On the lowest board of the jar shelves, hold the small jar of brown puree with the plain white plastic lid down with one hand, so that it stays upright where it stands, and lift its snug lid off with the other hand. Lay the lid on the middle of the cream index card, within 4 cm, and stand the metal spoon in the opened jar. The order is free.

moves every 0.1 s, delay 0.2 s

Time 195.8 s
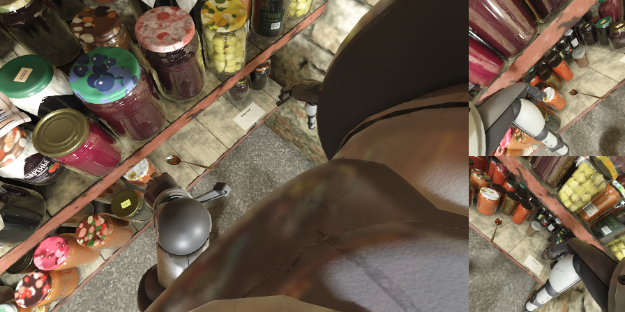C569 R539614323500600500429500570080t513490603i518589604m503590605r489590602l476588586e622542275 L469620274500600500571500430080t513510603i518411604m503411605r489410602l476412586e481605183 E455569

hold
R500503500 L500503500
R501507499499500499500e498502500 L501508499e501505499
R500509500e497503499 L501509499e501509500
R499505501500500501500e498502497 L499504501
R499499501501500501500e500500498
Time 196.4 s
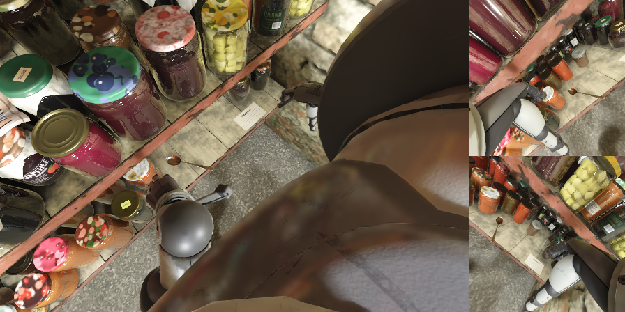C569 R541614321501600499429501570080t513490603i518589604m503590605r489590602l476588586e623540273 L472620271500600499571499430080t513510603i518411604m503411605r489410602l476412586e484604180 E455569

Re501499500
hold
hold
hold
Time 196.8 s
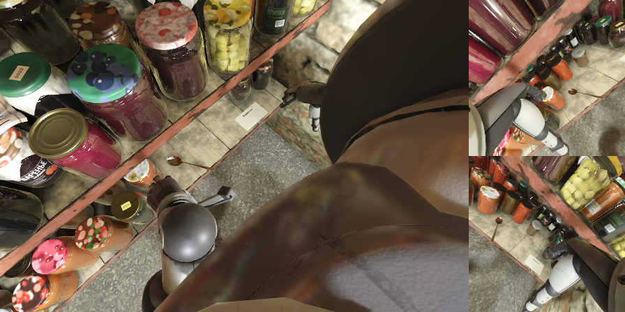C569 R541614321500600500429500570080t513490603i518589604m503590605r489590602l476588586e623540272 L471619272500600500571500430080t513510603i518411604m503411605r489410602l476412586e483604181 E455569

R500501500e498512487 L500501500
R500503500e495524475 L500503500
Re493526473 L500502500
hold
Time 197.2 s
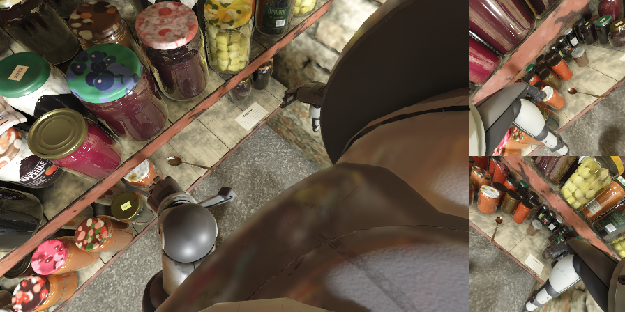C569 R541614321500600500429500570080t513490603i518589604m503590605r489590602l476588586e622544267 L472619271500600500571500430080t513510603i518411604m503411605r489410602l476412586e484604180 E455569

Re498506494
hold
hold
hold
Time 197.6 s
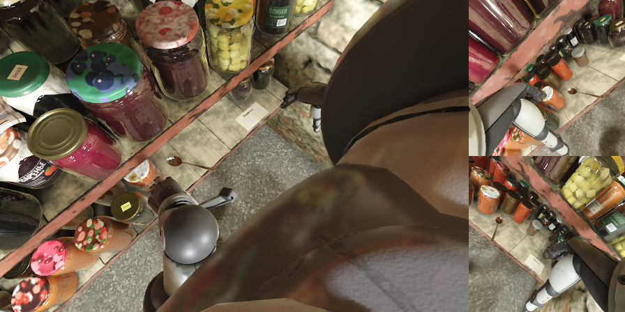C569 R541613321500600500429500570080t513490603i518589604m503590605r489590602l476588586e621549263 L472619271500600500571500430080t513510603i518411604m503411605r489410602l476412586e484604180 E455569

Rt500499500i500502500
Rt500493497i500508496m500505498r500502499
Rt498486492i500515491m500512493r500508496l500504497
Rt500483489i500521486m500516490r500514492l499508494
Rt499487489i500515489m500515489r500515490l498514487
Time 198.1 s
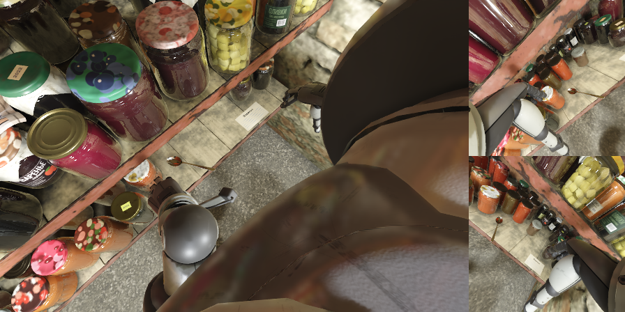C569 R541613321500600500429500570080t512479598i518598600m503598601r489595600l477589585e621548263 L472619271500600500571500430080t513510603i518411604m503411605r489410602l476412586e484604180 E455569

Rt499492493i500511491m500510492
Ri500506493r500508493l498511488
Rt502499498
Rt501500499
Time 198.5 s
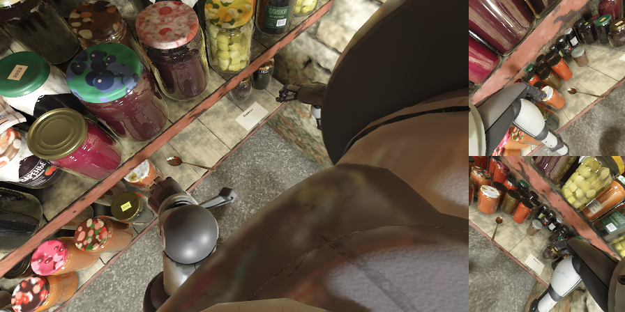C569 R541613321500600500429500570080t511469590i517611591m503610591r489609589l475602574e621548263 L472619271500600500571500430080t513510603i518411604m503411605r489410602l476412586e484604180 E455569

Rt502500500i500499500
Rt501500500 Lt500501500i500498500
Lt500507497i500492496m500495498r500498499
Lt500514493i500488493m500490494r500492496l499496497
Lt499517489i500483489m500483488r500486492l499491493
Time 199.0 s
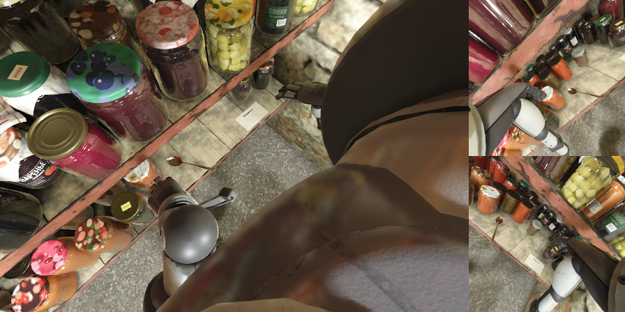C569 R541613321500600500429500570080t513469589i517610590m503611591r489611588l474604572e621548263 L472619271500600500571500430080t513512603i518410604m503409605r489409602l476412586e484604180 E455569

Lt500514489i500485489m500487491r500485490l498485486
Li500489491m500491493r500491493l499487488
Lt500503496i500493493m500494496r500494495
Lt500501498i500498497r500495496
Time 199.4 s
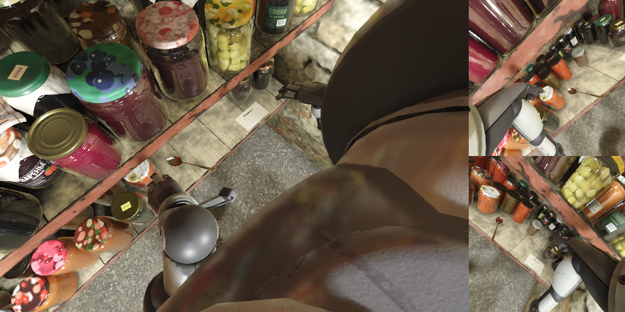C569 R541613321500600500429500570080t513469589i517610590m503611591r489611588l474604572e621548263 L472619271500600500571500430080t513530591i517394595m503393594r489394592l475400576e484604180 E455569

Li500497495l499497496
Li500499497r500498498l499497496
Li500497496
Ri500499501m500499500r500499500l501500500 Lt500500501i500500499m500502500r500502501l500500499
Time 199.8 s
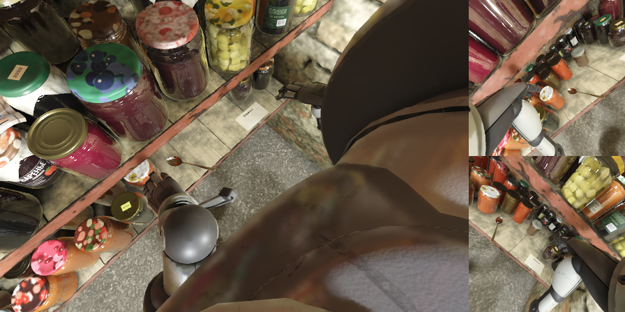C569 R541613321500600500429500570080t513469589i517610590m503611591r489611588l474604572e621548263 L472619271500600500571500430080t513531589i517392593m503389591r489389588l475397572e484604180 E455569

R497503503499500502500t499503504i500495504m500496504r500496503l502496505 L499501503502498499500t500497504i500506505m500505504r500505504l501505505
R492507507496499504500t499507506i500492506m500492506r500493506l501495505 L498503507505496498500t500493506i500507505m500505504r500505504l502505505e496501500
R483513514492499507500t500510508m500490508r500490508l501495505 L497505514510493496500t500494505i500506504m500505504r500505504l501504504e488502501
R474519522489498510500i500494504m500494504r500495504l500497503 L495508521515489495500t500498502i500505503m500505504r500505504e487502502
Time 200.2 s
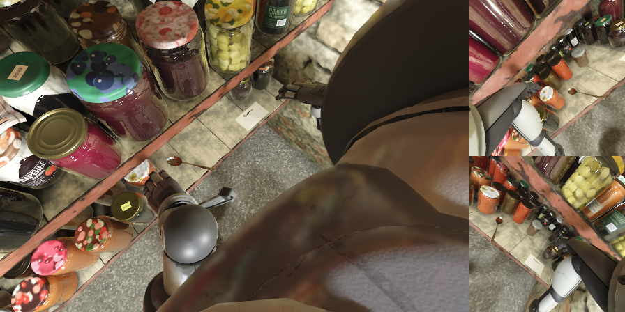C569 R540615322498600497428500570080t512472593i517606594m503607595r489607591l476600576e621549266 L471620273501600503573501432080t513528593i517396595m503393594r489393591l476402577e483604181 E455569

R469524527486497513500t500503503i500499501m500500499r500495503 L494510526518486494500t500499500m500505503r500505504e487501503
R467526529484497515500t500506502i500493503m500497500 L495511528520484493500t500498501m500504503e495501504
R469524527486498514500t500495496i500499501m500498502r500499501 L495510525519485493500t500497502
R475520523489499511500t500498498i500499501r500499501e475491558 L496509521515488494500e506500504
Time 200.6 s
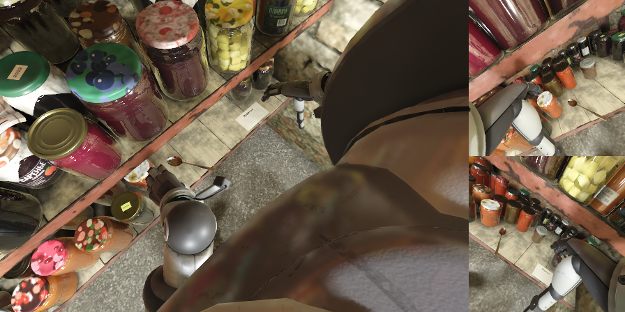C569 R528623330483596480426501567080t513480598i517601597m503602598r489601596l476596579e615550293 L469623282506597525584509446080t513525595i517400597m503398598r489398595l477404579e478605182 E455569

R481517521490500509500t500505502i500499500m500501500e478507533 L497507518513490495500e498501506
R481517521490500509500t501523508i500489504m500495500e480537504 L496508519514490495500t500495502i500504502m500502500e497501508
R475521522488499511500t500498499i501500500m500499500 L496510523517487494500t500499500i501500500m500500499e505501510
R471520521488498512500t500497499i500503499 L496511527519485493500m500499500e504502515
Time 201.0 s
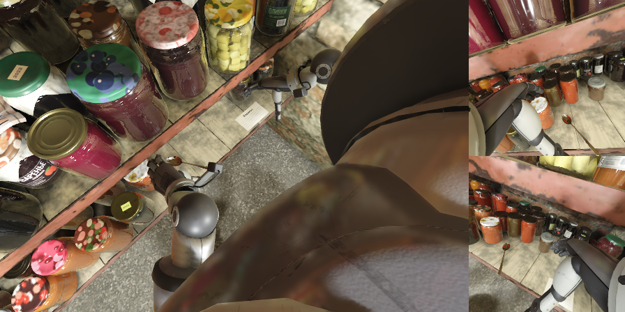C569 R518632340469588464425501566080t513482599i517597599m503599599r489599597l476596579e605555308 L468627292507588548593512464080t513522597i517401598m503400599r489399596l477404579e479605185 E455569

R476516517491498510500t500508502i500498501m500497501 L495512529520484492500i500498499e504502520
R485510511494499506500t500496498i500502499m500501500 L494512529521484492500t500501500e510500522
R494504505t500493497r500501500 L496511527520485493500e508499525
Ri500504499 L497510524518486494500e497500526
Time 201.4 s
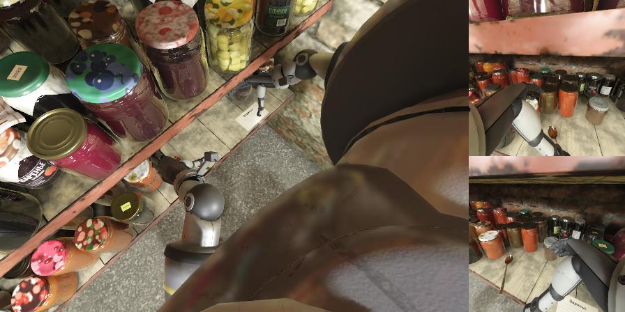C569 R507639347458576450423500564080t513490602i518594600m503596600r489599597l476596579e593575306 L466631305502570572599508489080t513520597i518401598m503399599r489399596l477403579e483606192 E455569

R500500500500500500500 L497508519513490495500e489501522
R500500500 L498505512508494496500e489501516
Rr500499500 L499502505504497498500e494500508
Le498500502
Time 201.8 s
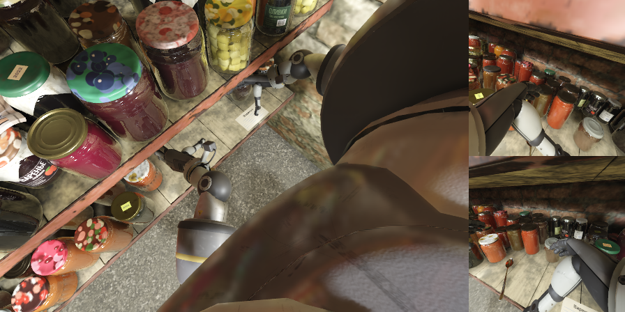C569 R506639348457574448423500564080t513480598i518599599m503599600r489600597l476596579e592575306 L464634315493552585600501507080t513521598i518401598m503399599r489399596l477403579e480606202 E455569

hold
hold
hold
R500501500 L501502500
R500502500
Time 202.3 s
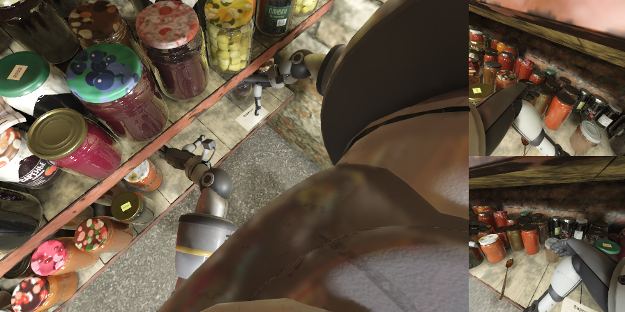C569 R506639348457574449423500564080t513480598i518599599m503599600r489599597l476596579e592575306 L464635315492550586600500509080t513521598i518401598m503399599r489399596l477403579e479606202 E455569

R500502500 L500502500
L499500500
hold
L500500500
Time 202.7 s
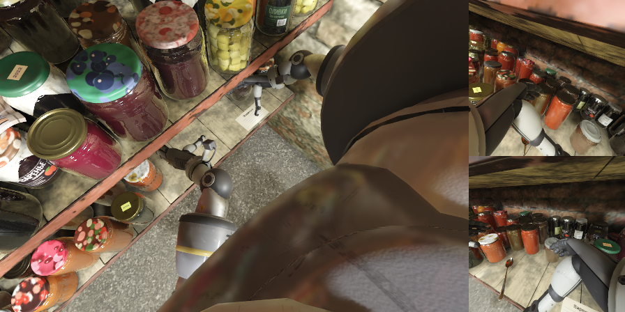C569 R506640348457574449423500564080t513480598i518599599m503599600r489599597l476596579e592576306 L464635315493550586600500509080t513521598i518401598m503399599r489399596l477403579e479606203 E455569

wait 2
E500496
E500483
E500461
E500434
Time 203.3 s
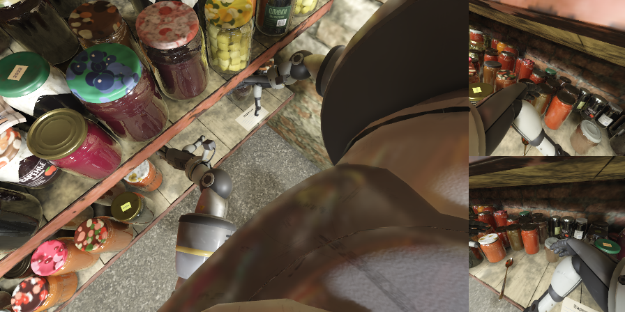C569 R506640348457574449423500564080t513480598i518599599m503599600r489599597l476596579e592576305 L464635315492550586600500509080t513521598i518401598m503399599r489399596l477403579e479606202 E455568

E500407
E500383
E500362
E531376
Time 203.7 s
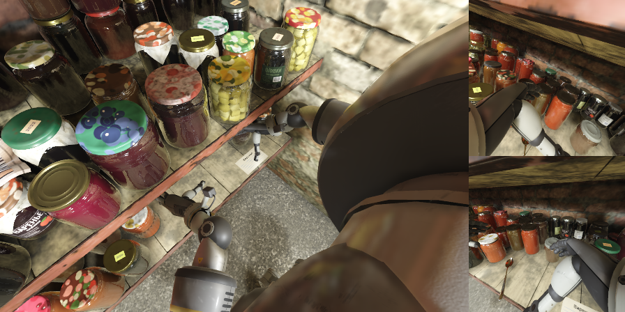C552 R506645343457574449423500564080t513480598i518599599m503599600r489599597l476596579e592581301 L464640310492550586600500509080t513521598i518401598m503399599r489399596l477403579e479611198 E455552

E587420
E636462
E664487
E644521
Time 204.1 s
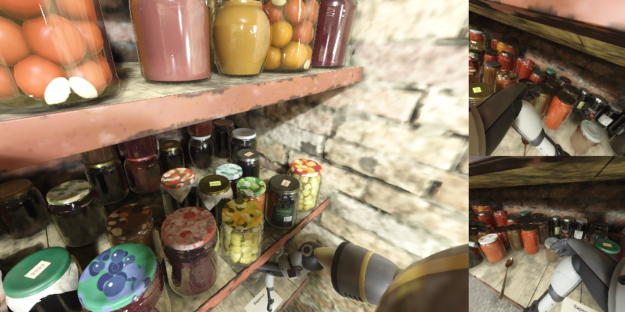C525 R528655336448574458437500578080t513480598i518599599m503599600r489599597l476596579e603591278 L480650312509550586599500489080t513521598i518401598m503399599r489399596l477403579e473621198 E466524

E592571
E543607
E515619
E504607
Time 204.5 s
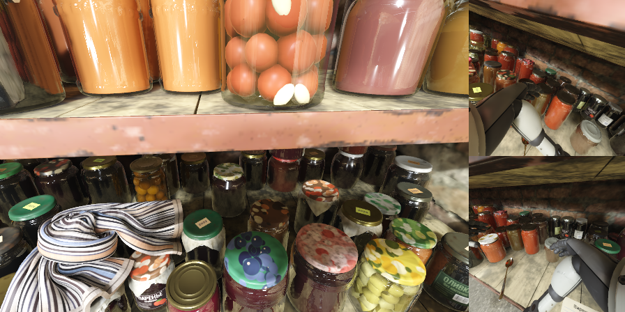C532 R582652306433574492488500599080t513480598i518599599m503599600r489599597l476596579e615588217 L528647311554550568579500438080t513521598i518401598m503399599r489399596l477403579e462618219 E498532

E501585
E500558
hold
hold
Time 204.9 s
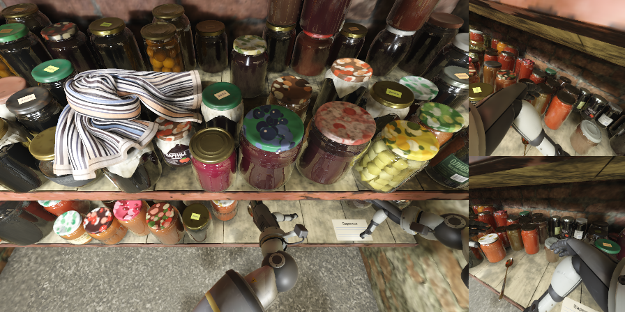C559 R584643310433574494491500600080t513480598i518599599m503599600r489599597l476596579e615578219 L531638316555550567577500436080t513521598i518401598m503399599r489399596l477403579e462608225 E500559

hold
hold
hold
hold
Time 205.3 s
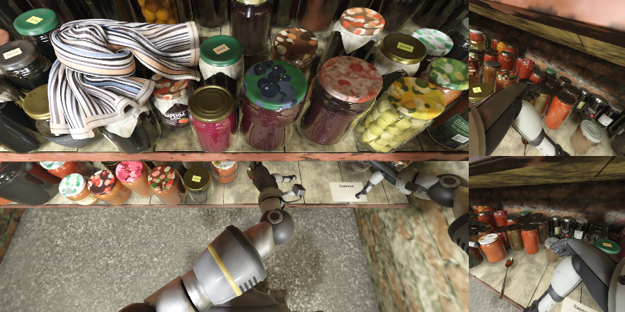C562 R584642310433574494491500600080t513480598i518599599m503599600r489599597l476596579e615578220 L531637317555550567577500436080t513521598i518401598m503399599r489399596l477403579e462608226 E500562

hold
R500502499e501502499 L500502499e500504500
R500510498499500500500e502506500 L500510498499500500500e500509500
R500520497498500500500e502512501 L500520497498500500500e500517499
R500525498e501518502 L500525498e500521500
R500528498e499521502 L500528499e500522501
R500524500500500500500e499520502 L500523500e500521501
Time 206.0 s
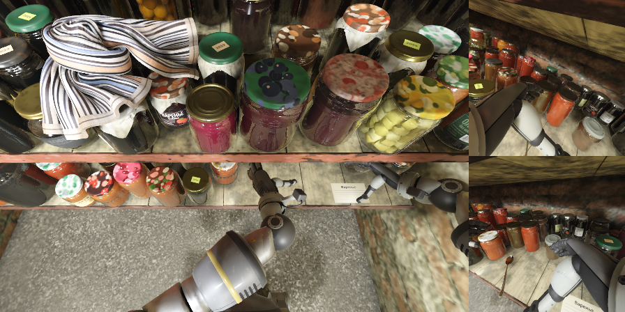C562 R584643304433574492491502600080t513480598i518599599m503599600r489599597l476596579e615577216 L531638311555552565577498436080t513521598i518401598m503399599r489399596l477403579e462608221 E500562

R500519501e501517502 L500519500e500521501
R500517501e502516502 L500517502e500520502
R500516502501500500500e501516501 L500516502e500520502
R500513503502500500500e502515501 L500513502501500500500e500520501
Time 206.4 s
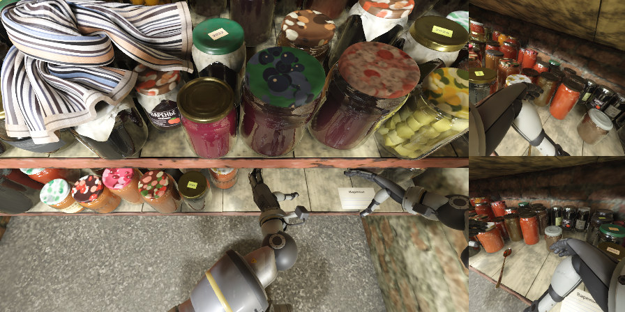C562 R584642296433574492490502600080t513480598i518599599m503599600r489599597l476596579e615574209 L531638303555551565577499436080t513521598i518401598m503399599r489399596l477403579e462606213 E500562

R500507504502500500500e503510501 L500507503502500500500e500517501
R500501503 L500500504e500508502
hold
hold
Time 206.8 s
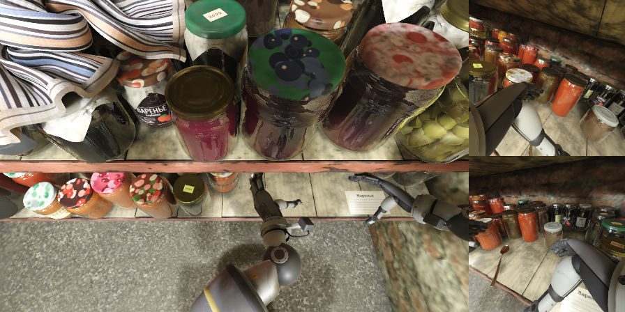C562 R584637292434575493490500600080t513480598i518599599m503599600r489599597l476596579e616569203 L531632299555550566577500436080t513521598i518401598m503399599r489399596l477403579e462604208 E500562

hold
R500501500
Re496505498
Re485517493
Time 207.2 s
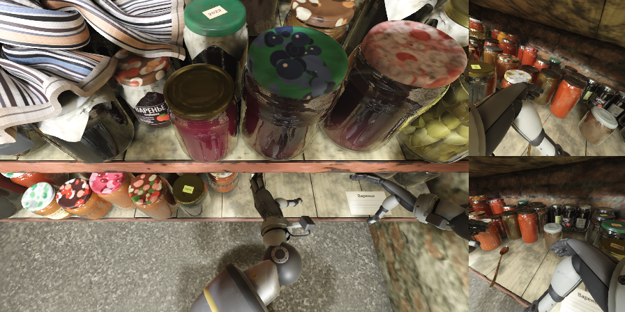C562 R584637292434574493490500600080t513480598i518599599m503599600r489599597l476596579e616570204 L531633299555550567577500436080t513521598i518401598m503399599r489399596l477403579e462604209 E500562

Re475526490
R500500500501500500500e470529491
Re468529494
Re465529498
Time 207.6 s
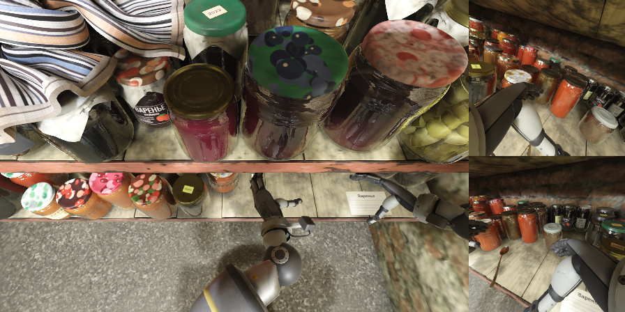C562 R584637292433574494490499600080t513480598i518599599m503599600r489599597l476596579e607579200 L531633299555550566577500436080t513521598i518401598m503399599r489399596l477403579e462604209 E500562

Re463529502
Re462527506
R500501500e462525510
Re462523514
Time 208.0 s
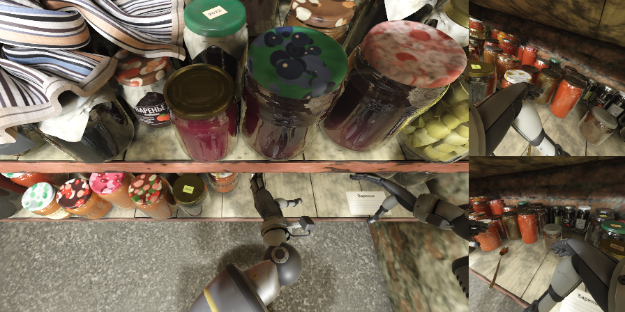C562 R584637292433574494490499600080t513480598i518599599m503599600r489599597l476596579e591591200 L531633299555550566577500436080t513521598i518401598m503399599r489399596l477403579e462604208 E500562

Re462521517
Re466517519
hold
Re494503505
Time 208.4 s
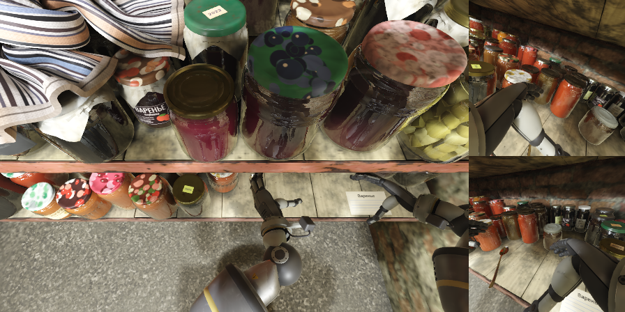C562 R584637292433574494491499600080t513480598i518599599m503599600r489599597l476596579e575600207 L531633299555550566577500436080t513521598i518401598m503399599r489399596l477403579e462604208 E500562

R500500499499500500500
R500500500
hold
R500500503 L502501501t500504498i500497498m500497498r500497497l499496497
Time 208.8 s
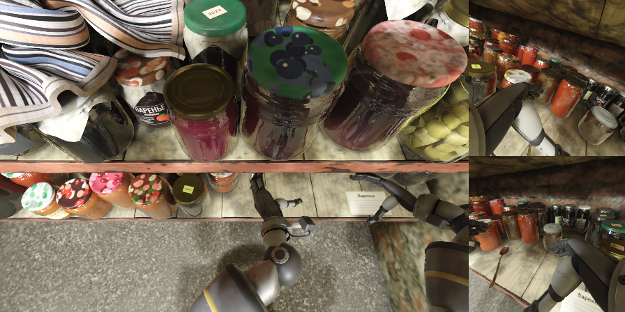C562 R584637292433574494491500600080t513480598i518599599m503599600r489599597l476596579e574601208 L531633299555550566577500436080t513521598i518401598m503399599r489399596l477403579e462604208 E500562

R500500509500502499500 L505502504t500506495i500493495m500494495r500494495l499496496e501501509
R501501517500504499500 L509504510499501501500t500506496i500494496l499496495e502502520
R501501527500506499500 L513508515499502502500t500503497l499497497e503503531
R502502535500509499500 L518510519498502502500e505501539
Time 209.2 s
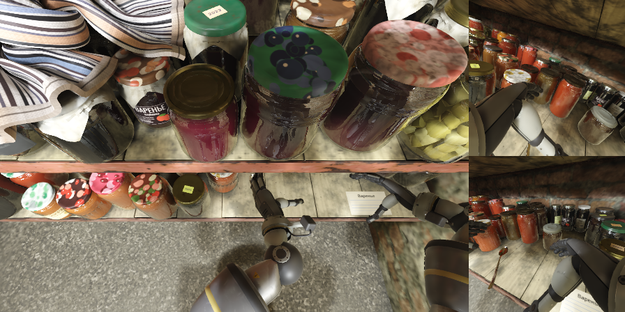C562 R584638296434575496493500600080t513480598i518599599m503599600r489599597l476596579e574601211 L533634301555551566577500436080t513527594i518395594m503395595r489394592l476400575e462604213 E500562

R502502540500510498500 L519511522498503503500l500499499e507499543
R502501541500510498500 L520510523498503503500e509496543
R502501541500509498500 L521511522497503502500e512493542
R502501541500509498500 L521510522497503502500e514490541
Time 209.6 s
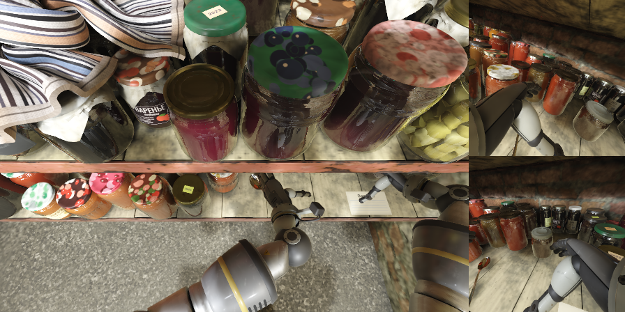C562 R585638313435576504507500600080t513480598i518599599m503599600r489599597l476596579e572602222 L541638310556554563574501433080t513528593i518394593m503393594r489393591l475398574e465604230 E500562

R502501541500510498500e502498526 L520510523497503503500e516488539
R502501540500510498500e506496523 L520510522498503503500e518486537
R503501538500509498500 L519510521498503503500e520484534
R502501532500508498500 L516508518498502502500e519484527
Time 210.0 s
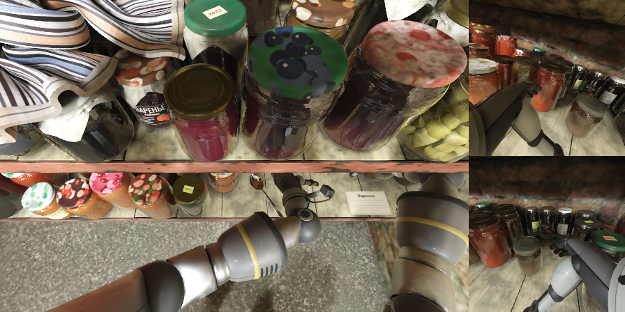C562 R586639331438578513521500598080t513480598i518599599m503599600r489599597l476596579e573601233 L550643319556559558571501430080t513528593i518394593m503393594r489393591l476399575e472599247 E500562

R501501523500506499500 L511506513498502501500e515487518
R500500514500504500500 L507503508e509492510
hold
R500501501
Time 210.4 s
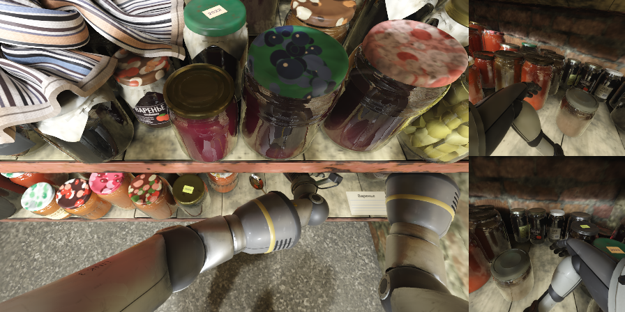C562 R586639341441579518529500596080t513480598i518599599m503599600r489599597l476596579e572600242 L555646325557561556569502428080t513528593i518394593m503393594r489393591l476399575e479593256 E500562

hold
hold
R500503499e507501496 L501503499e504506488
R500510498499500499500e519504490 L501509498499500500500e512517467
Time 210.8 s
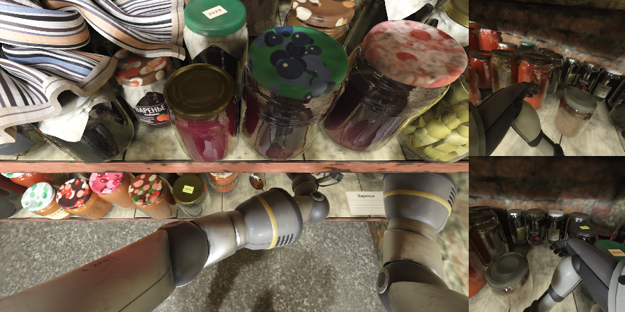C562 R586639342441579519530500595080t513480598i518599599m503599600r489599597l476596579e572600242 L555645326557561556569501428080t513528593i518394593m503393594r489393591l476399575e479593256 E500562

R500516497e527507487 L501515497e518523457
R500513499e527506489 L499514500e519518463
R500503503501500501500e523500494 L499505503e518508474
R500497503e515496497 L499498503502500500500e511500486
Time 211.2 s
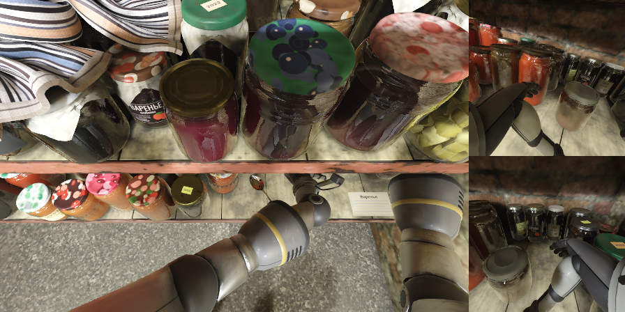C562 R586640339442579518530501595080t513480598i518599599m503599600r489599597l476596579e581598235 L555646322557562554569500428080t513528593i518394593m503393594r489393591l476399575e485596239 E500562

R500498500501500500500
hold
R500501500
hold
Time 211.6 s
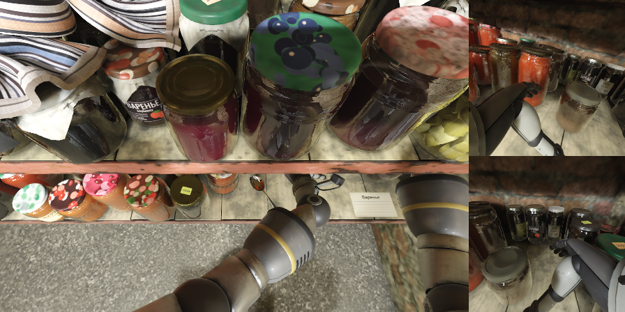C562 R586639339442579519530500595080t513480598i518599599m503599600r489599597l476596579e585596234 L555645323557561555569502428080t513528593i518394593m503393594r489393591l476399575e488595235 E500562

R498501501500499500500 L502499502499500499500
R496501502500497500500 L504499504499500498500e500499507
R492500504500494500500 L507498508498500495500e499497514
R488500507500491500500 L509498512497501493500e499496518
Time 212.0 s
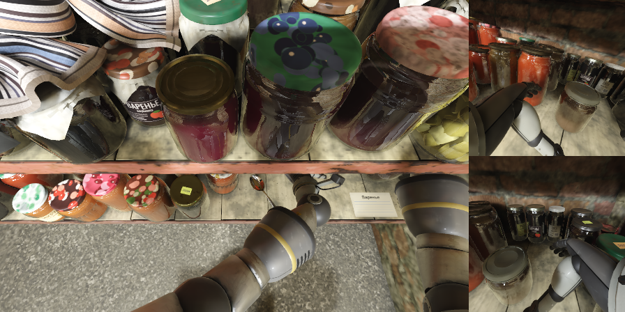C562 R585639340441579517527500596080t513480598i518599599m503599600r489599597l476596579e585596235 L556645324558560555569499428080t513528593i518394593m503393594r489393591l476399575e488595237 E500562

R486500508500489500500 L512496514496502492500e501494521
R485501508499489500500 L512497514495502492500e502492522
R485500508500489500500 L511498515496502491500e501492522
R485500507500489500500 L509499515496503491500e500492521
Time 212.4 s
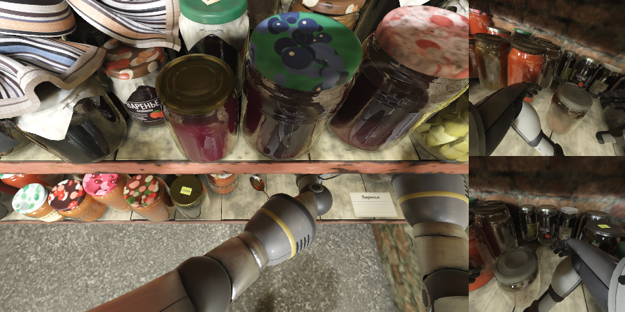C562 R580639342439579508514500599080t513480598i518599599m503599600r489599597l476596579e585594241 L561644329565557551567488427080t513528593i518394593m503393594r489393591l476399575e488593245 E500562

R486502505500490500500 L506502515496504491500e497493520
R487500504500490500500 L504503514496504491500e495494520
R488501502500491500500 L503506512497505492500e496494518
R489501502500492500500 L502506511499506494500e497493516
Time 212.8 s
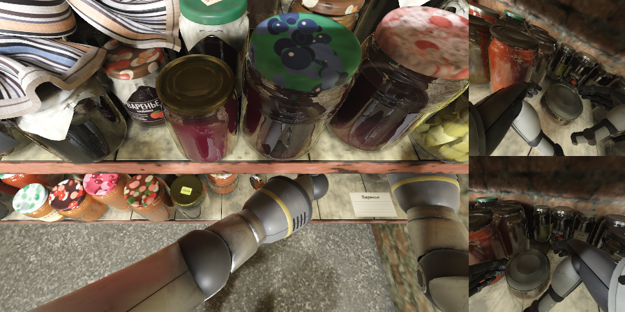C562 R573639345439579498496500600080t513480598i518599599m503599600r489599597l476596579e585593247 L564644336576549543560474424080t513528593i518394593m503393594r489393591l476399575e488589254 E500562

R489501501500492500500 L502504508501507498500e498493514
R490501501500492500500 L501503507502507501500e499494512
R492501500500494500500 L501502505504507504500e499494510
R494500501500496500500 L501501503505507506500e499494510
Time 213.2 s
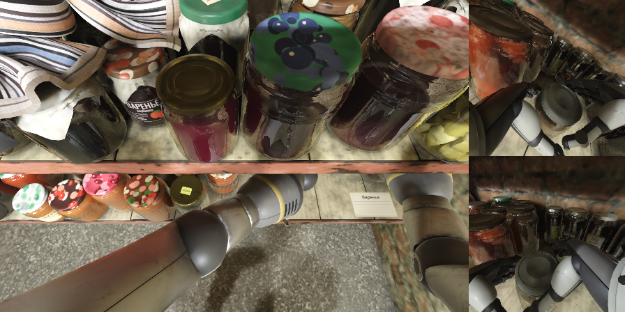C562 R569640345439579491486500599080t513480598i518599599m503599600r489599597l476596579e584592251 L565646339581546537552473419080t513528593i518394593m503393594r489393591l476399575e487586260 E500562

L502501502505508506500
L502502503505507506500e501493510
L501502502504505505500
L501500502503504503500
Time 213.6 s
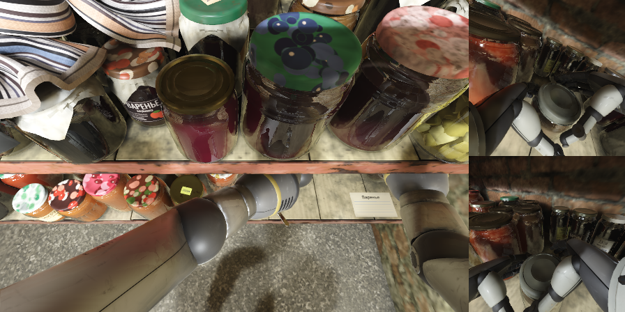C562 R567640345439579489482500598080t513480598i518599599m503599600r489599597l476596579e584591253 L566646340580551531544485411080t513528593i518394593m503393594r489393591l476399575e487584264 E500562

L501500501
hold
L500500500
hold
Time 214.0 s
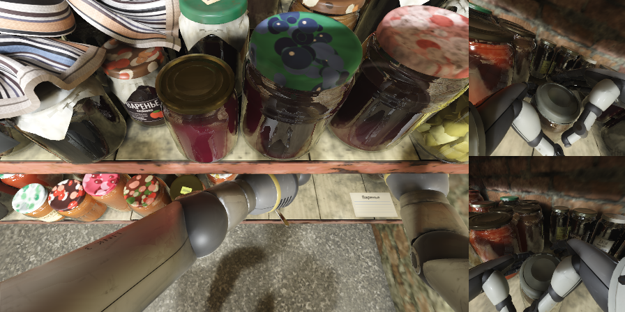C562 R567640345439579489482500598080t513480598i518599599m503599600r489599597l476596579e584591253 L566646341580552530542487410080t513528593i518394593m503393594r489393591l476399575e487583266 E500562

Ri500497502m500499501r500499501l500499501 Lt500499501i500502502m500501501r500501501l500502502
Rt500504503i500494504m500496503r500495503l500496503 Lt500496503i500506504m500505503r500504503l501505504
Rt500507505i500491505m500493505r500492505l500493506 Lt500492506i500509506m500508506r500507506l501507506
Rt500510505i500489504m500490504r500490504l500492506 Lt500490507i500510507m500510507r500510507l500507506
Rt500510504i500489503m500489503r500489502l501492505 Lt500491506i500511507m500511507r500511507l499507505
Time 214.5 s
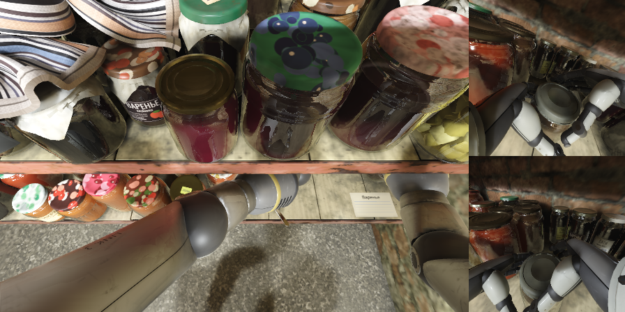C562 R567640345439579489482500598080t513484601i518591603m503594604r490593601l476591584e584591253 L566646341580552530542487410080t513522597i518401598m503399599r489399596l477407582e487583266 E500562

Rt500503501i500489501m500489501r500489501l501492505 Lt500494503i500501500m500511505r500511505l499507504
Ri500494500m500494500r500495500l501493504 Lt500494502i500499498m500500499r500511503l500508504
Ri500501500m500495500r500495500l500498501 Lt500493503r500511501l500507504
Rt500508503i500497501m500499500r500495500l500497501 Lt500491503r500498500l500503502
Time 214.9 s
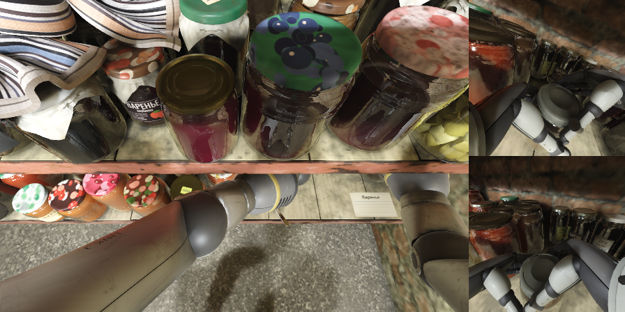C562 R568640345440579489482500598080t513485602i517580605m503582605r490582602l477581589e584591252 L566647341580552530542487410080t513513602i518403600m503406603r489411601l476416588e487583266 E500562

Rt500512504i500495501m500499500r500495500l500496502 Lt500490502l500502501
Lt500491501m500499500l501504502
Lt500495500l501507502
Rt500510503i500495500 Lt500495500l500509502
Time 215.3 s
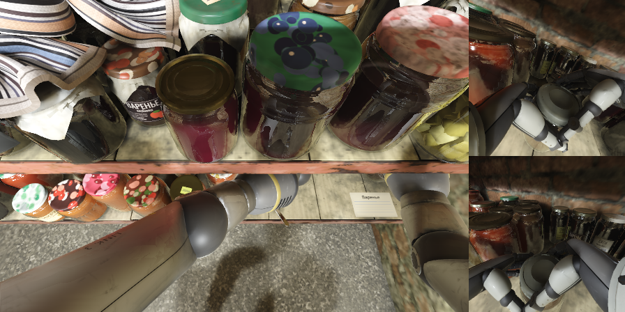C562 R568640345440579489482500598080t513486602i517580606m503581605r490577602l477578591e584591253 L566646341580552530542487410080t513502605i518402599m503404601r489407601l477420590e487583266 E500562

Ll500504501
Lt500492501i500503502m500502501l500486493
R498501500
Ri500494501 Lt500491501i500504502m500503501r500502500l500490495
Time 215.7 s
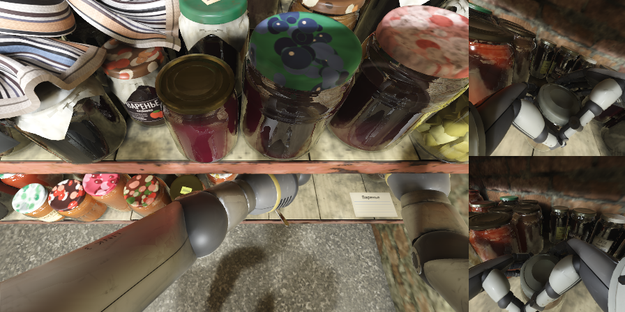C562 R568639345440579489482500598080t512488603i517581605m503581605r489578602l477577591e584591253 L566646341580552530542487410080t513499605i518402599m503404602r489407601l477421590e487583266 E500562

Ri500492501m500499500r500498500 Lt500491500i500504501m500504501r500504501l500497498
Rt501510502i500491501r500497500 Lt500490500
Lt500489500i500505502m500504501r500503501
Rt501511503i500489501m500498500r500496500 Lt500487500m500504501
Rt501515504i500484500m500493500 Lt500486500i500506502m500505501
Rt501517504i500483500r501495500l500496501 Lt500484500i500507503m500506502
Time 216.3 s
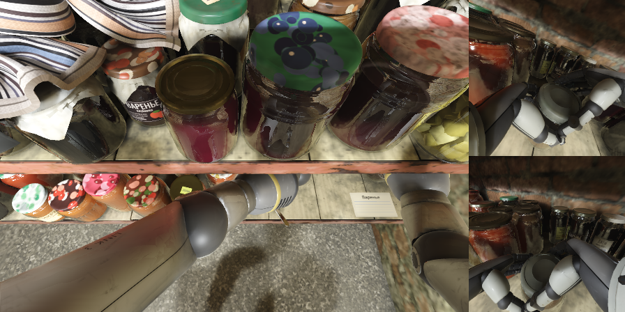C562 R568639345440579489482500598077t512491603i517581605m503580605r489578602l477577591e584591253 L566646341580552530542487410080t513498605i518404600m503405602r489407601l477410584e487583266 E500562

Rt501520504 Lt500483499
Rt501522505 Lt501482499i499508503r500504501
Rt501522504i501482500 Lt501480499i499510504m500508502
Rt500524504i501481500m500494500 Lt501479499
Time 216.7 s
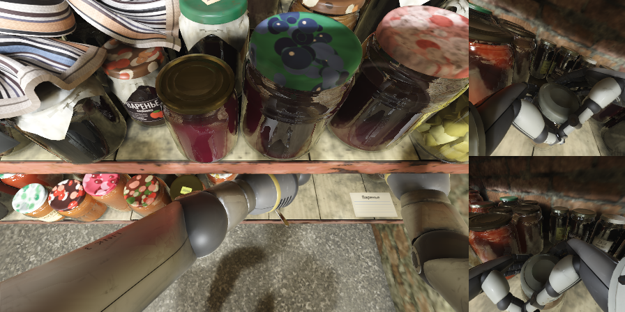C562 R568639345440579489482500598078t513489603i517580605m503579605r489577602l477573592e584591253 L566646341580552530542487410080t513497605i518404600m504404603r489407601l477410584e487583266 E500562

hold
Rt500525504i500480500m500493500r500494501 Lt501476498i499511504
Rt500526504i500479500m500492500
Lt502466494i499521507m500518503r500505501
Rt500528504i500477500r501495500 Lt502465493i499522507
R497502499500499501500t500530503m500492499
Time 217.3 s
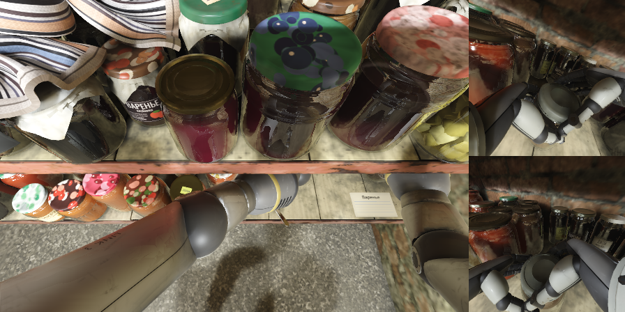C562 R568639345440579489483500598076t512490603i517580605m503579605r489577602l477573592e584591253 L566646341580552530542488410079t513496605i518404601m504405603r489408601l477410584e487583266 E500562

R497502499 Lt502462492r501503501
Rt500533503i500476499m500492499r501494500 Lt503460492i499521506
Lt503459491m500517502l500501501
Rt499534503i500475499m500491500r501494500 Lt503458490i499522506r500504501
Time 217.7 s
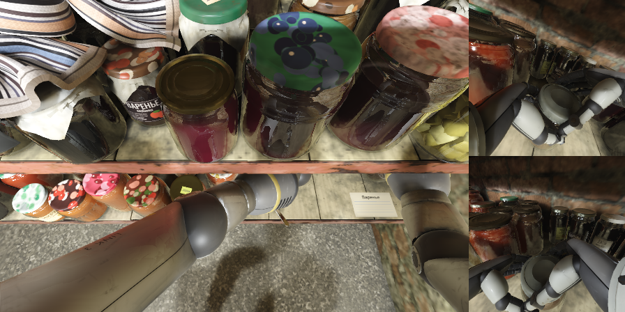C562 R568639345439579489482500598075t513491603i517579605m503578605r489576602l477573592e584591253 L566646341580552531542488410078t513498604i518406602m504407604r490409601l477410584e487583266 E500562

Rt499536503i500474499 Lt503456490
L501502501t504455489i499522506r500509502l500501501
Rt499539502i500473498m501491499r501493500 L500503501t504454488i499523506m500517501l500501501
R497500500 L500504500t504453487l500502501
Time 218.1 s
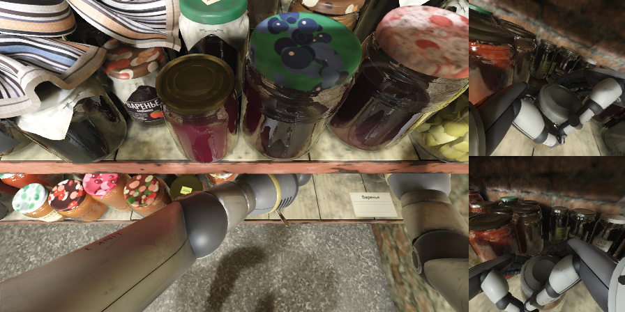C562 R568639345440579489482500598075t513490603i518579605m503578605r489576602l477573592e584591253 L566646341580552531542488410078t513498605i518406602m504407604r489410601l477411585e487583266 E500562

R496498499t499541502i500472498m501490499 Lt504452486i499524506m499518501l500502501
R496494499t500542501i499471497m501489499 L500504500t503451485
R497491500 Lt503450484i498525506r500508502l500499499
R497489500t503543501i500469497m501488499r502491500 Lt502449484
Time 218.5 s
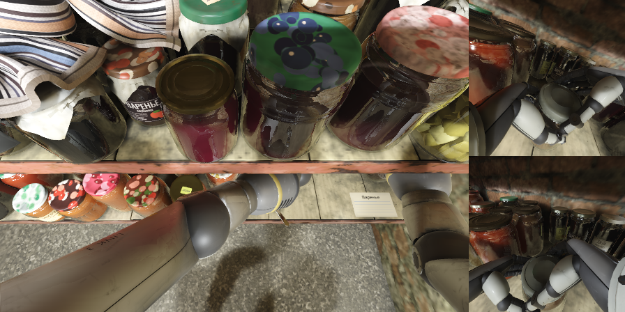C562 R568638345440579489482501598074t509491603i517579605m503578605r489577602l477573592e584591252 L566646341580551531542488410078t515498605i519406602m504408604r490411602l477413586e488582265 E500562

R498486501t506544501m501487499 Lt502448483i498526506m500518501r500508502
R499482501t507550498i500471497r501493500 Li499531506m500521501r500507502
R499480501t507551497m502486498l500498500 Lt502447482i499532506
R500491499t506551496i498467497m502487498r500494500 Lt503443478i498538503m500527500
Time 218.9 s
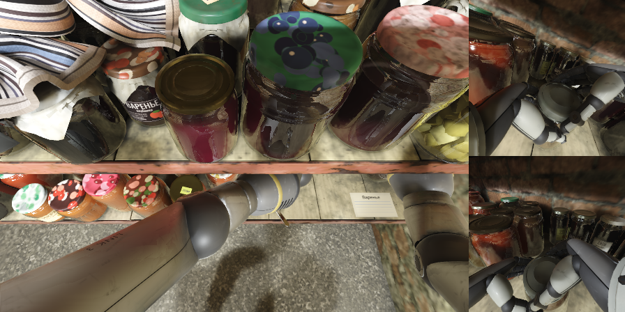C562 R567633345439579489482500598070t508496604i519582604m502576605r489574602l477573592e585591252 L567646341580551531542488410077t515497604i519407603m504409604r490411602l477412585e488582265 E500562

R500498500i498463497r501494500 Lt504442477
Rt505550495i497462496m501488499r501495500 Lt504441476i498538502
Rt505550494r500495500
Rt506552494i497461496r500503500 Lt504439474i498539502m499528499
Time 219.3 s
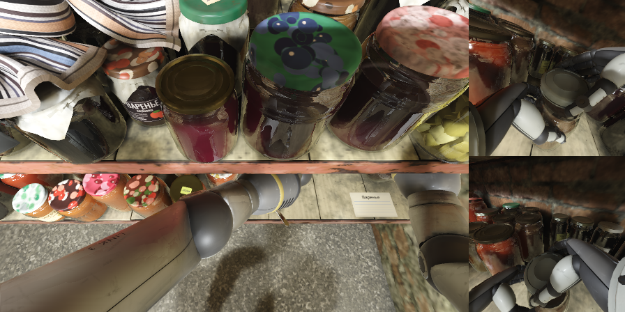C562 R567632345439579489482500598069t508497605i520583604m502575605r490568602l477571592e586591251 L567647341580551530541488410076t515498604i519408603m504409604r490411602l477412585e489582265 E500562

Rt506553493i497460495m501487499
Lt505437472i498540501r500508502
Rt506555492i497459495r500497500
Rr500493500
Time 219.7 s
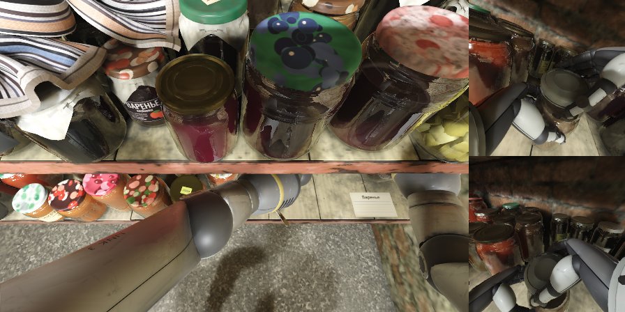C562 R567632345439579489482500598069t508497605i519583604m502575605r490571602l477571592e586591251 L567647341580551530541488410076t514498604i519409603m504410604r490412602l477412585e489582265 E500562

Rr500496500
Rt506556491i497458494m502486498r500504500
hold
hold
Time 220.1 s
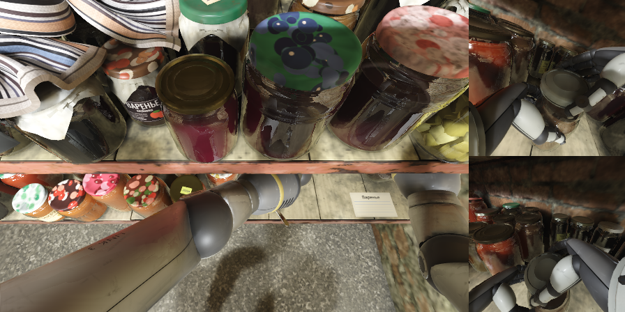C562 R567632345439579489482500598069t508497605i519583604m502575605r490570602l477571592e586591251 L567647341580551530541488410076t514498604i519409603m504410604r490412602l477412585e489582265 E500562

Rt506555491m502487499r500495500
Rr500492500
Rr500497500
Rr500505500
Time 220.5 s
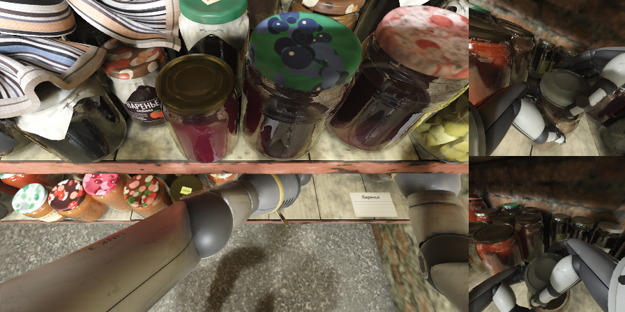C562 R567632345439579489482500598068t508498605i519583604m502575604r490567602l477571592e586591251 L567647341580551530541488410076t514498604i519409603m504410604r490412602l477412585e489582265 E500562

hold
hold
Rt506554492r500495500
Rr500492499
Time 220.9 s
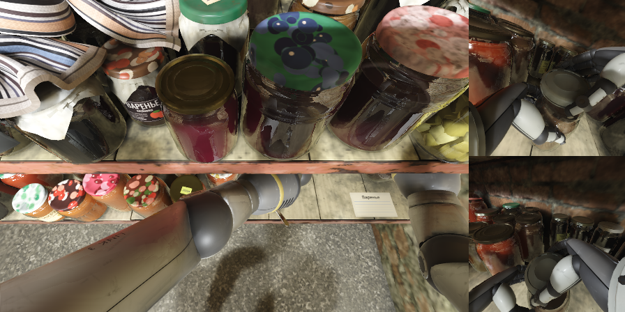C562 R567632345439579489482500598068t507498605i519583604m502575605r490571602l477571592e586591251 L567647341580551530541488410076t514498604i519409603m504410604r490412602l477412585e489582265 E500562

Rr500496500
Rm502486499r500505500
hold
hold
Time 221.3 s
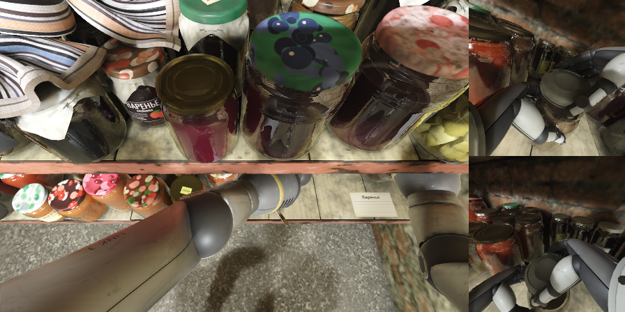C562 R567632345439579489482500598068t507498605i519583604m502575605r489568602l477571592e586591251 L567647341580551530541488410076t514498604i519409603m504410604r490412602l477412585e489582265 E500562

Rr500496500
Rr500492500
Rr500496500
Rr500504500
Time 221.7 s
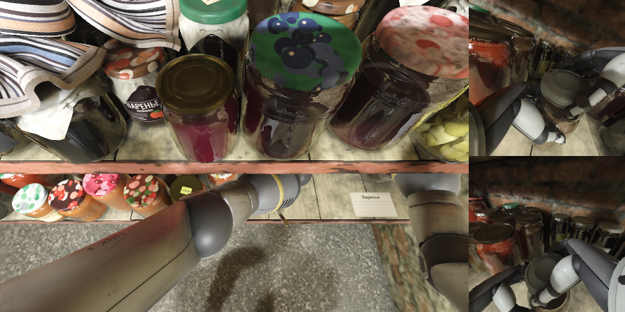C562 R567632345439579489482500598068t507498605i519583604m502575605r489567602l477571592e586591251 L567647341580551530541488410076t514498604i519409603m504410604r490412602l477412585e489582265 E500562

hold
hold
Rt505553492r500498500 L500500500500500500500
Rr500494500
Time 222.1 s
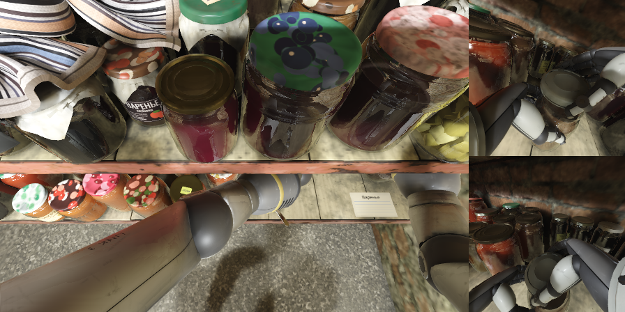C562 R567632345439579489482500598068t507498605i519583604m502575605r489571602l477571592e586591251 L567647341580551530541488410076t514498604i519409603m504410604r490412602l477412585e489582265 E500562

Rr500496500
Ri498457494r500503500
L500500500500500500500
hold
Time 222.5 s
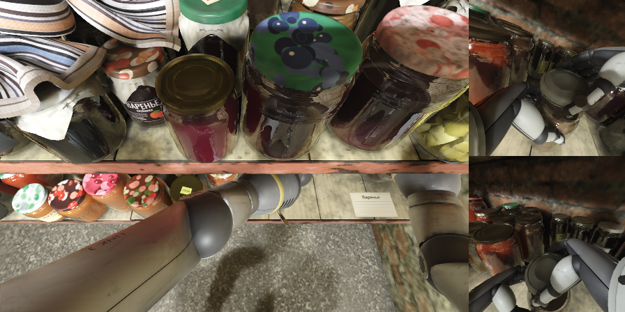C562 R567632345439579489482500598068t506498604i519583604m502575605r489568602l477571592e586591251 L567646340580551530541489409076t513498604i518409603m503410604r490412603l477412585e489582265 E500562

Rt507553493r500498500
Rr500495500
Lt506438474i499540501m501528499r500507501
R501499499t508553493r500503500 Lt505444482i499532502m501522499r500503500l499497499
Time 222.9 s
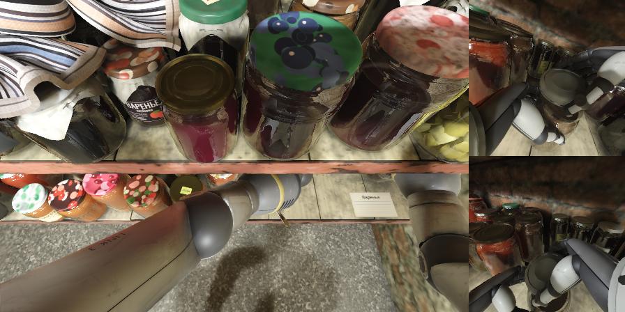C562 R567632345439579489482500598069t506498604i519583604m502576605r489568602l477571592e586591251 L568646340580551530541489409076t513498604i518409603m503410604r490412603l477412585e489582265 E500562

R503497497 Lt503471500i499509501m500503498r500492496l499492494
R507495493500502500500 Lt501512498i500489493m500487492r500487493l499489491
R510493488499505500500r500498500 Lt502528489i500485491m500488493r500485491
R514493480499511499500r500494500 Lt498533484i500485491m500485492r500489492l499493493
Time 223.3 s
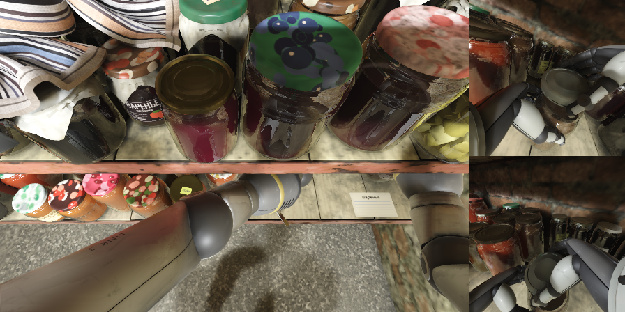C562 R569630343439579490484500599069t507497605i519583604m502575605r489571602l477571592e587591249 L568646340580551530541489409080t514502605i518404599m503403600r490402597l476402578e489582265 E500562

R518495472499519498500r500496500 Lt496521488i500493495m500493496
R519499465498524498500r500503500 Lt497505495i500499499r500497498
R519503462498527497500 Lt500498500
R518508460499529497500e479512442
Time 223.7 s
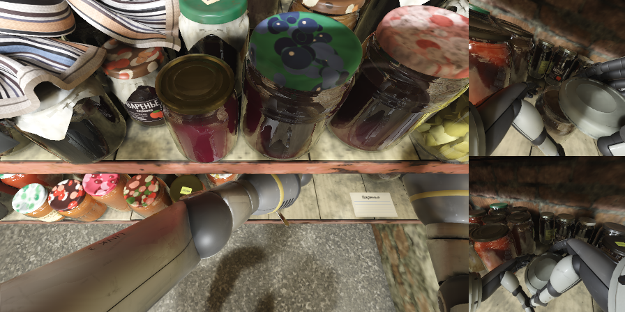C562 R576628333440580503508502600069t507497605i519583604m502575605r489568602l477571592e590594231 L567646340580551530541489409080t511529592i518393593m503394594r489394591l475398573e489582265 E500562

R517511459499530497500t507552493r500498500e467512446 Lt502499500
R517513460498530497500r501494500e459510454 Lt501500500
R518514462498529498500m501486499r500496500e457507461
R521518465498528498500r500503500e468502467
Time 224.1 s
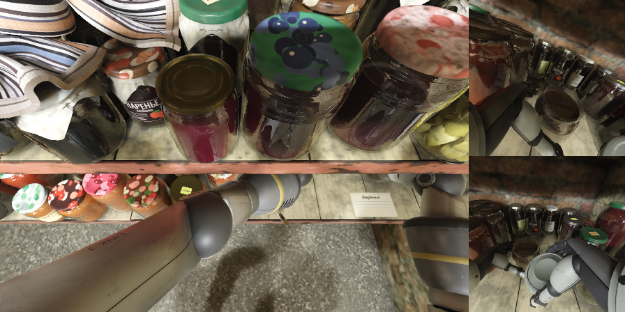C562 R584633316451583526550502586069t508497605i519583604m502575605r489568602l477571592e578599207 L567646340580551530541489409080t512527592i518394593m503394594r489393591l475397573e489582265 E500562

R524522469498526497500e480498473
R526524475498525497500e488497482 L498501500499498499500
R528527480499524497500m502487499r500498500e491499491 L496501500497496498500
R527528484499520498500r500495500e495500497 L496500499495494496500e494503501
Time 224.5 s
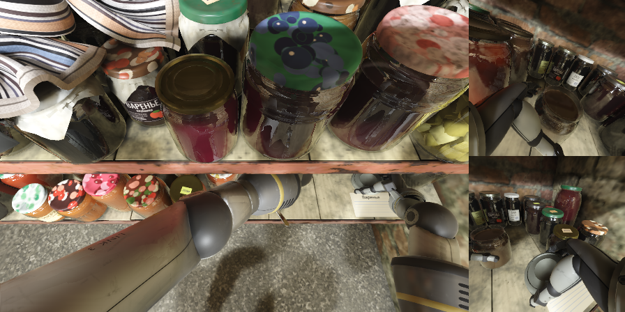C562 R595641303467585541580502560069t508497605i519583604m502575605r489571602l477571592e568599195 L567646340580551530542488410080t513527593i518394593m503394594r489393591l475397573e489582265 E500562

R523527487499515499500e499500500 L497498498493492493500e493504501
R517524492499510499500r500503500e505500502 L498495495493490493500
R512522496e510499503 L497496492494489495500e491507498
R507518498e511498503 L496496489497489500500e493506497
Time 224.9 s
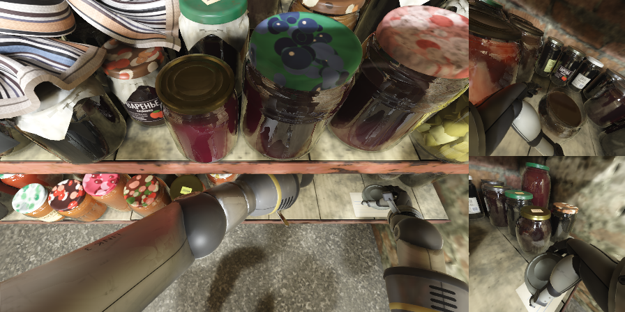C562 R606653297480586546592501539069t508497605i519583604m502575605r489568602l477571592e567598195 L566645339581547535550476417080t513527593i518394593m503394594r489393591l475397573e485584265 E500562

R504514499500501500500r500498500e508498502 L496494485501490506500e495505495
R502509499r500494499e506499502 L493495480504492511500e494505495
R500506501r500496500e506498501 L489498478505494513500e492506495
R500503500t506552493i497456493r500503500 L486501478506496513500
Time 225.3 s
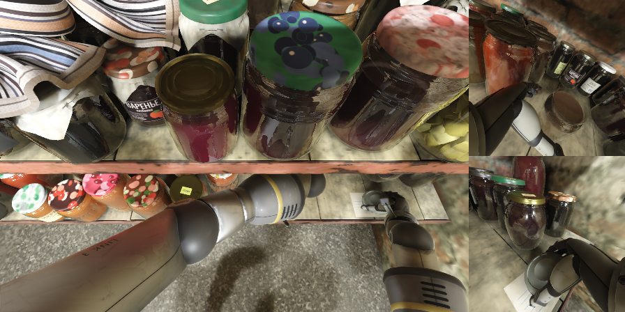C562 R608659297481587546593500538069t508497605i519583604m502575605r489567602l477571592e571598196 L562643332569554548565483426080t513527593i518394593m503394594r489393591l475397573e483587263 E500562

L485503479506498513500
L486504483505499510500
L490503488503499507500
L495502493502499504500
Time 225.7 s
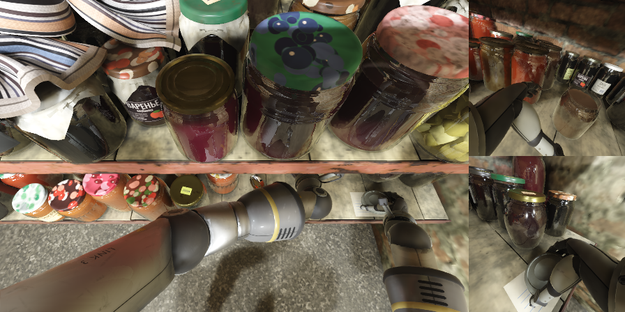C562 R608659297481587546593500538069t508497605i518583604m502575605r490569601l477571592e572598196 L556645324558561554569499427080t513527593i518394593m503394594r489393591l475397573e478591260 E500562

L499500498
hold
hold
hold
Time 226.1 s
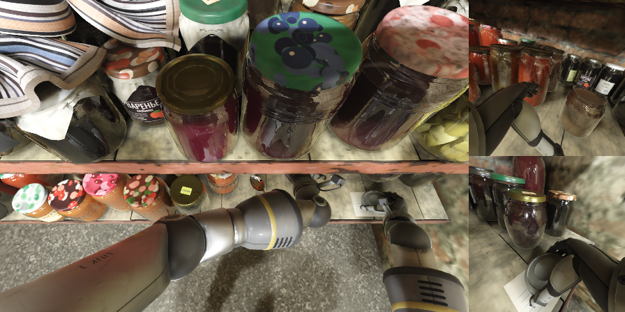C562 R608659297481587546593500538069t508497605i518583604m502575605r490569601l477571592e572598196 L555645323556561556569502428080t513527593i518394593m503394594r489393591l475397573e478591259 E500562

Rt504547496i498462496m502488500 L498498495499500500500
Rt501521501i498481501m501494500r500501500 L494494489499501501500
Rt501500500i500500501m500499500r500501500 L489490480499502502500
Rt501500500i500501500m500500499l500501500 L485486473498503503500e470509497
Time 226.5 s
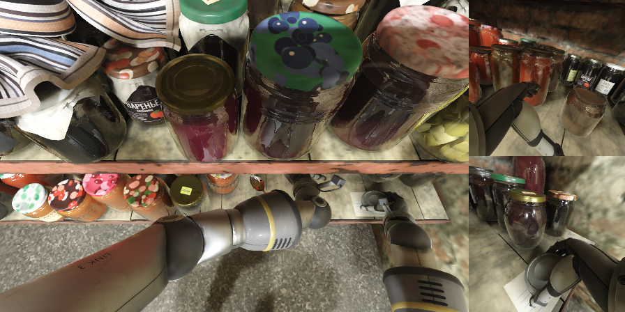C562 R608659297481587546593500538070t508496604i519583604m502576605r490569601l477571592e572598196 L554644321556562555569502427080t513527592i518394593m503394594r489393591l475397573e475593258 E500562

Rt500501500m500501500 L483483469498504504500e468508496
Rt500501500i499500500r500502500l500501500 L482483468498504504500e469508494
R500500500t500500499i499501500m500502500r500504500l500503500 L481485466498504504500e470507493
R500498500t500494497i499505500m501506500r499509501l500506499 L479485466497504504500e470505493
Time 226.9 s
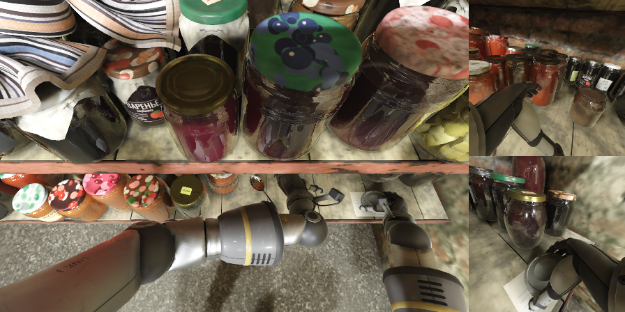C562 R608660297481587546593500538075t508494603i519586604m502578605r491569601l477573592e572598196 L546636306555567549564503424080t513527592i518394593m503394594r489393591l475397573e462597256 E500562

R500492500t505485493i499510497m501514500r499516500l500511496 L474487466497505504500e467504492
R500485501t501487494m501515498r499513500l500511495 L469491465496507505500e463502492
R500478501t501492496i500502498r500513500l500510495 L465494464495508506500e460500492
R500475500t501498500r500511498l500509495 L462494464495508507500e459498492
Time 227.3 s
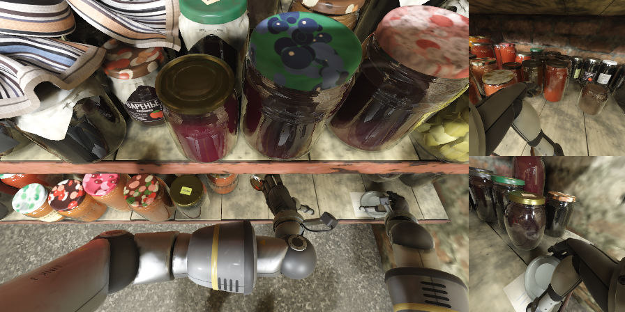C562 R608655297481587546593500538080t510481598i517593603m503592604r490585602l477585588e573597195 L534632290554574541557503418080t513527592i518394593m503394594r489393591l475397573e447598252 E500562

R500479499t505501501 L461495464495508507500e459495491
R500486500t504502501 L460496465495508507500e460493491
R500493500t501502501i500503498l499503498 L458498468496507507500e458490491
Rt499502501i500503498 L457501471496507507500e457486491
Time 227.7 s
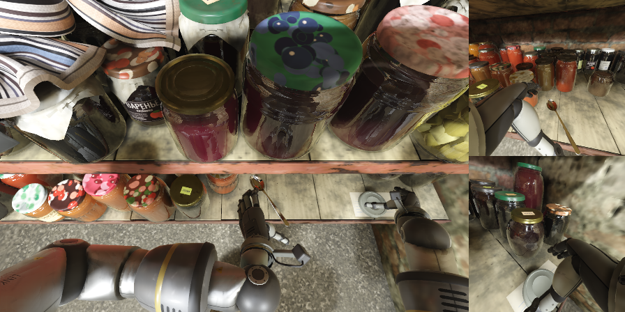C562 R608647297481587546593500538080t514481598i517591603m503595603r490595600l477591584e575595192 L516630274550582528546502411080t513527592i518394593m503394594r489393591l475397573e429596248 E500562

Rt500502501i500503498 L456503476496507506500e457482491
Rt501502502 L458504480496507506500e459480492
Rt499502501 L468504486497505504500e469483494
L479502491498503503500e480488496
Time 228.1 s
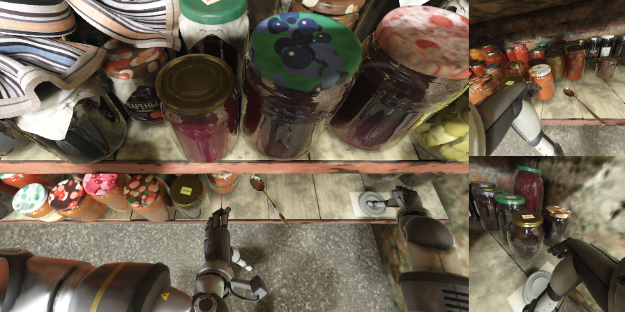C562 R608647297481587546593500538080t514483600i517591603m503595603r490595600l476593582e575595192 L498631264545587519537501407080t513527592i518394593m503394594r489393591l475397573e410589244 E500562

L489502496
hold
Rm501500500
L501500500
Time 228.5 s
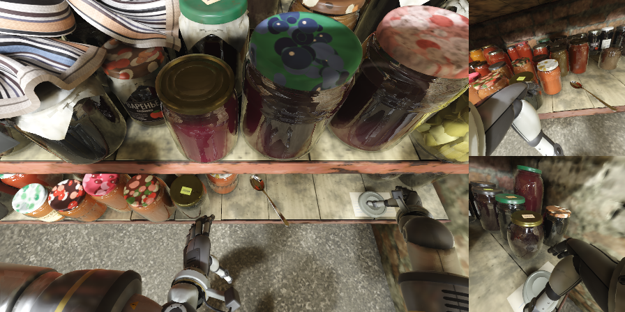C562 R608647297481587546593500538080t513485601i517591603m503595603r490595600l476593582e575595192 L494632262544588517535500406080t513527592i518394593m503394594r489393591l475397573e405586243 E500562

hold
Ri500502498m500494500r500499500
Rt500501501i498501499m500472497r500481502l501493504
Rt500503502i496499500m500452482r500453492l503468507
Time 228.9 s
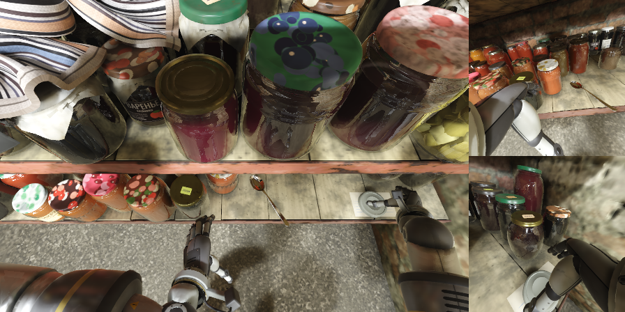C562 R608647297481587546593500538080t513485601i517590604m504590603r490593600l476592583e575595192 L494632262544588517535500406080t513527592i518394593m503394594r489393591l475397573e405586243 E500562

Rt500504503m501453464r501444466l506445490
Rm502473468r502464458l505451466
Rr502487470l504476463
Rm500498494r501498489l501496480
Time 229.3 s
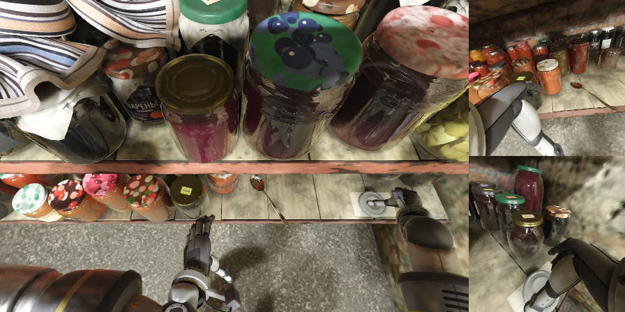C562 R608647297481587546593500538061t513489603i513588604m505538569r491534564l482533564e575595192 L494632262544588517535500407080t513527592i518394593m503394594r489393591l475397573e405586243 E500562

Rm500499495r500500497
Rr500500496l500500497
Rr500500498l500500498
Rr500500498
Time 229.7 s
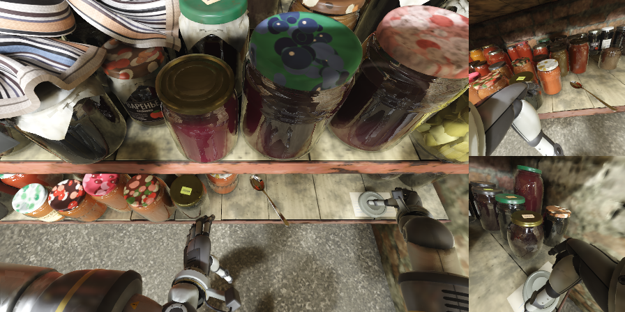C562 R608647297481587546593500538060t513489603i513588604m505537563r492534557l482533552e575595192 L494632262544588517535500407080t513527592i518394593m503394594r489393591l475397573e405586243 E500562

Rl500500499
Rt500505501i499498500r500500499
R493499499499500499500t500509501i499495501 L498501498
R483498498497499498500t500510496i500493498 L494502497
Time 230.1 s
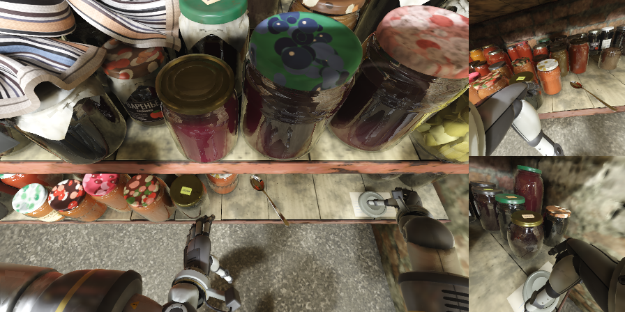C562 R608647297481587546593500538056t513492604i513585605m505536563r492534556l482533550e575595192 L494632262544588517535500407080t513527592i518394593m503394594r489393591l475397573e405586243 E500562

R468496496493499497500t500511491i500493493e486503497 L489504494
R454494495491499497500t500510488i500492489e488502496 L485506492
R444495494490498496500t500510490i500492488e492501497 L482508491
R440497493489498495500t500510494i500491492e496502502 L482509492
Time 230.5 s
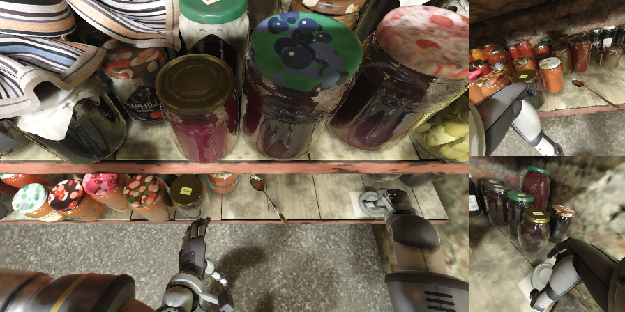C562 R592645295484592536592500539035t513507594i513573597m505536563r492533556l482533550e570596191 L489634259544588517535500407080t513527592i518394593m503394594r489393591l475397573e401584241 E500562

R439500493488498495500t501511497i501491496e499504508 L485507493
R439503493488498495500t501510499i501490499e498506515 L490504495
R440507493488498495500t501507500i501495500e496508520 L495502498
R440510493488498495500t500502499i501495498m500500499r500500499l500500499e493509525
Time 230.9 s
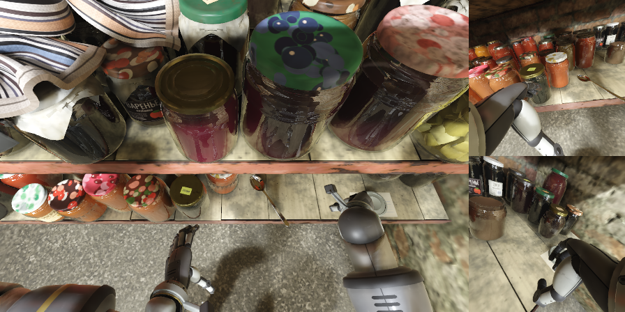C562 R569645291490597522591500542018t514518590i514563591m505536563r492533556l482533550e568598194 L484636257544588517535500406080t513527592i518394593m503394594r489393591l475397573e396580238 E500562

R442513493489498495500t499493500i500499500m501500500e492510529
R446514493490498496500t499496501i500497501e492509532 L500500500
R458512495492498497500t500501500i500497501e490507526
R471508497494499498500t501503500r500500501l500500501e486505515
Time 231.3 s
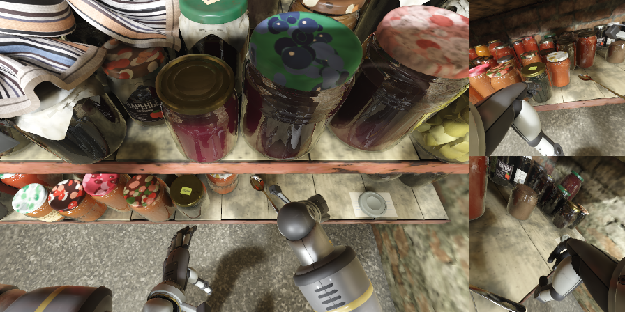C562 R542651287498600504590500545017t513517591i514558592m506536562r492533555l482533550e565602206 L483636256544588517535500406080t513527592i518394593m503394594r489393591l475397573e396580238 E500562

R485505498496499499500t501505500i500499500m499500500
R495502499t501509497i502491496m499500499r500501499l501500499
Rt500499500i500500501m499500500r500501500l501500500
Rt500500501i499502501
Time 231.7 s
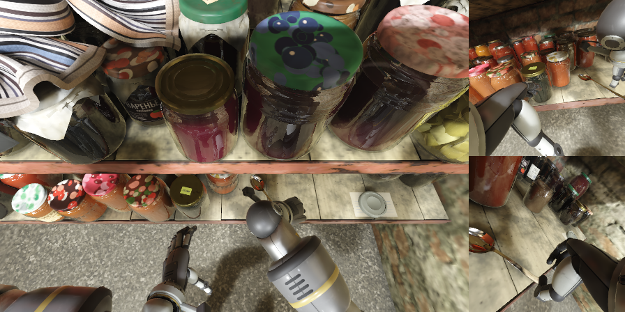C562 R537653286500600500589500545009t514523590i515554591m505536562r492534555l482533550e561603210 L483636256544588517535500406080t513527592i518394593m503394594r489393591l475397573e396580238 E500562

Rt500497501i499505501r500500501
R500502500t500498500i499504500
R501506500
R501511500500501500500
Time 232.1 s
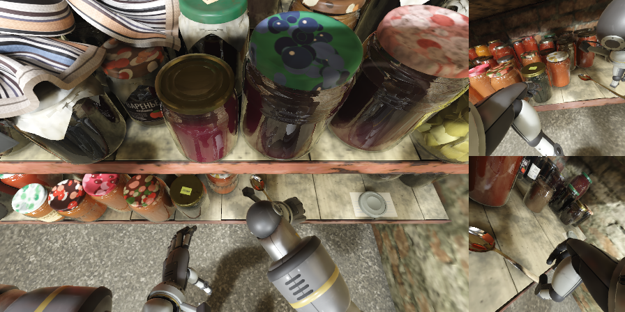C562 R537654286500600500589500546013t514521590i514558591m505536562r492534556l483533550e561603210 L483636256544588517535500406080t513527592i518394593m503394594r489393591l475397573e396580238 E500562

R502515499e504500504
R502516499500501500500e510499509
R502515500e513499511
R500513500e510499510
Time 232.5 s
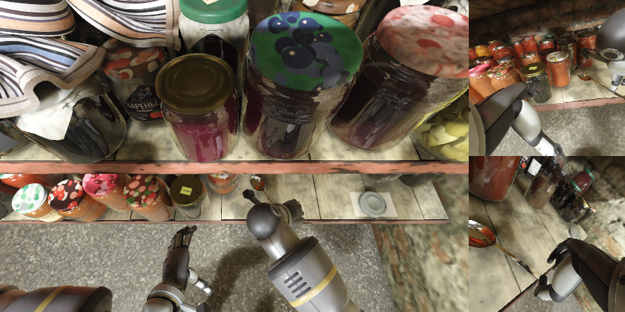C562 R537659286500600499590500544014t514520590i514558592m505536562r492534556l483533550e563603212 L483636257544588517535500406080t513527592i518394593m503394594r489393591l475397573e396580238 E500562

R500511499e507500508
R500508500e503500505
R500507500e500500502
R500506500500501500500e499500501
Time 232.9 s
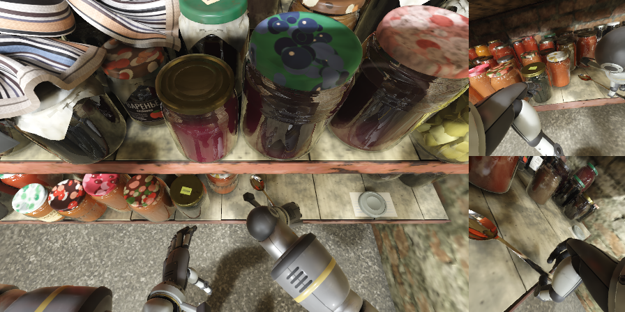C562 R538664286500600500590500544014t514520590i514558592m505536562r492534556l483533550e566603215 L483636256544588517535500406080t513527592i518394593m503394594r489393591l475397573e396580238 E500562

R500504500
hold
hold
R500502500
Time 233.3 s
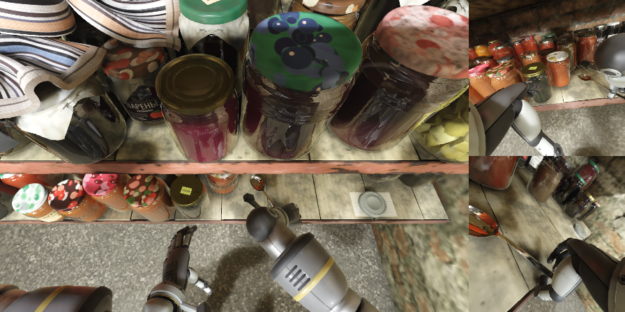C562 R538666286500600500590500543014t514520590i514558591m505536562r492534556l483533550e565603216 L483636257544588517535500406080t513527592i518394593m503394594r489393591l475397573e396580238 E500562

R500503500
hold
hold
Rt500503500i500498501
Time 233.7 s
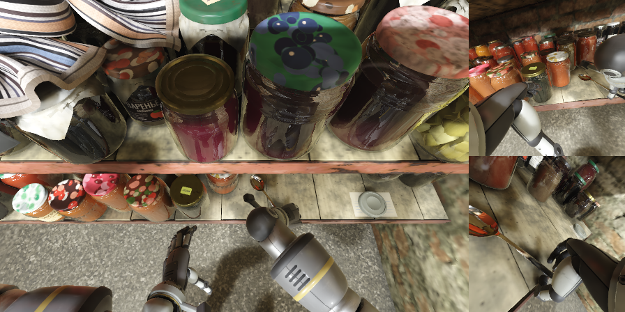C562 R538666286500600500590500543014t514520590i514558591m505536562r492534556l483533550e565603216 L483636257544588517535500406080t513527592i518394593m503394594r489393591l475397573e396580238 E500562

Rt500505500i500496501
hold
Ri500496501
Ri500496501
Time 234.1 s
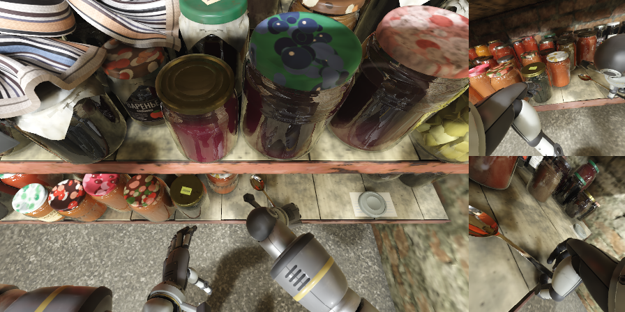C562 R538666286500600500590500543008t514524590i515555591m505536562r492534556l483533550e565603216 L483636257544588517535500406080t513527592i518394593m503394594r489393591l475397573e396580238 E500562

Rt500502501i500496501
Ri500496501
Rt500503500i500496501
Ri500496501
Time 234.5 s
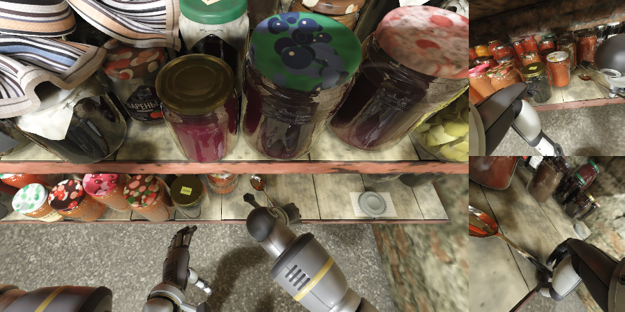C562 R538666286500600500590500543005t514526590i515552591m505536562r492534556l483533550e565603216 L483636257544588517535500406080t513527592i518394593m503394594r489393591l475397573e396580238 E500562

Rt500503500i500496501
Rt500503500i500496501
Rt501500500i500499500
Rt501502498i501497498m501500498r500500498l500500498
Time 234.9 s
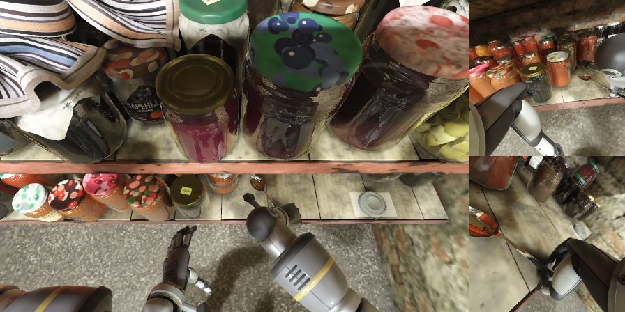C562 R538666286500600500590500543001t514528591i515549592m505536562r492534556l483533550e565603216 L483636257544588517535500406080t513527592i518394593m503394594r489393591l475397573e396580238 E500562

Rm501500497
Rt501504499i501496499r500500497l500500498
Rm500500497l500500498
hold
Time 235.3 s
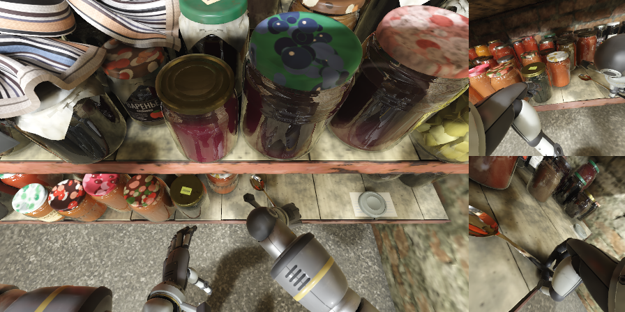C562 R538666286500600500590500543001t515528590i516548591m506536559r492534553l482533548e565603216 L483636257544588517535500406080t513527592i518394593m503394594r489393591l475397573e396580238 E500562

Rm500500498r500500498l500501498
hold
hold
Rm500501499r500501499
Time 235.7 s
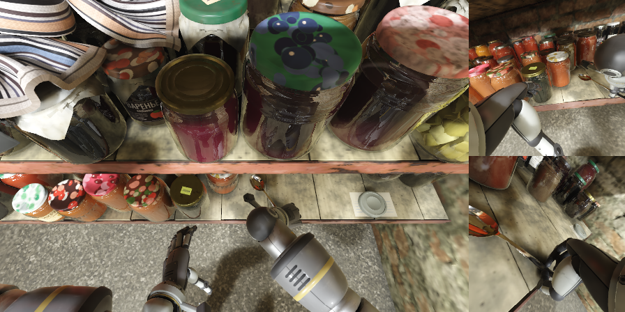C562 R538666286500600500590500543001t515529590i516548591m506536557r492534551l482534546e565603216 L483636257544588517535500406080t513527592i518394593m503394594r489393591l475397573e396580238 E500562

hold
hold
R502498498498499499500
R505493495495498497500
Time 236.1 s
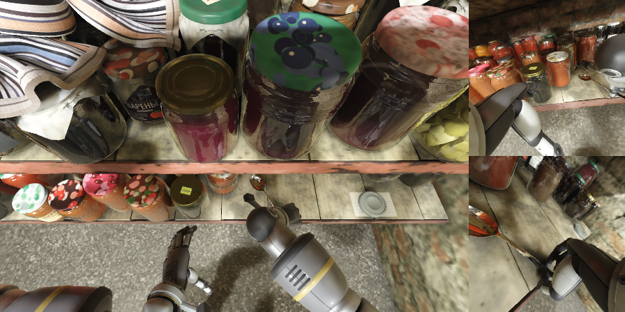C562 R538666286500600500590500543001t515529590i516548591m506537556r492535550l482534546e565603216 L483636257544588517535500406080t513527592i518394593m503394594r489393591l475397573e396580238 E500562

R509486492491498493500
R512479490488497491500
R514475488485496489500t500505498i500496499l500500499
R516473487483496487500e497501501
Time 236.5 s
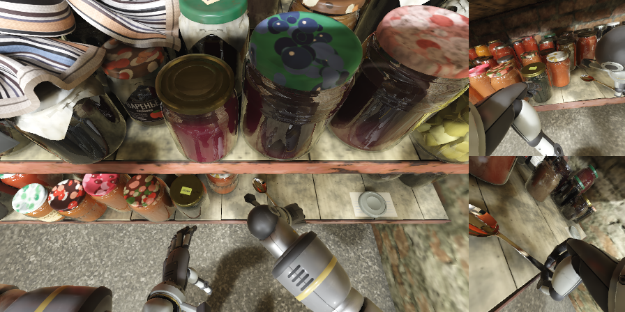C562 R542660283509599488588498547001t515529591i516548591m506537556r492535550l482534546e567603216 L483636256544588517535500406080t513527592i518394593m503394594r489393591l475397573e396580238 E500562

R515473489483496485500e486502497
R512474492483496485500e470504490
R510475497483496485500e457504489
R508477501482496484500e454502494
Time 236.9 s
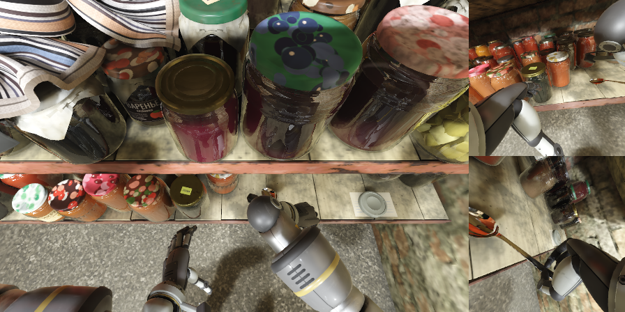C562 R548648278530589466584492553001t514529591i515548592m506537556r492535550l482534545e561604215 L483636257544588517535500406080t513527592i518394593m503394594r489393591l475397573e396580238 E500562

R506478507482496484500e458500505
R504479511483496484500e465499513
R503481514484496484500e472499518
R501482515484495483500e479499519
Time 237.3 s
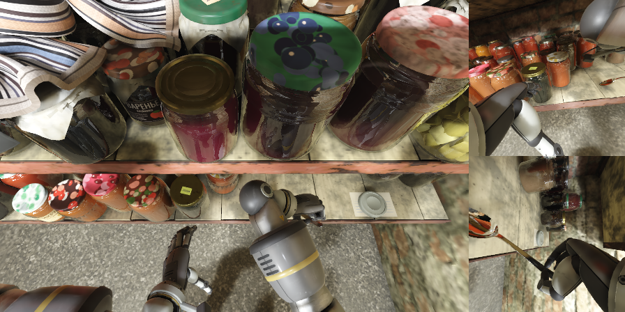C562 R552636280553565446578487561001t514529591i515548592m506537556r492535550l482534545e543604216 L483636257544588517535500407080t513527592i518394593m503394594r489393591l475397573e396580238 E500562

R500484516485494483500e486499519
R499487516486493484500e494499518
R498490515487491484500e501499515
R497491514488489484500
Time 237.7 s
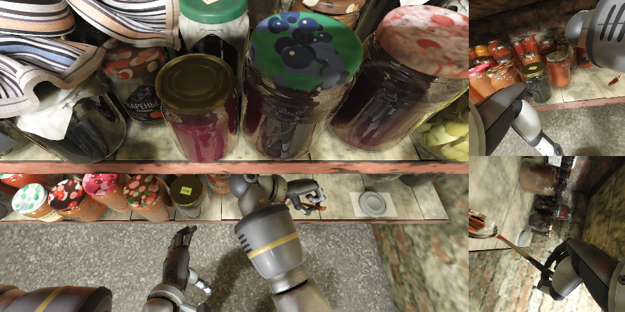C562 R553630286569540440570484570001t514529591i515548592m506537556r492535550l482534545e537604224 L483636256544588517535500406080t513527592i518394593m503394594r489393591l475397573e396580238 E500562

R497493513489488484500
R496494512489488484500e511501510
R496493511491488484500e515501510
R497491511493488486500e515501506
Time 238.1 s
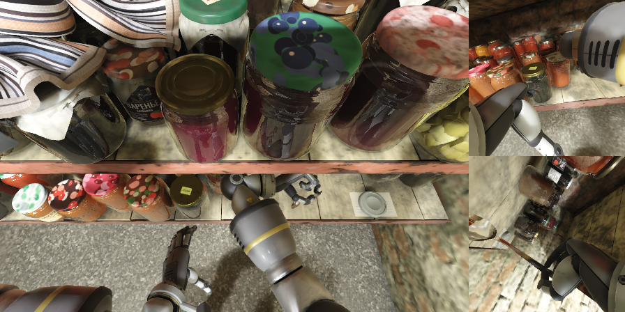C562 R551625292585511449552482583001t514529591i515548592m506537556r492535550l482534545e540604229 L483636256544588517535500406080t513527592i518394593m503394594r489393591l475397573e396580238 E500562

R501486512495488490500e511501498
R504482513497488494500i501495497e508502491
R505479512498489497500e510502491
R507479511499491498500
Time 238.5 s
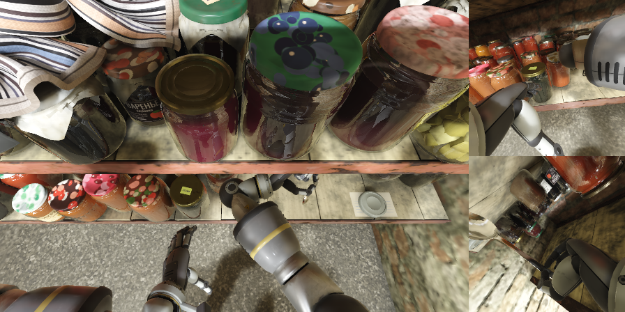C562 R552618298594493467532482593001t514529591i516548592m506537556r492535550l482534545e545604229 L483636256544588517535500406080t513527592i518394593m503394594r489393591l475397573e396580238 E500562

R506484509500493499500
R504490506500495500500
R501495503
hold
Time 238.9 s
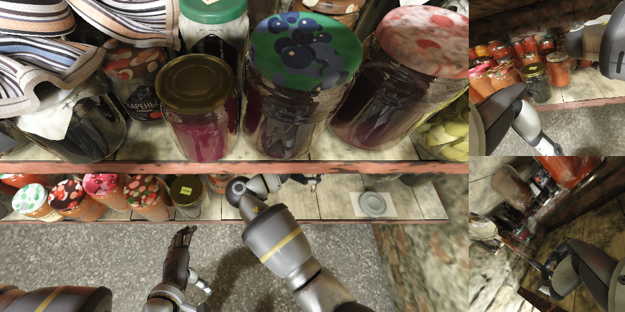C562 R554612302597492475523483596001t514529591i516547592m506537556r492535550l482534545e550605227 L483636256544588517535500406080t513527592i518394593m503394594r489393591l475397573e396580238 E500562

hold
hold
R502495504500498500500
R504490510500495500500t501504498m500500499r499500499
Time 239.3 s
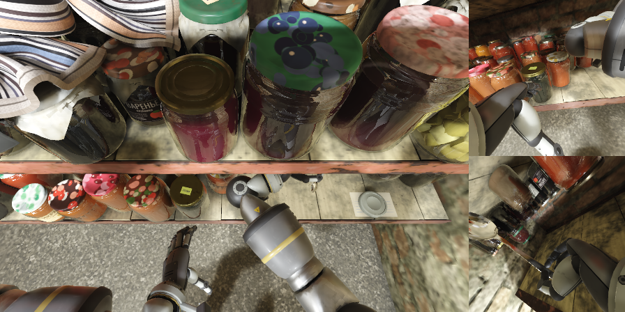C562 R554611302597492476523483596001t514529591i516547592m506537556r492535550l482534545e550605227 L483636256544588517535500406080t513527592i518394593m503394594r489393591l475397573e396580238 E500562

R506482517500492500500l500501500
R508476522500489500500r500501499
R510473526500487500500m500500499r500501499l500501499
R511474528500486500500i500496498e527496512
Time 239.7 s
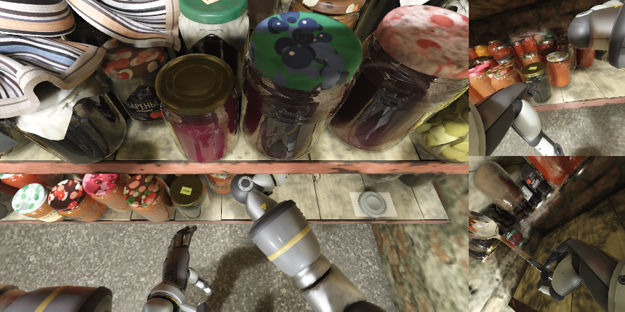C562 R557604309599492487512483598001t515528591i516547591m506537555r491535549l482534545e555604228 L483636256544588517535500406080t513527592i518394593m503394594r489393591l475397573e396580238 E500562

R511478529500485500500e530495514
R512484530501485500500e528494512
R511490530501486500500e523494511
R512495530500488500500e519493512
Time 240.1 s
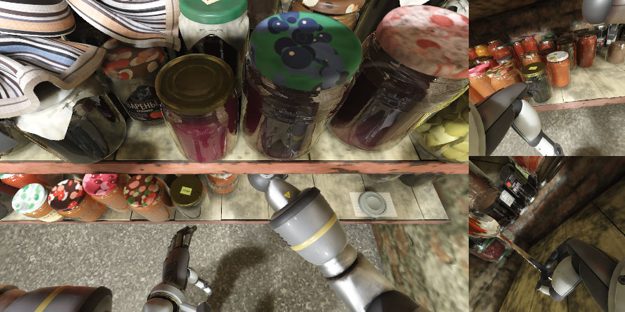C562 R561595322599492508491482598001t515528591i515547591m506537554r491536549l482535544e566602233 L483636256544588517535500406080t513527592i518394593m503394594r489393591l475397573e396580238 E500562

R511499529500490500500e516494513
R510502527500492500500
R508505522500494500500
R506508515500495500500
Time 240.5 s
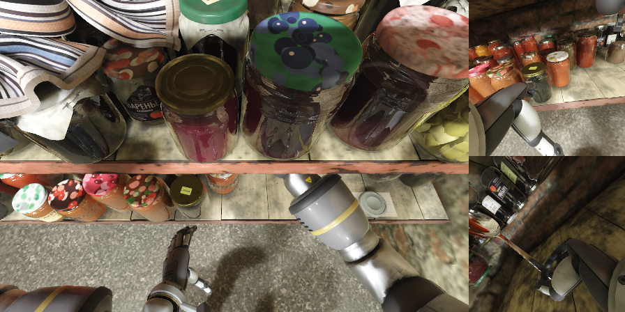C562 R566594337597492524475482595001t515528591i515547591m506537554r491536549l482535544e573600238 L483636256544588517535500406080t513527592i518394593m503394594r489393591l475397573e396580238 E500562

R503515508
R501521503
R500525501
R501528500
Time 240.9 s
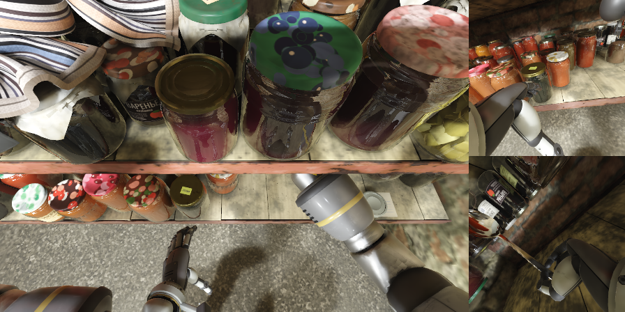C562 R567601340596492527472482594001t515528591i515547591m506537554r491536549l482535544e574599240 L483636256544588517535500406080t513527592i518394593m503394594r489393591l475397573e396580238 E500562

R502530501
R502529501
R501526501
R501523501
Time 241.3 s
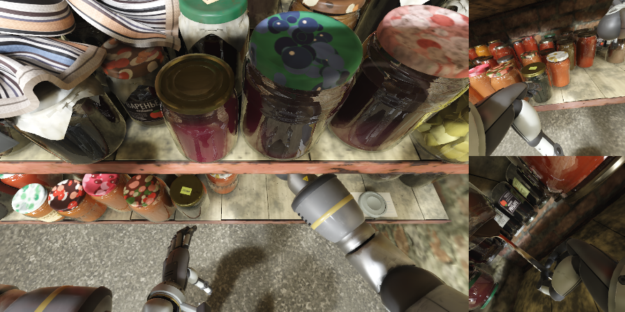C562 R568614340596492527472482594001t515528591i515547591m506537554r491536549l482535544e571600241 L483636256544588517535500406080t513527592i518394593m503394594r489393591l475397573e396580238 E500562

R502519501
R502515501
R501510501
R500506501
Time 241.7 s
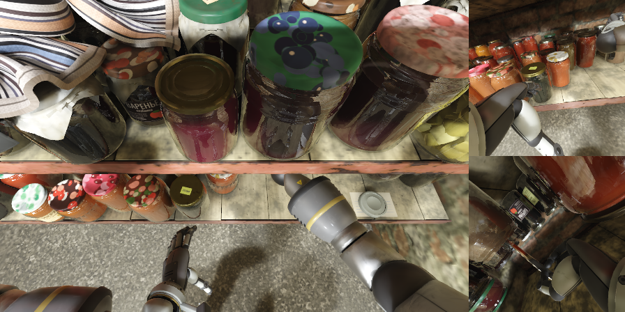C562 R569622341596492527472482594001t515528591i515547591m506537554r491536549l482535544e569600242 L483636256544588517535500406080t513527592i518394593m503394594r489393591l475397573e396580238 E500562

R500503500
hold
hold
hold
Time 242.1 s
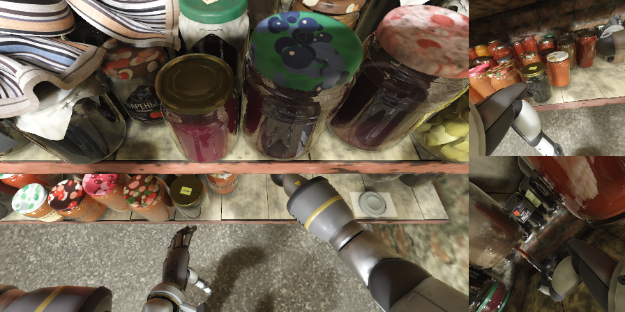C562 R569623341596492527472482594001t515528591i515547591m506537554r491536549l482535544e569600243 L483636256544588517535500406080t513527592i518394593m503394594r489393591l475397573e396580238 E500562

hold
hold
hold
Rt500502499i500498500
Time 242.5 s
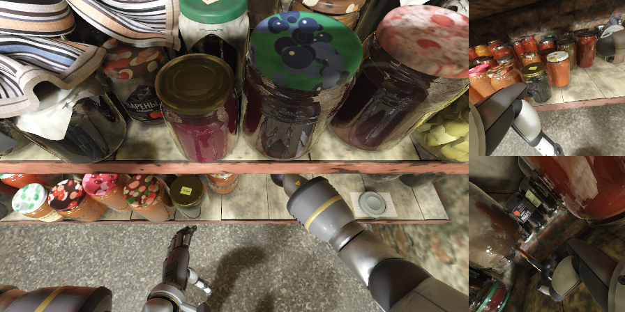C562 R569623341596492527472482594001t515528591i515547591m506537554r491536549l482535544e569600243 L483636256544588517535500406080t513527592i518394593m503394594r489393591l475397573e396580238 E500562

Rt499500500i500499500
Rt500499500i500501500
Rt500499500
Rt500499500i500502500
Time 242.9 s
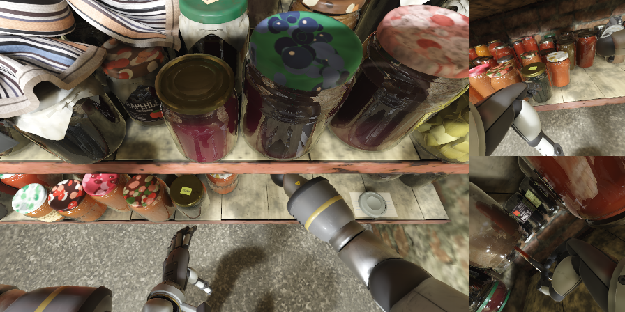C562 R569623341596492527472482594002t515527591i515547592m506537554r491536549l482535544e569600243 L483636256544588517535500406080t513527592i518394593m503394594r489393591l475397573e396580238 E500562

Rt500498500i500502500
Rt500495500i499506500m500500502r500500501l500500501
Rt500492500i499509500m500499504r500498503
Rt499490501i498511500m500500505r500499503l501498503
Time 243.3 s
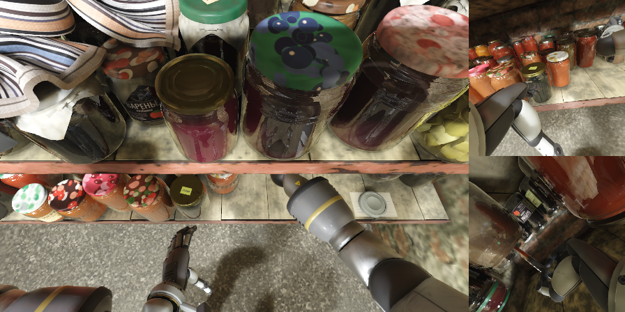C562 R569623341596492527472482594008t515524591i515552592m506537556r491536549l482535544e569600243 L483636256544588517535500406080t513527592i518394593m503394594r489393591l475397573e396580238 E500562

Rt499492500i499509500m500500505l500499503
Rt499496499i499506500r500500502
Rm500500502l500500501
Rr500500502l500500501
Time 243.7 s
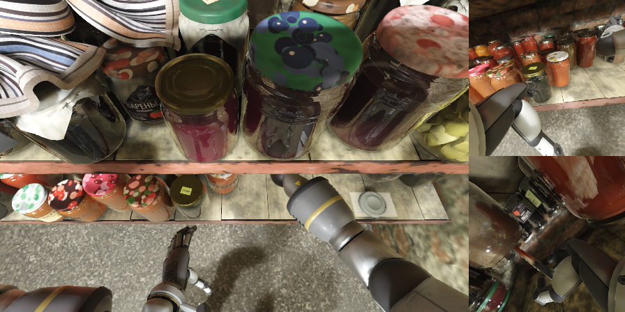C562 R569623341596492527472482594021t514515591i514563592m506537561r491534553l481534547e569600243 L483636256544588517535500406080t513527592i518394593m503394594r489393591l475397573e396580238 E500562

Rm500500501l500500501
Rr500500502l500500501
Rl501500501
R499500500
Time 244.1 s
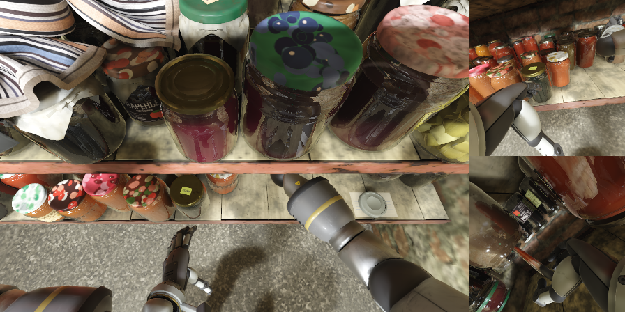C562 R569623341596492527472482594022t514515590i513563592m506537562r492534554l481534548e569600243 L483636256544588517535500406080t513527592i518394593m503394594r489393591l475397573e396580238 E500562

R498499500
R495496499l500499501
R492493497
R490491492
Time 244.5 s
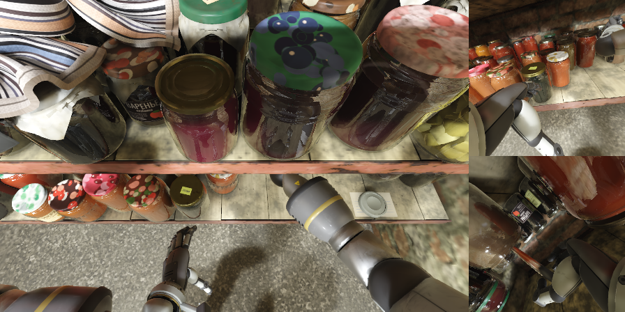C562 R567621341596492527472482594022t514515590i513563592m506537562r492534555l482533550e568600242 L483636256544588517535500406080t513527592i518394593m503394594r489393591l475397573e396580238 E500562

R489489486
R490488478500499500500e507501483
R492489470e513501476
R499491462500497500500
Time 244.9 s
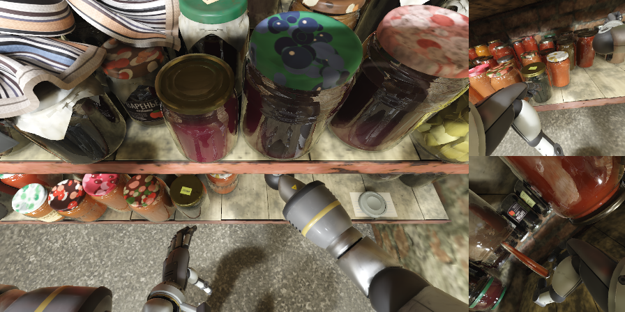C562 R563617333596492528471482594022t514515590i513563592m506537562r492534555l482533550e569601237 L483636257544588517535500407080t513527592i518394593m503394594r489393591l475397573e396580238 E500562

R508494457500494500500
R515495454500491500500
R519497451500490499500
R520498451501490499500
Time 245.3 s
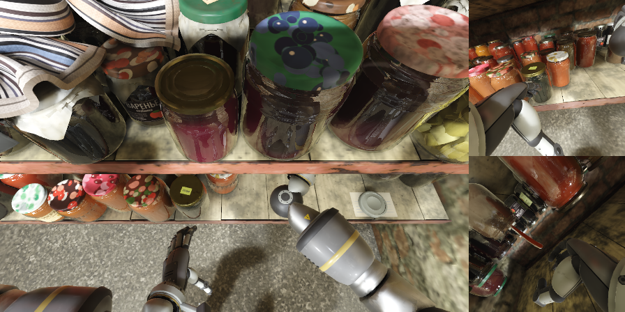C562 R566614317593493536463483591022t514515590i513563592m506537562r492534555l482533550e581599221 L483636256544588517535500406080t513527592i518394593m503394594r489393591l475397573e396580238 E500562

R520498453501491500500e542471468
R517499461500492500500
R513500473500495500500
R507500485500497500500
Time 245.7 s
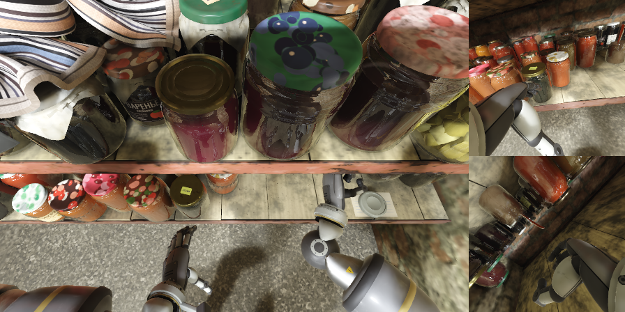C562 R575614297586492550449483584022t514515590i513563592m506537562r492534555l482533550e599587207 L483636257544588517535500406080t513527592i518394593m503394594r489393591l475397573e396580238 E500562

R503499494
hold
hold
hold
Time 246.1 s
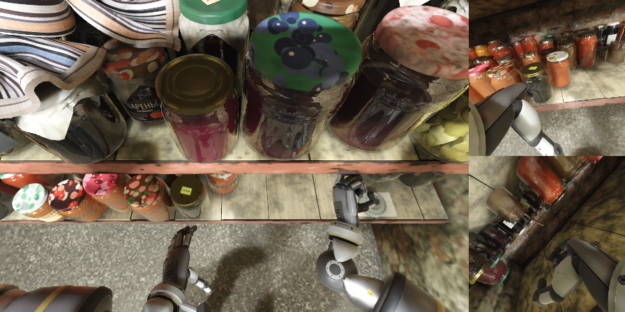C562 R576614294585493552448483584022t514515590i513563592m506537562r492534555l482533550e603584204 L483636257544588517535500406080t513527592i518394593m503394594r489393591l475397573e396580238 E500562

hold
hold
hold
hold
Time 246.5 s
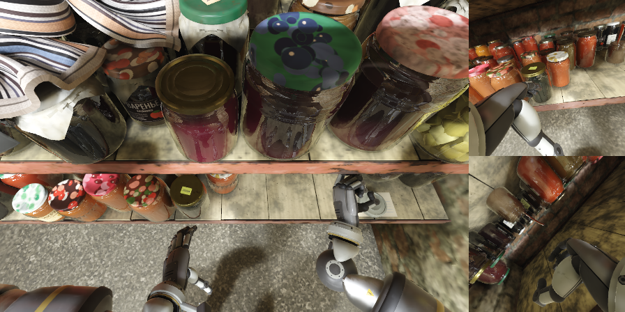C562 R576614294585493551448482584022t514515590i513563592m506537562r492534555l482533550e603584204 L483636257544588517535500406080t513527592i518394593m503394594r489393591l475397573e396580238 E500562

hold
hold
hold
hold
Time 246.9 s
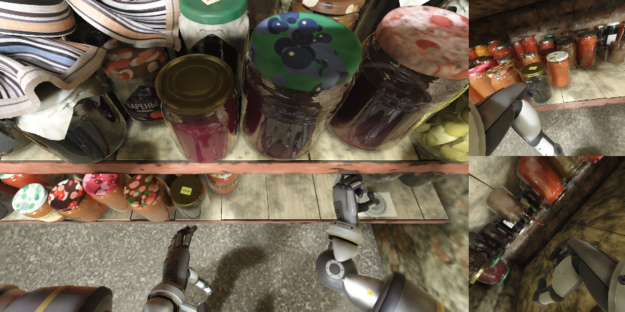C562 R576614294585492551448483584022t514515590i513563592m506537562r492534555l482533550e603584204 L483636257544588517535500406080t513527592i518394593m503394594r489393591l475397573e396580238 E500562

hold
hold
hold
hold
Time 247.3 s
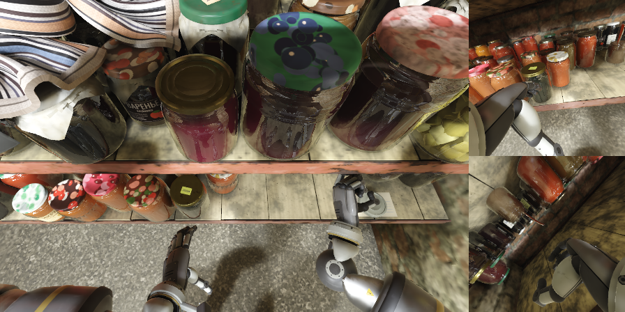C562 R576614294585492551448483584022t514515590i513563592m506537562r492534555l482533550e603584205 L483636257544588517535500406080t513527592i518394593m503394594r489393591l475397573e396580238 E500562

hold
hold
hold
hold
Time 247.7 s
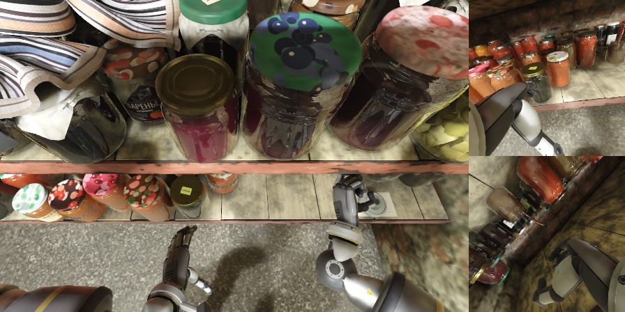C562 R576614294585492551448483584022t514515590i513563592m506537562r492534555l482533550e603584205 L483636257544588517535500406080t513527592i518394593m503394594r489393591l475397573e396580238 E500562

done
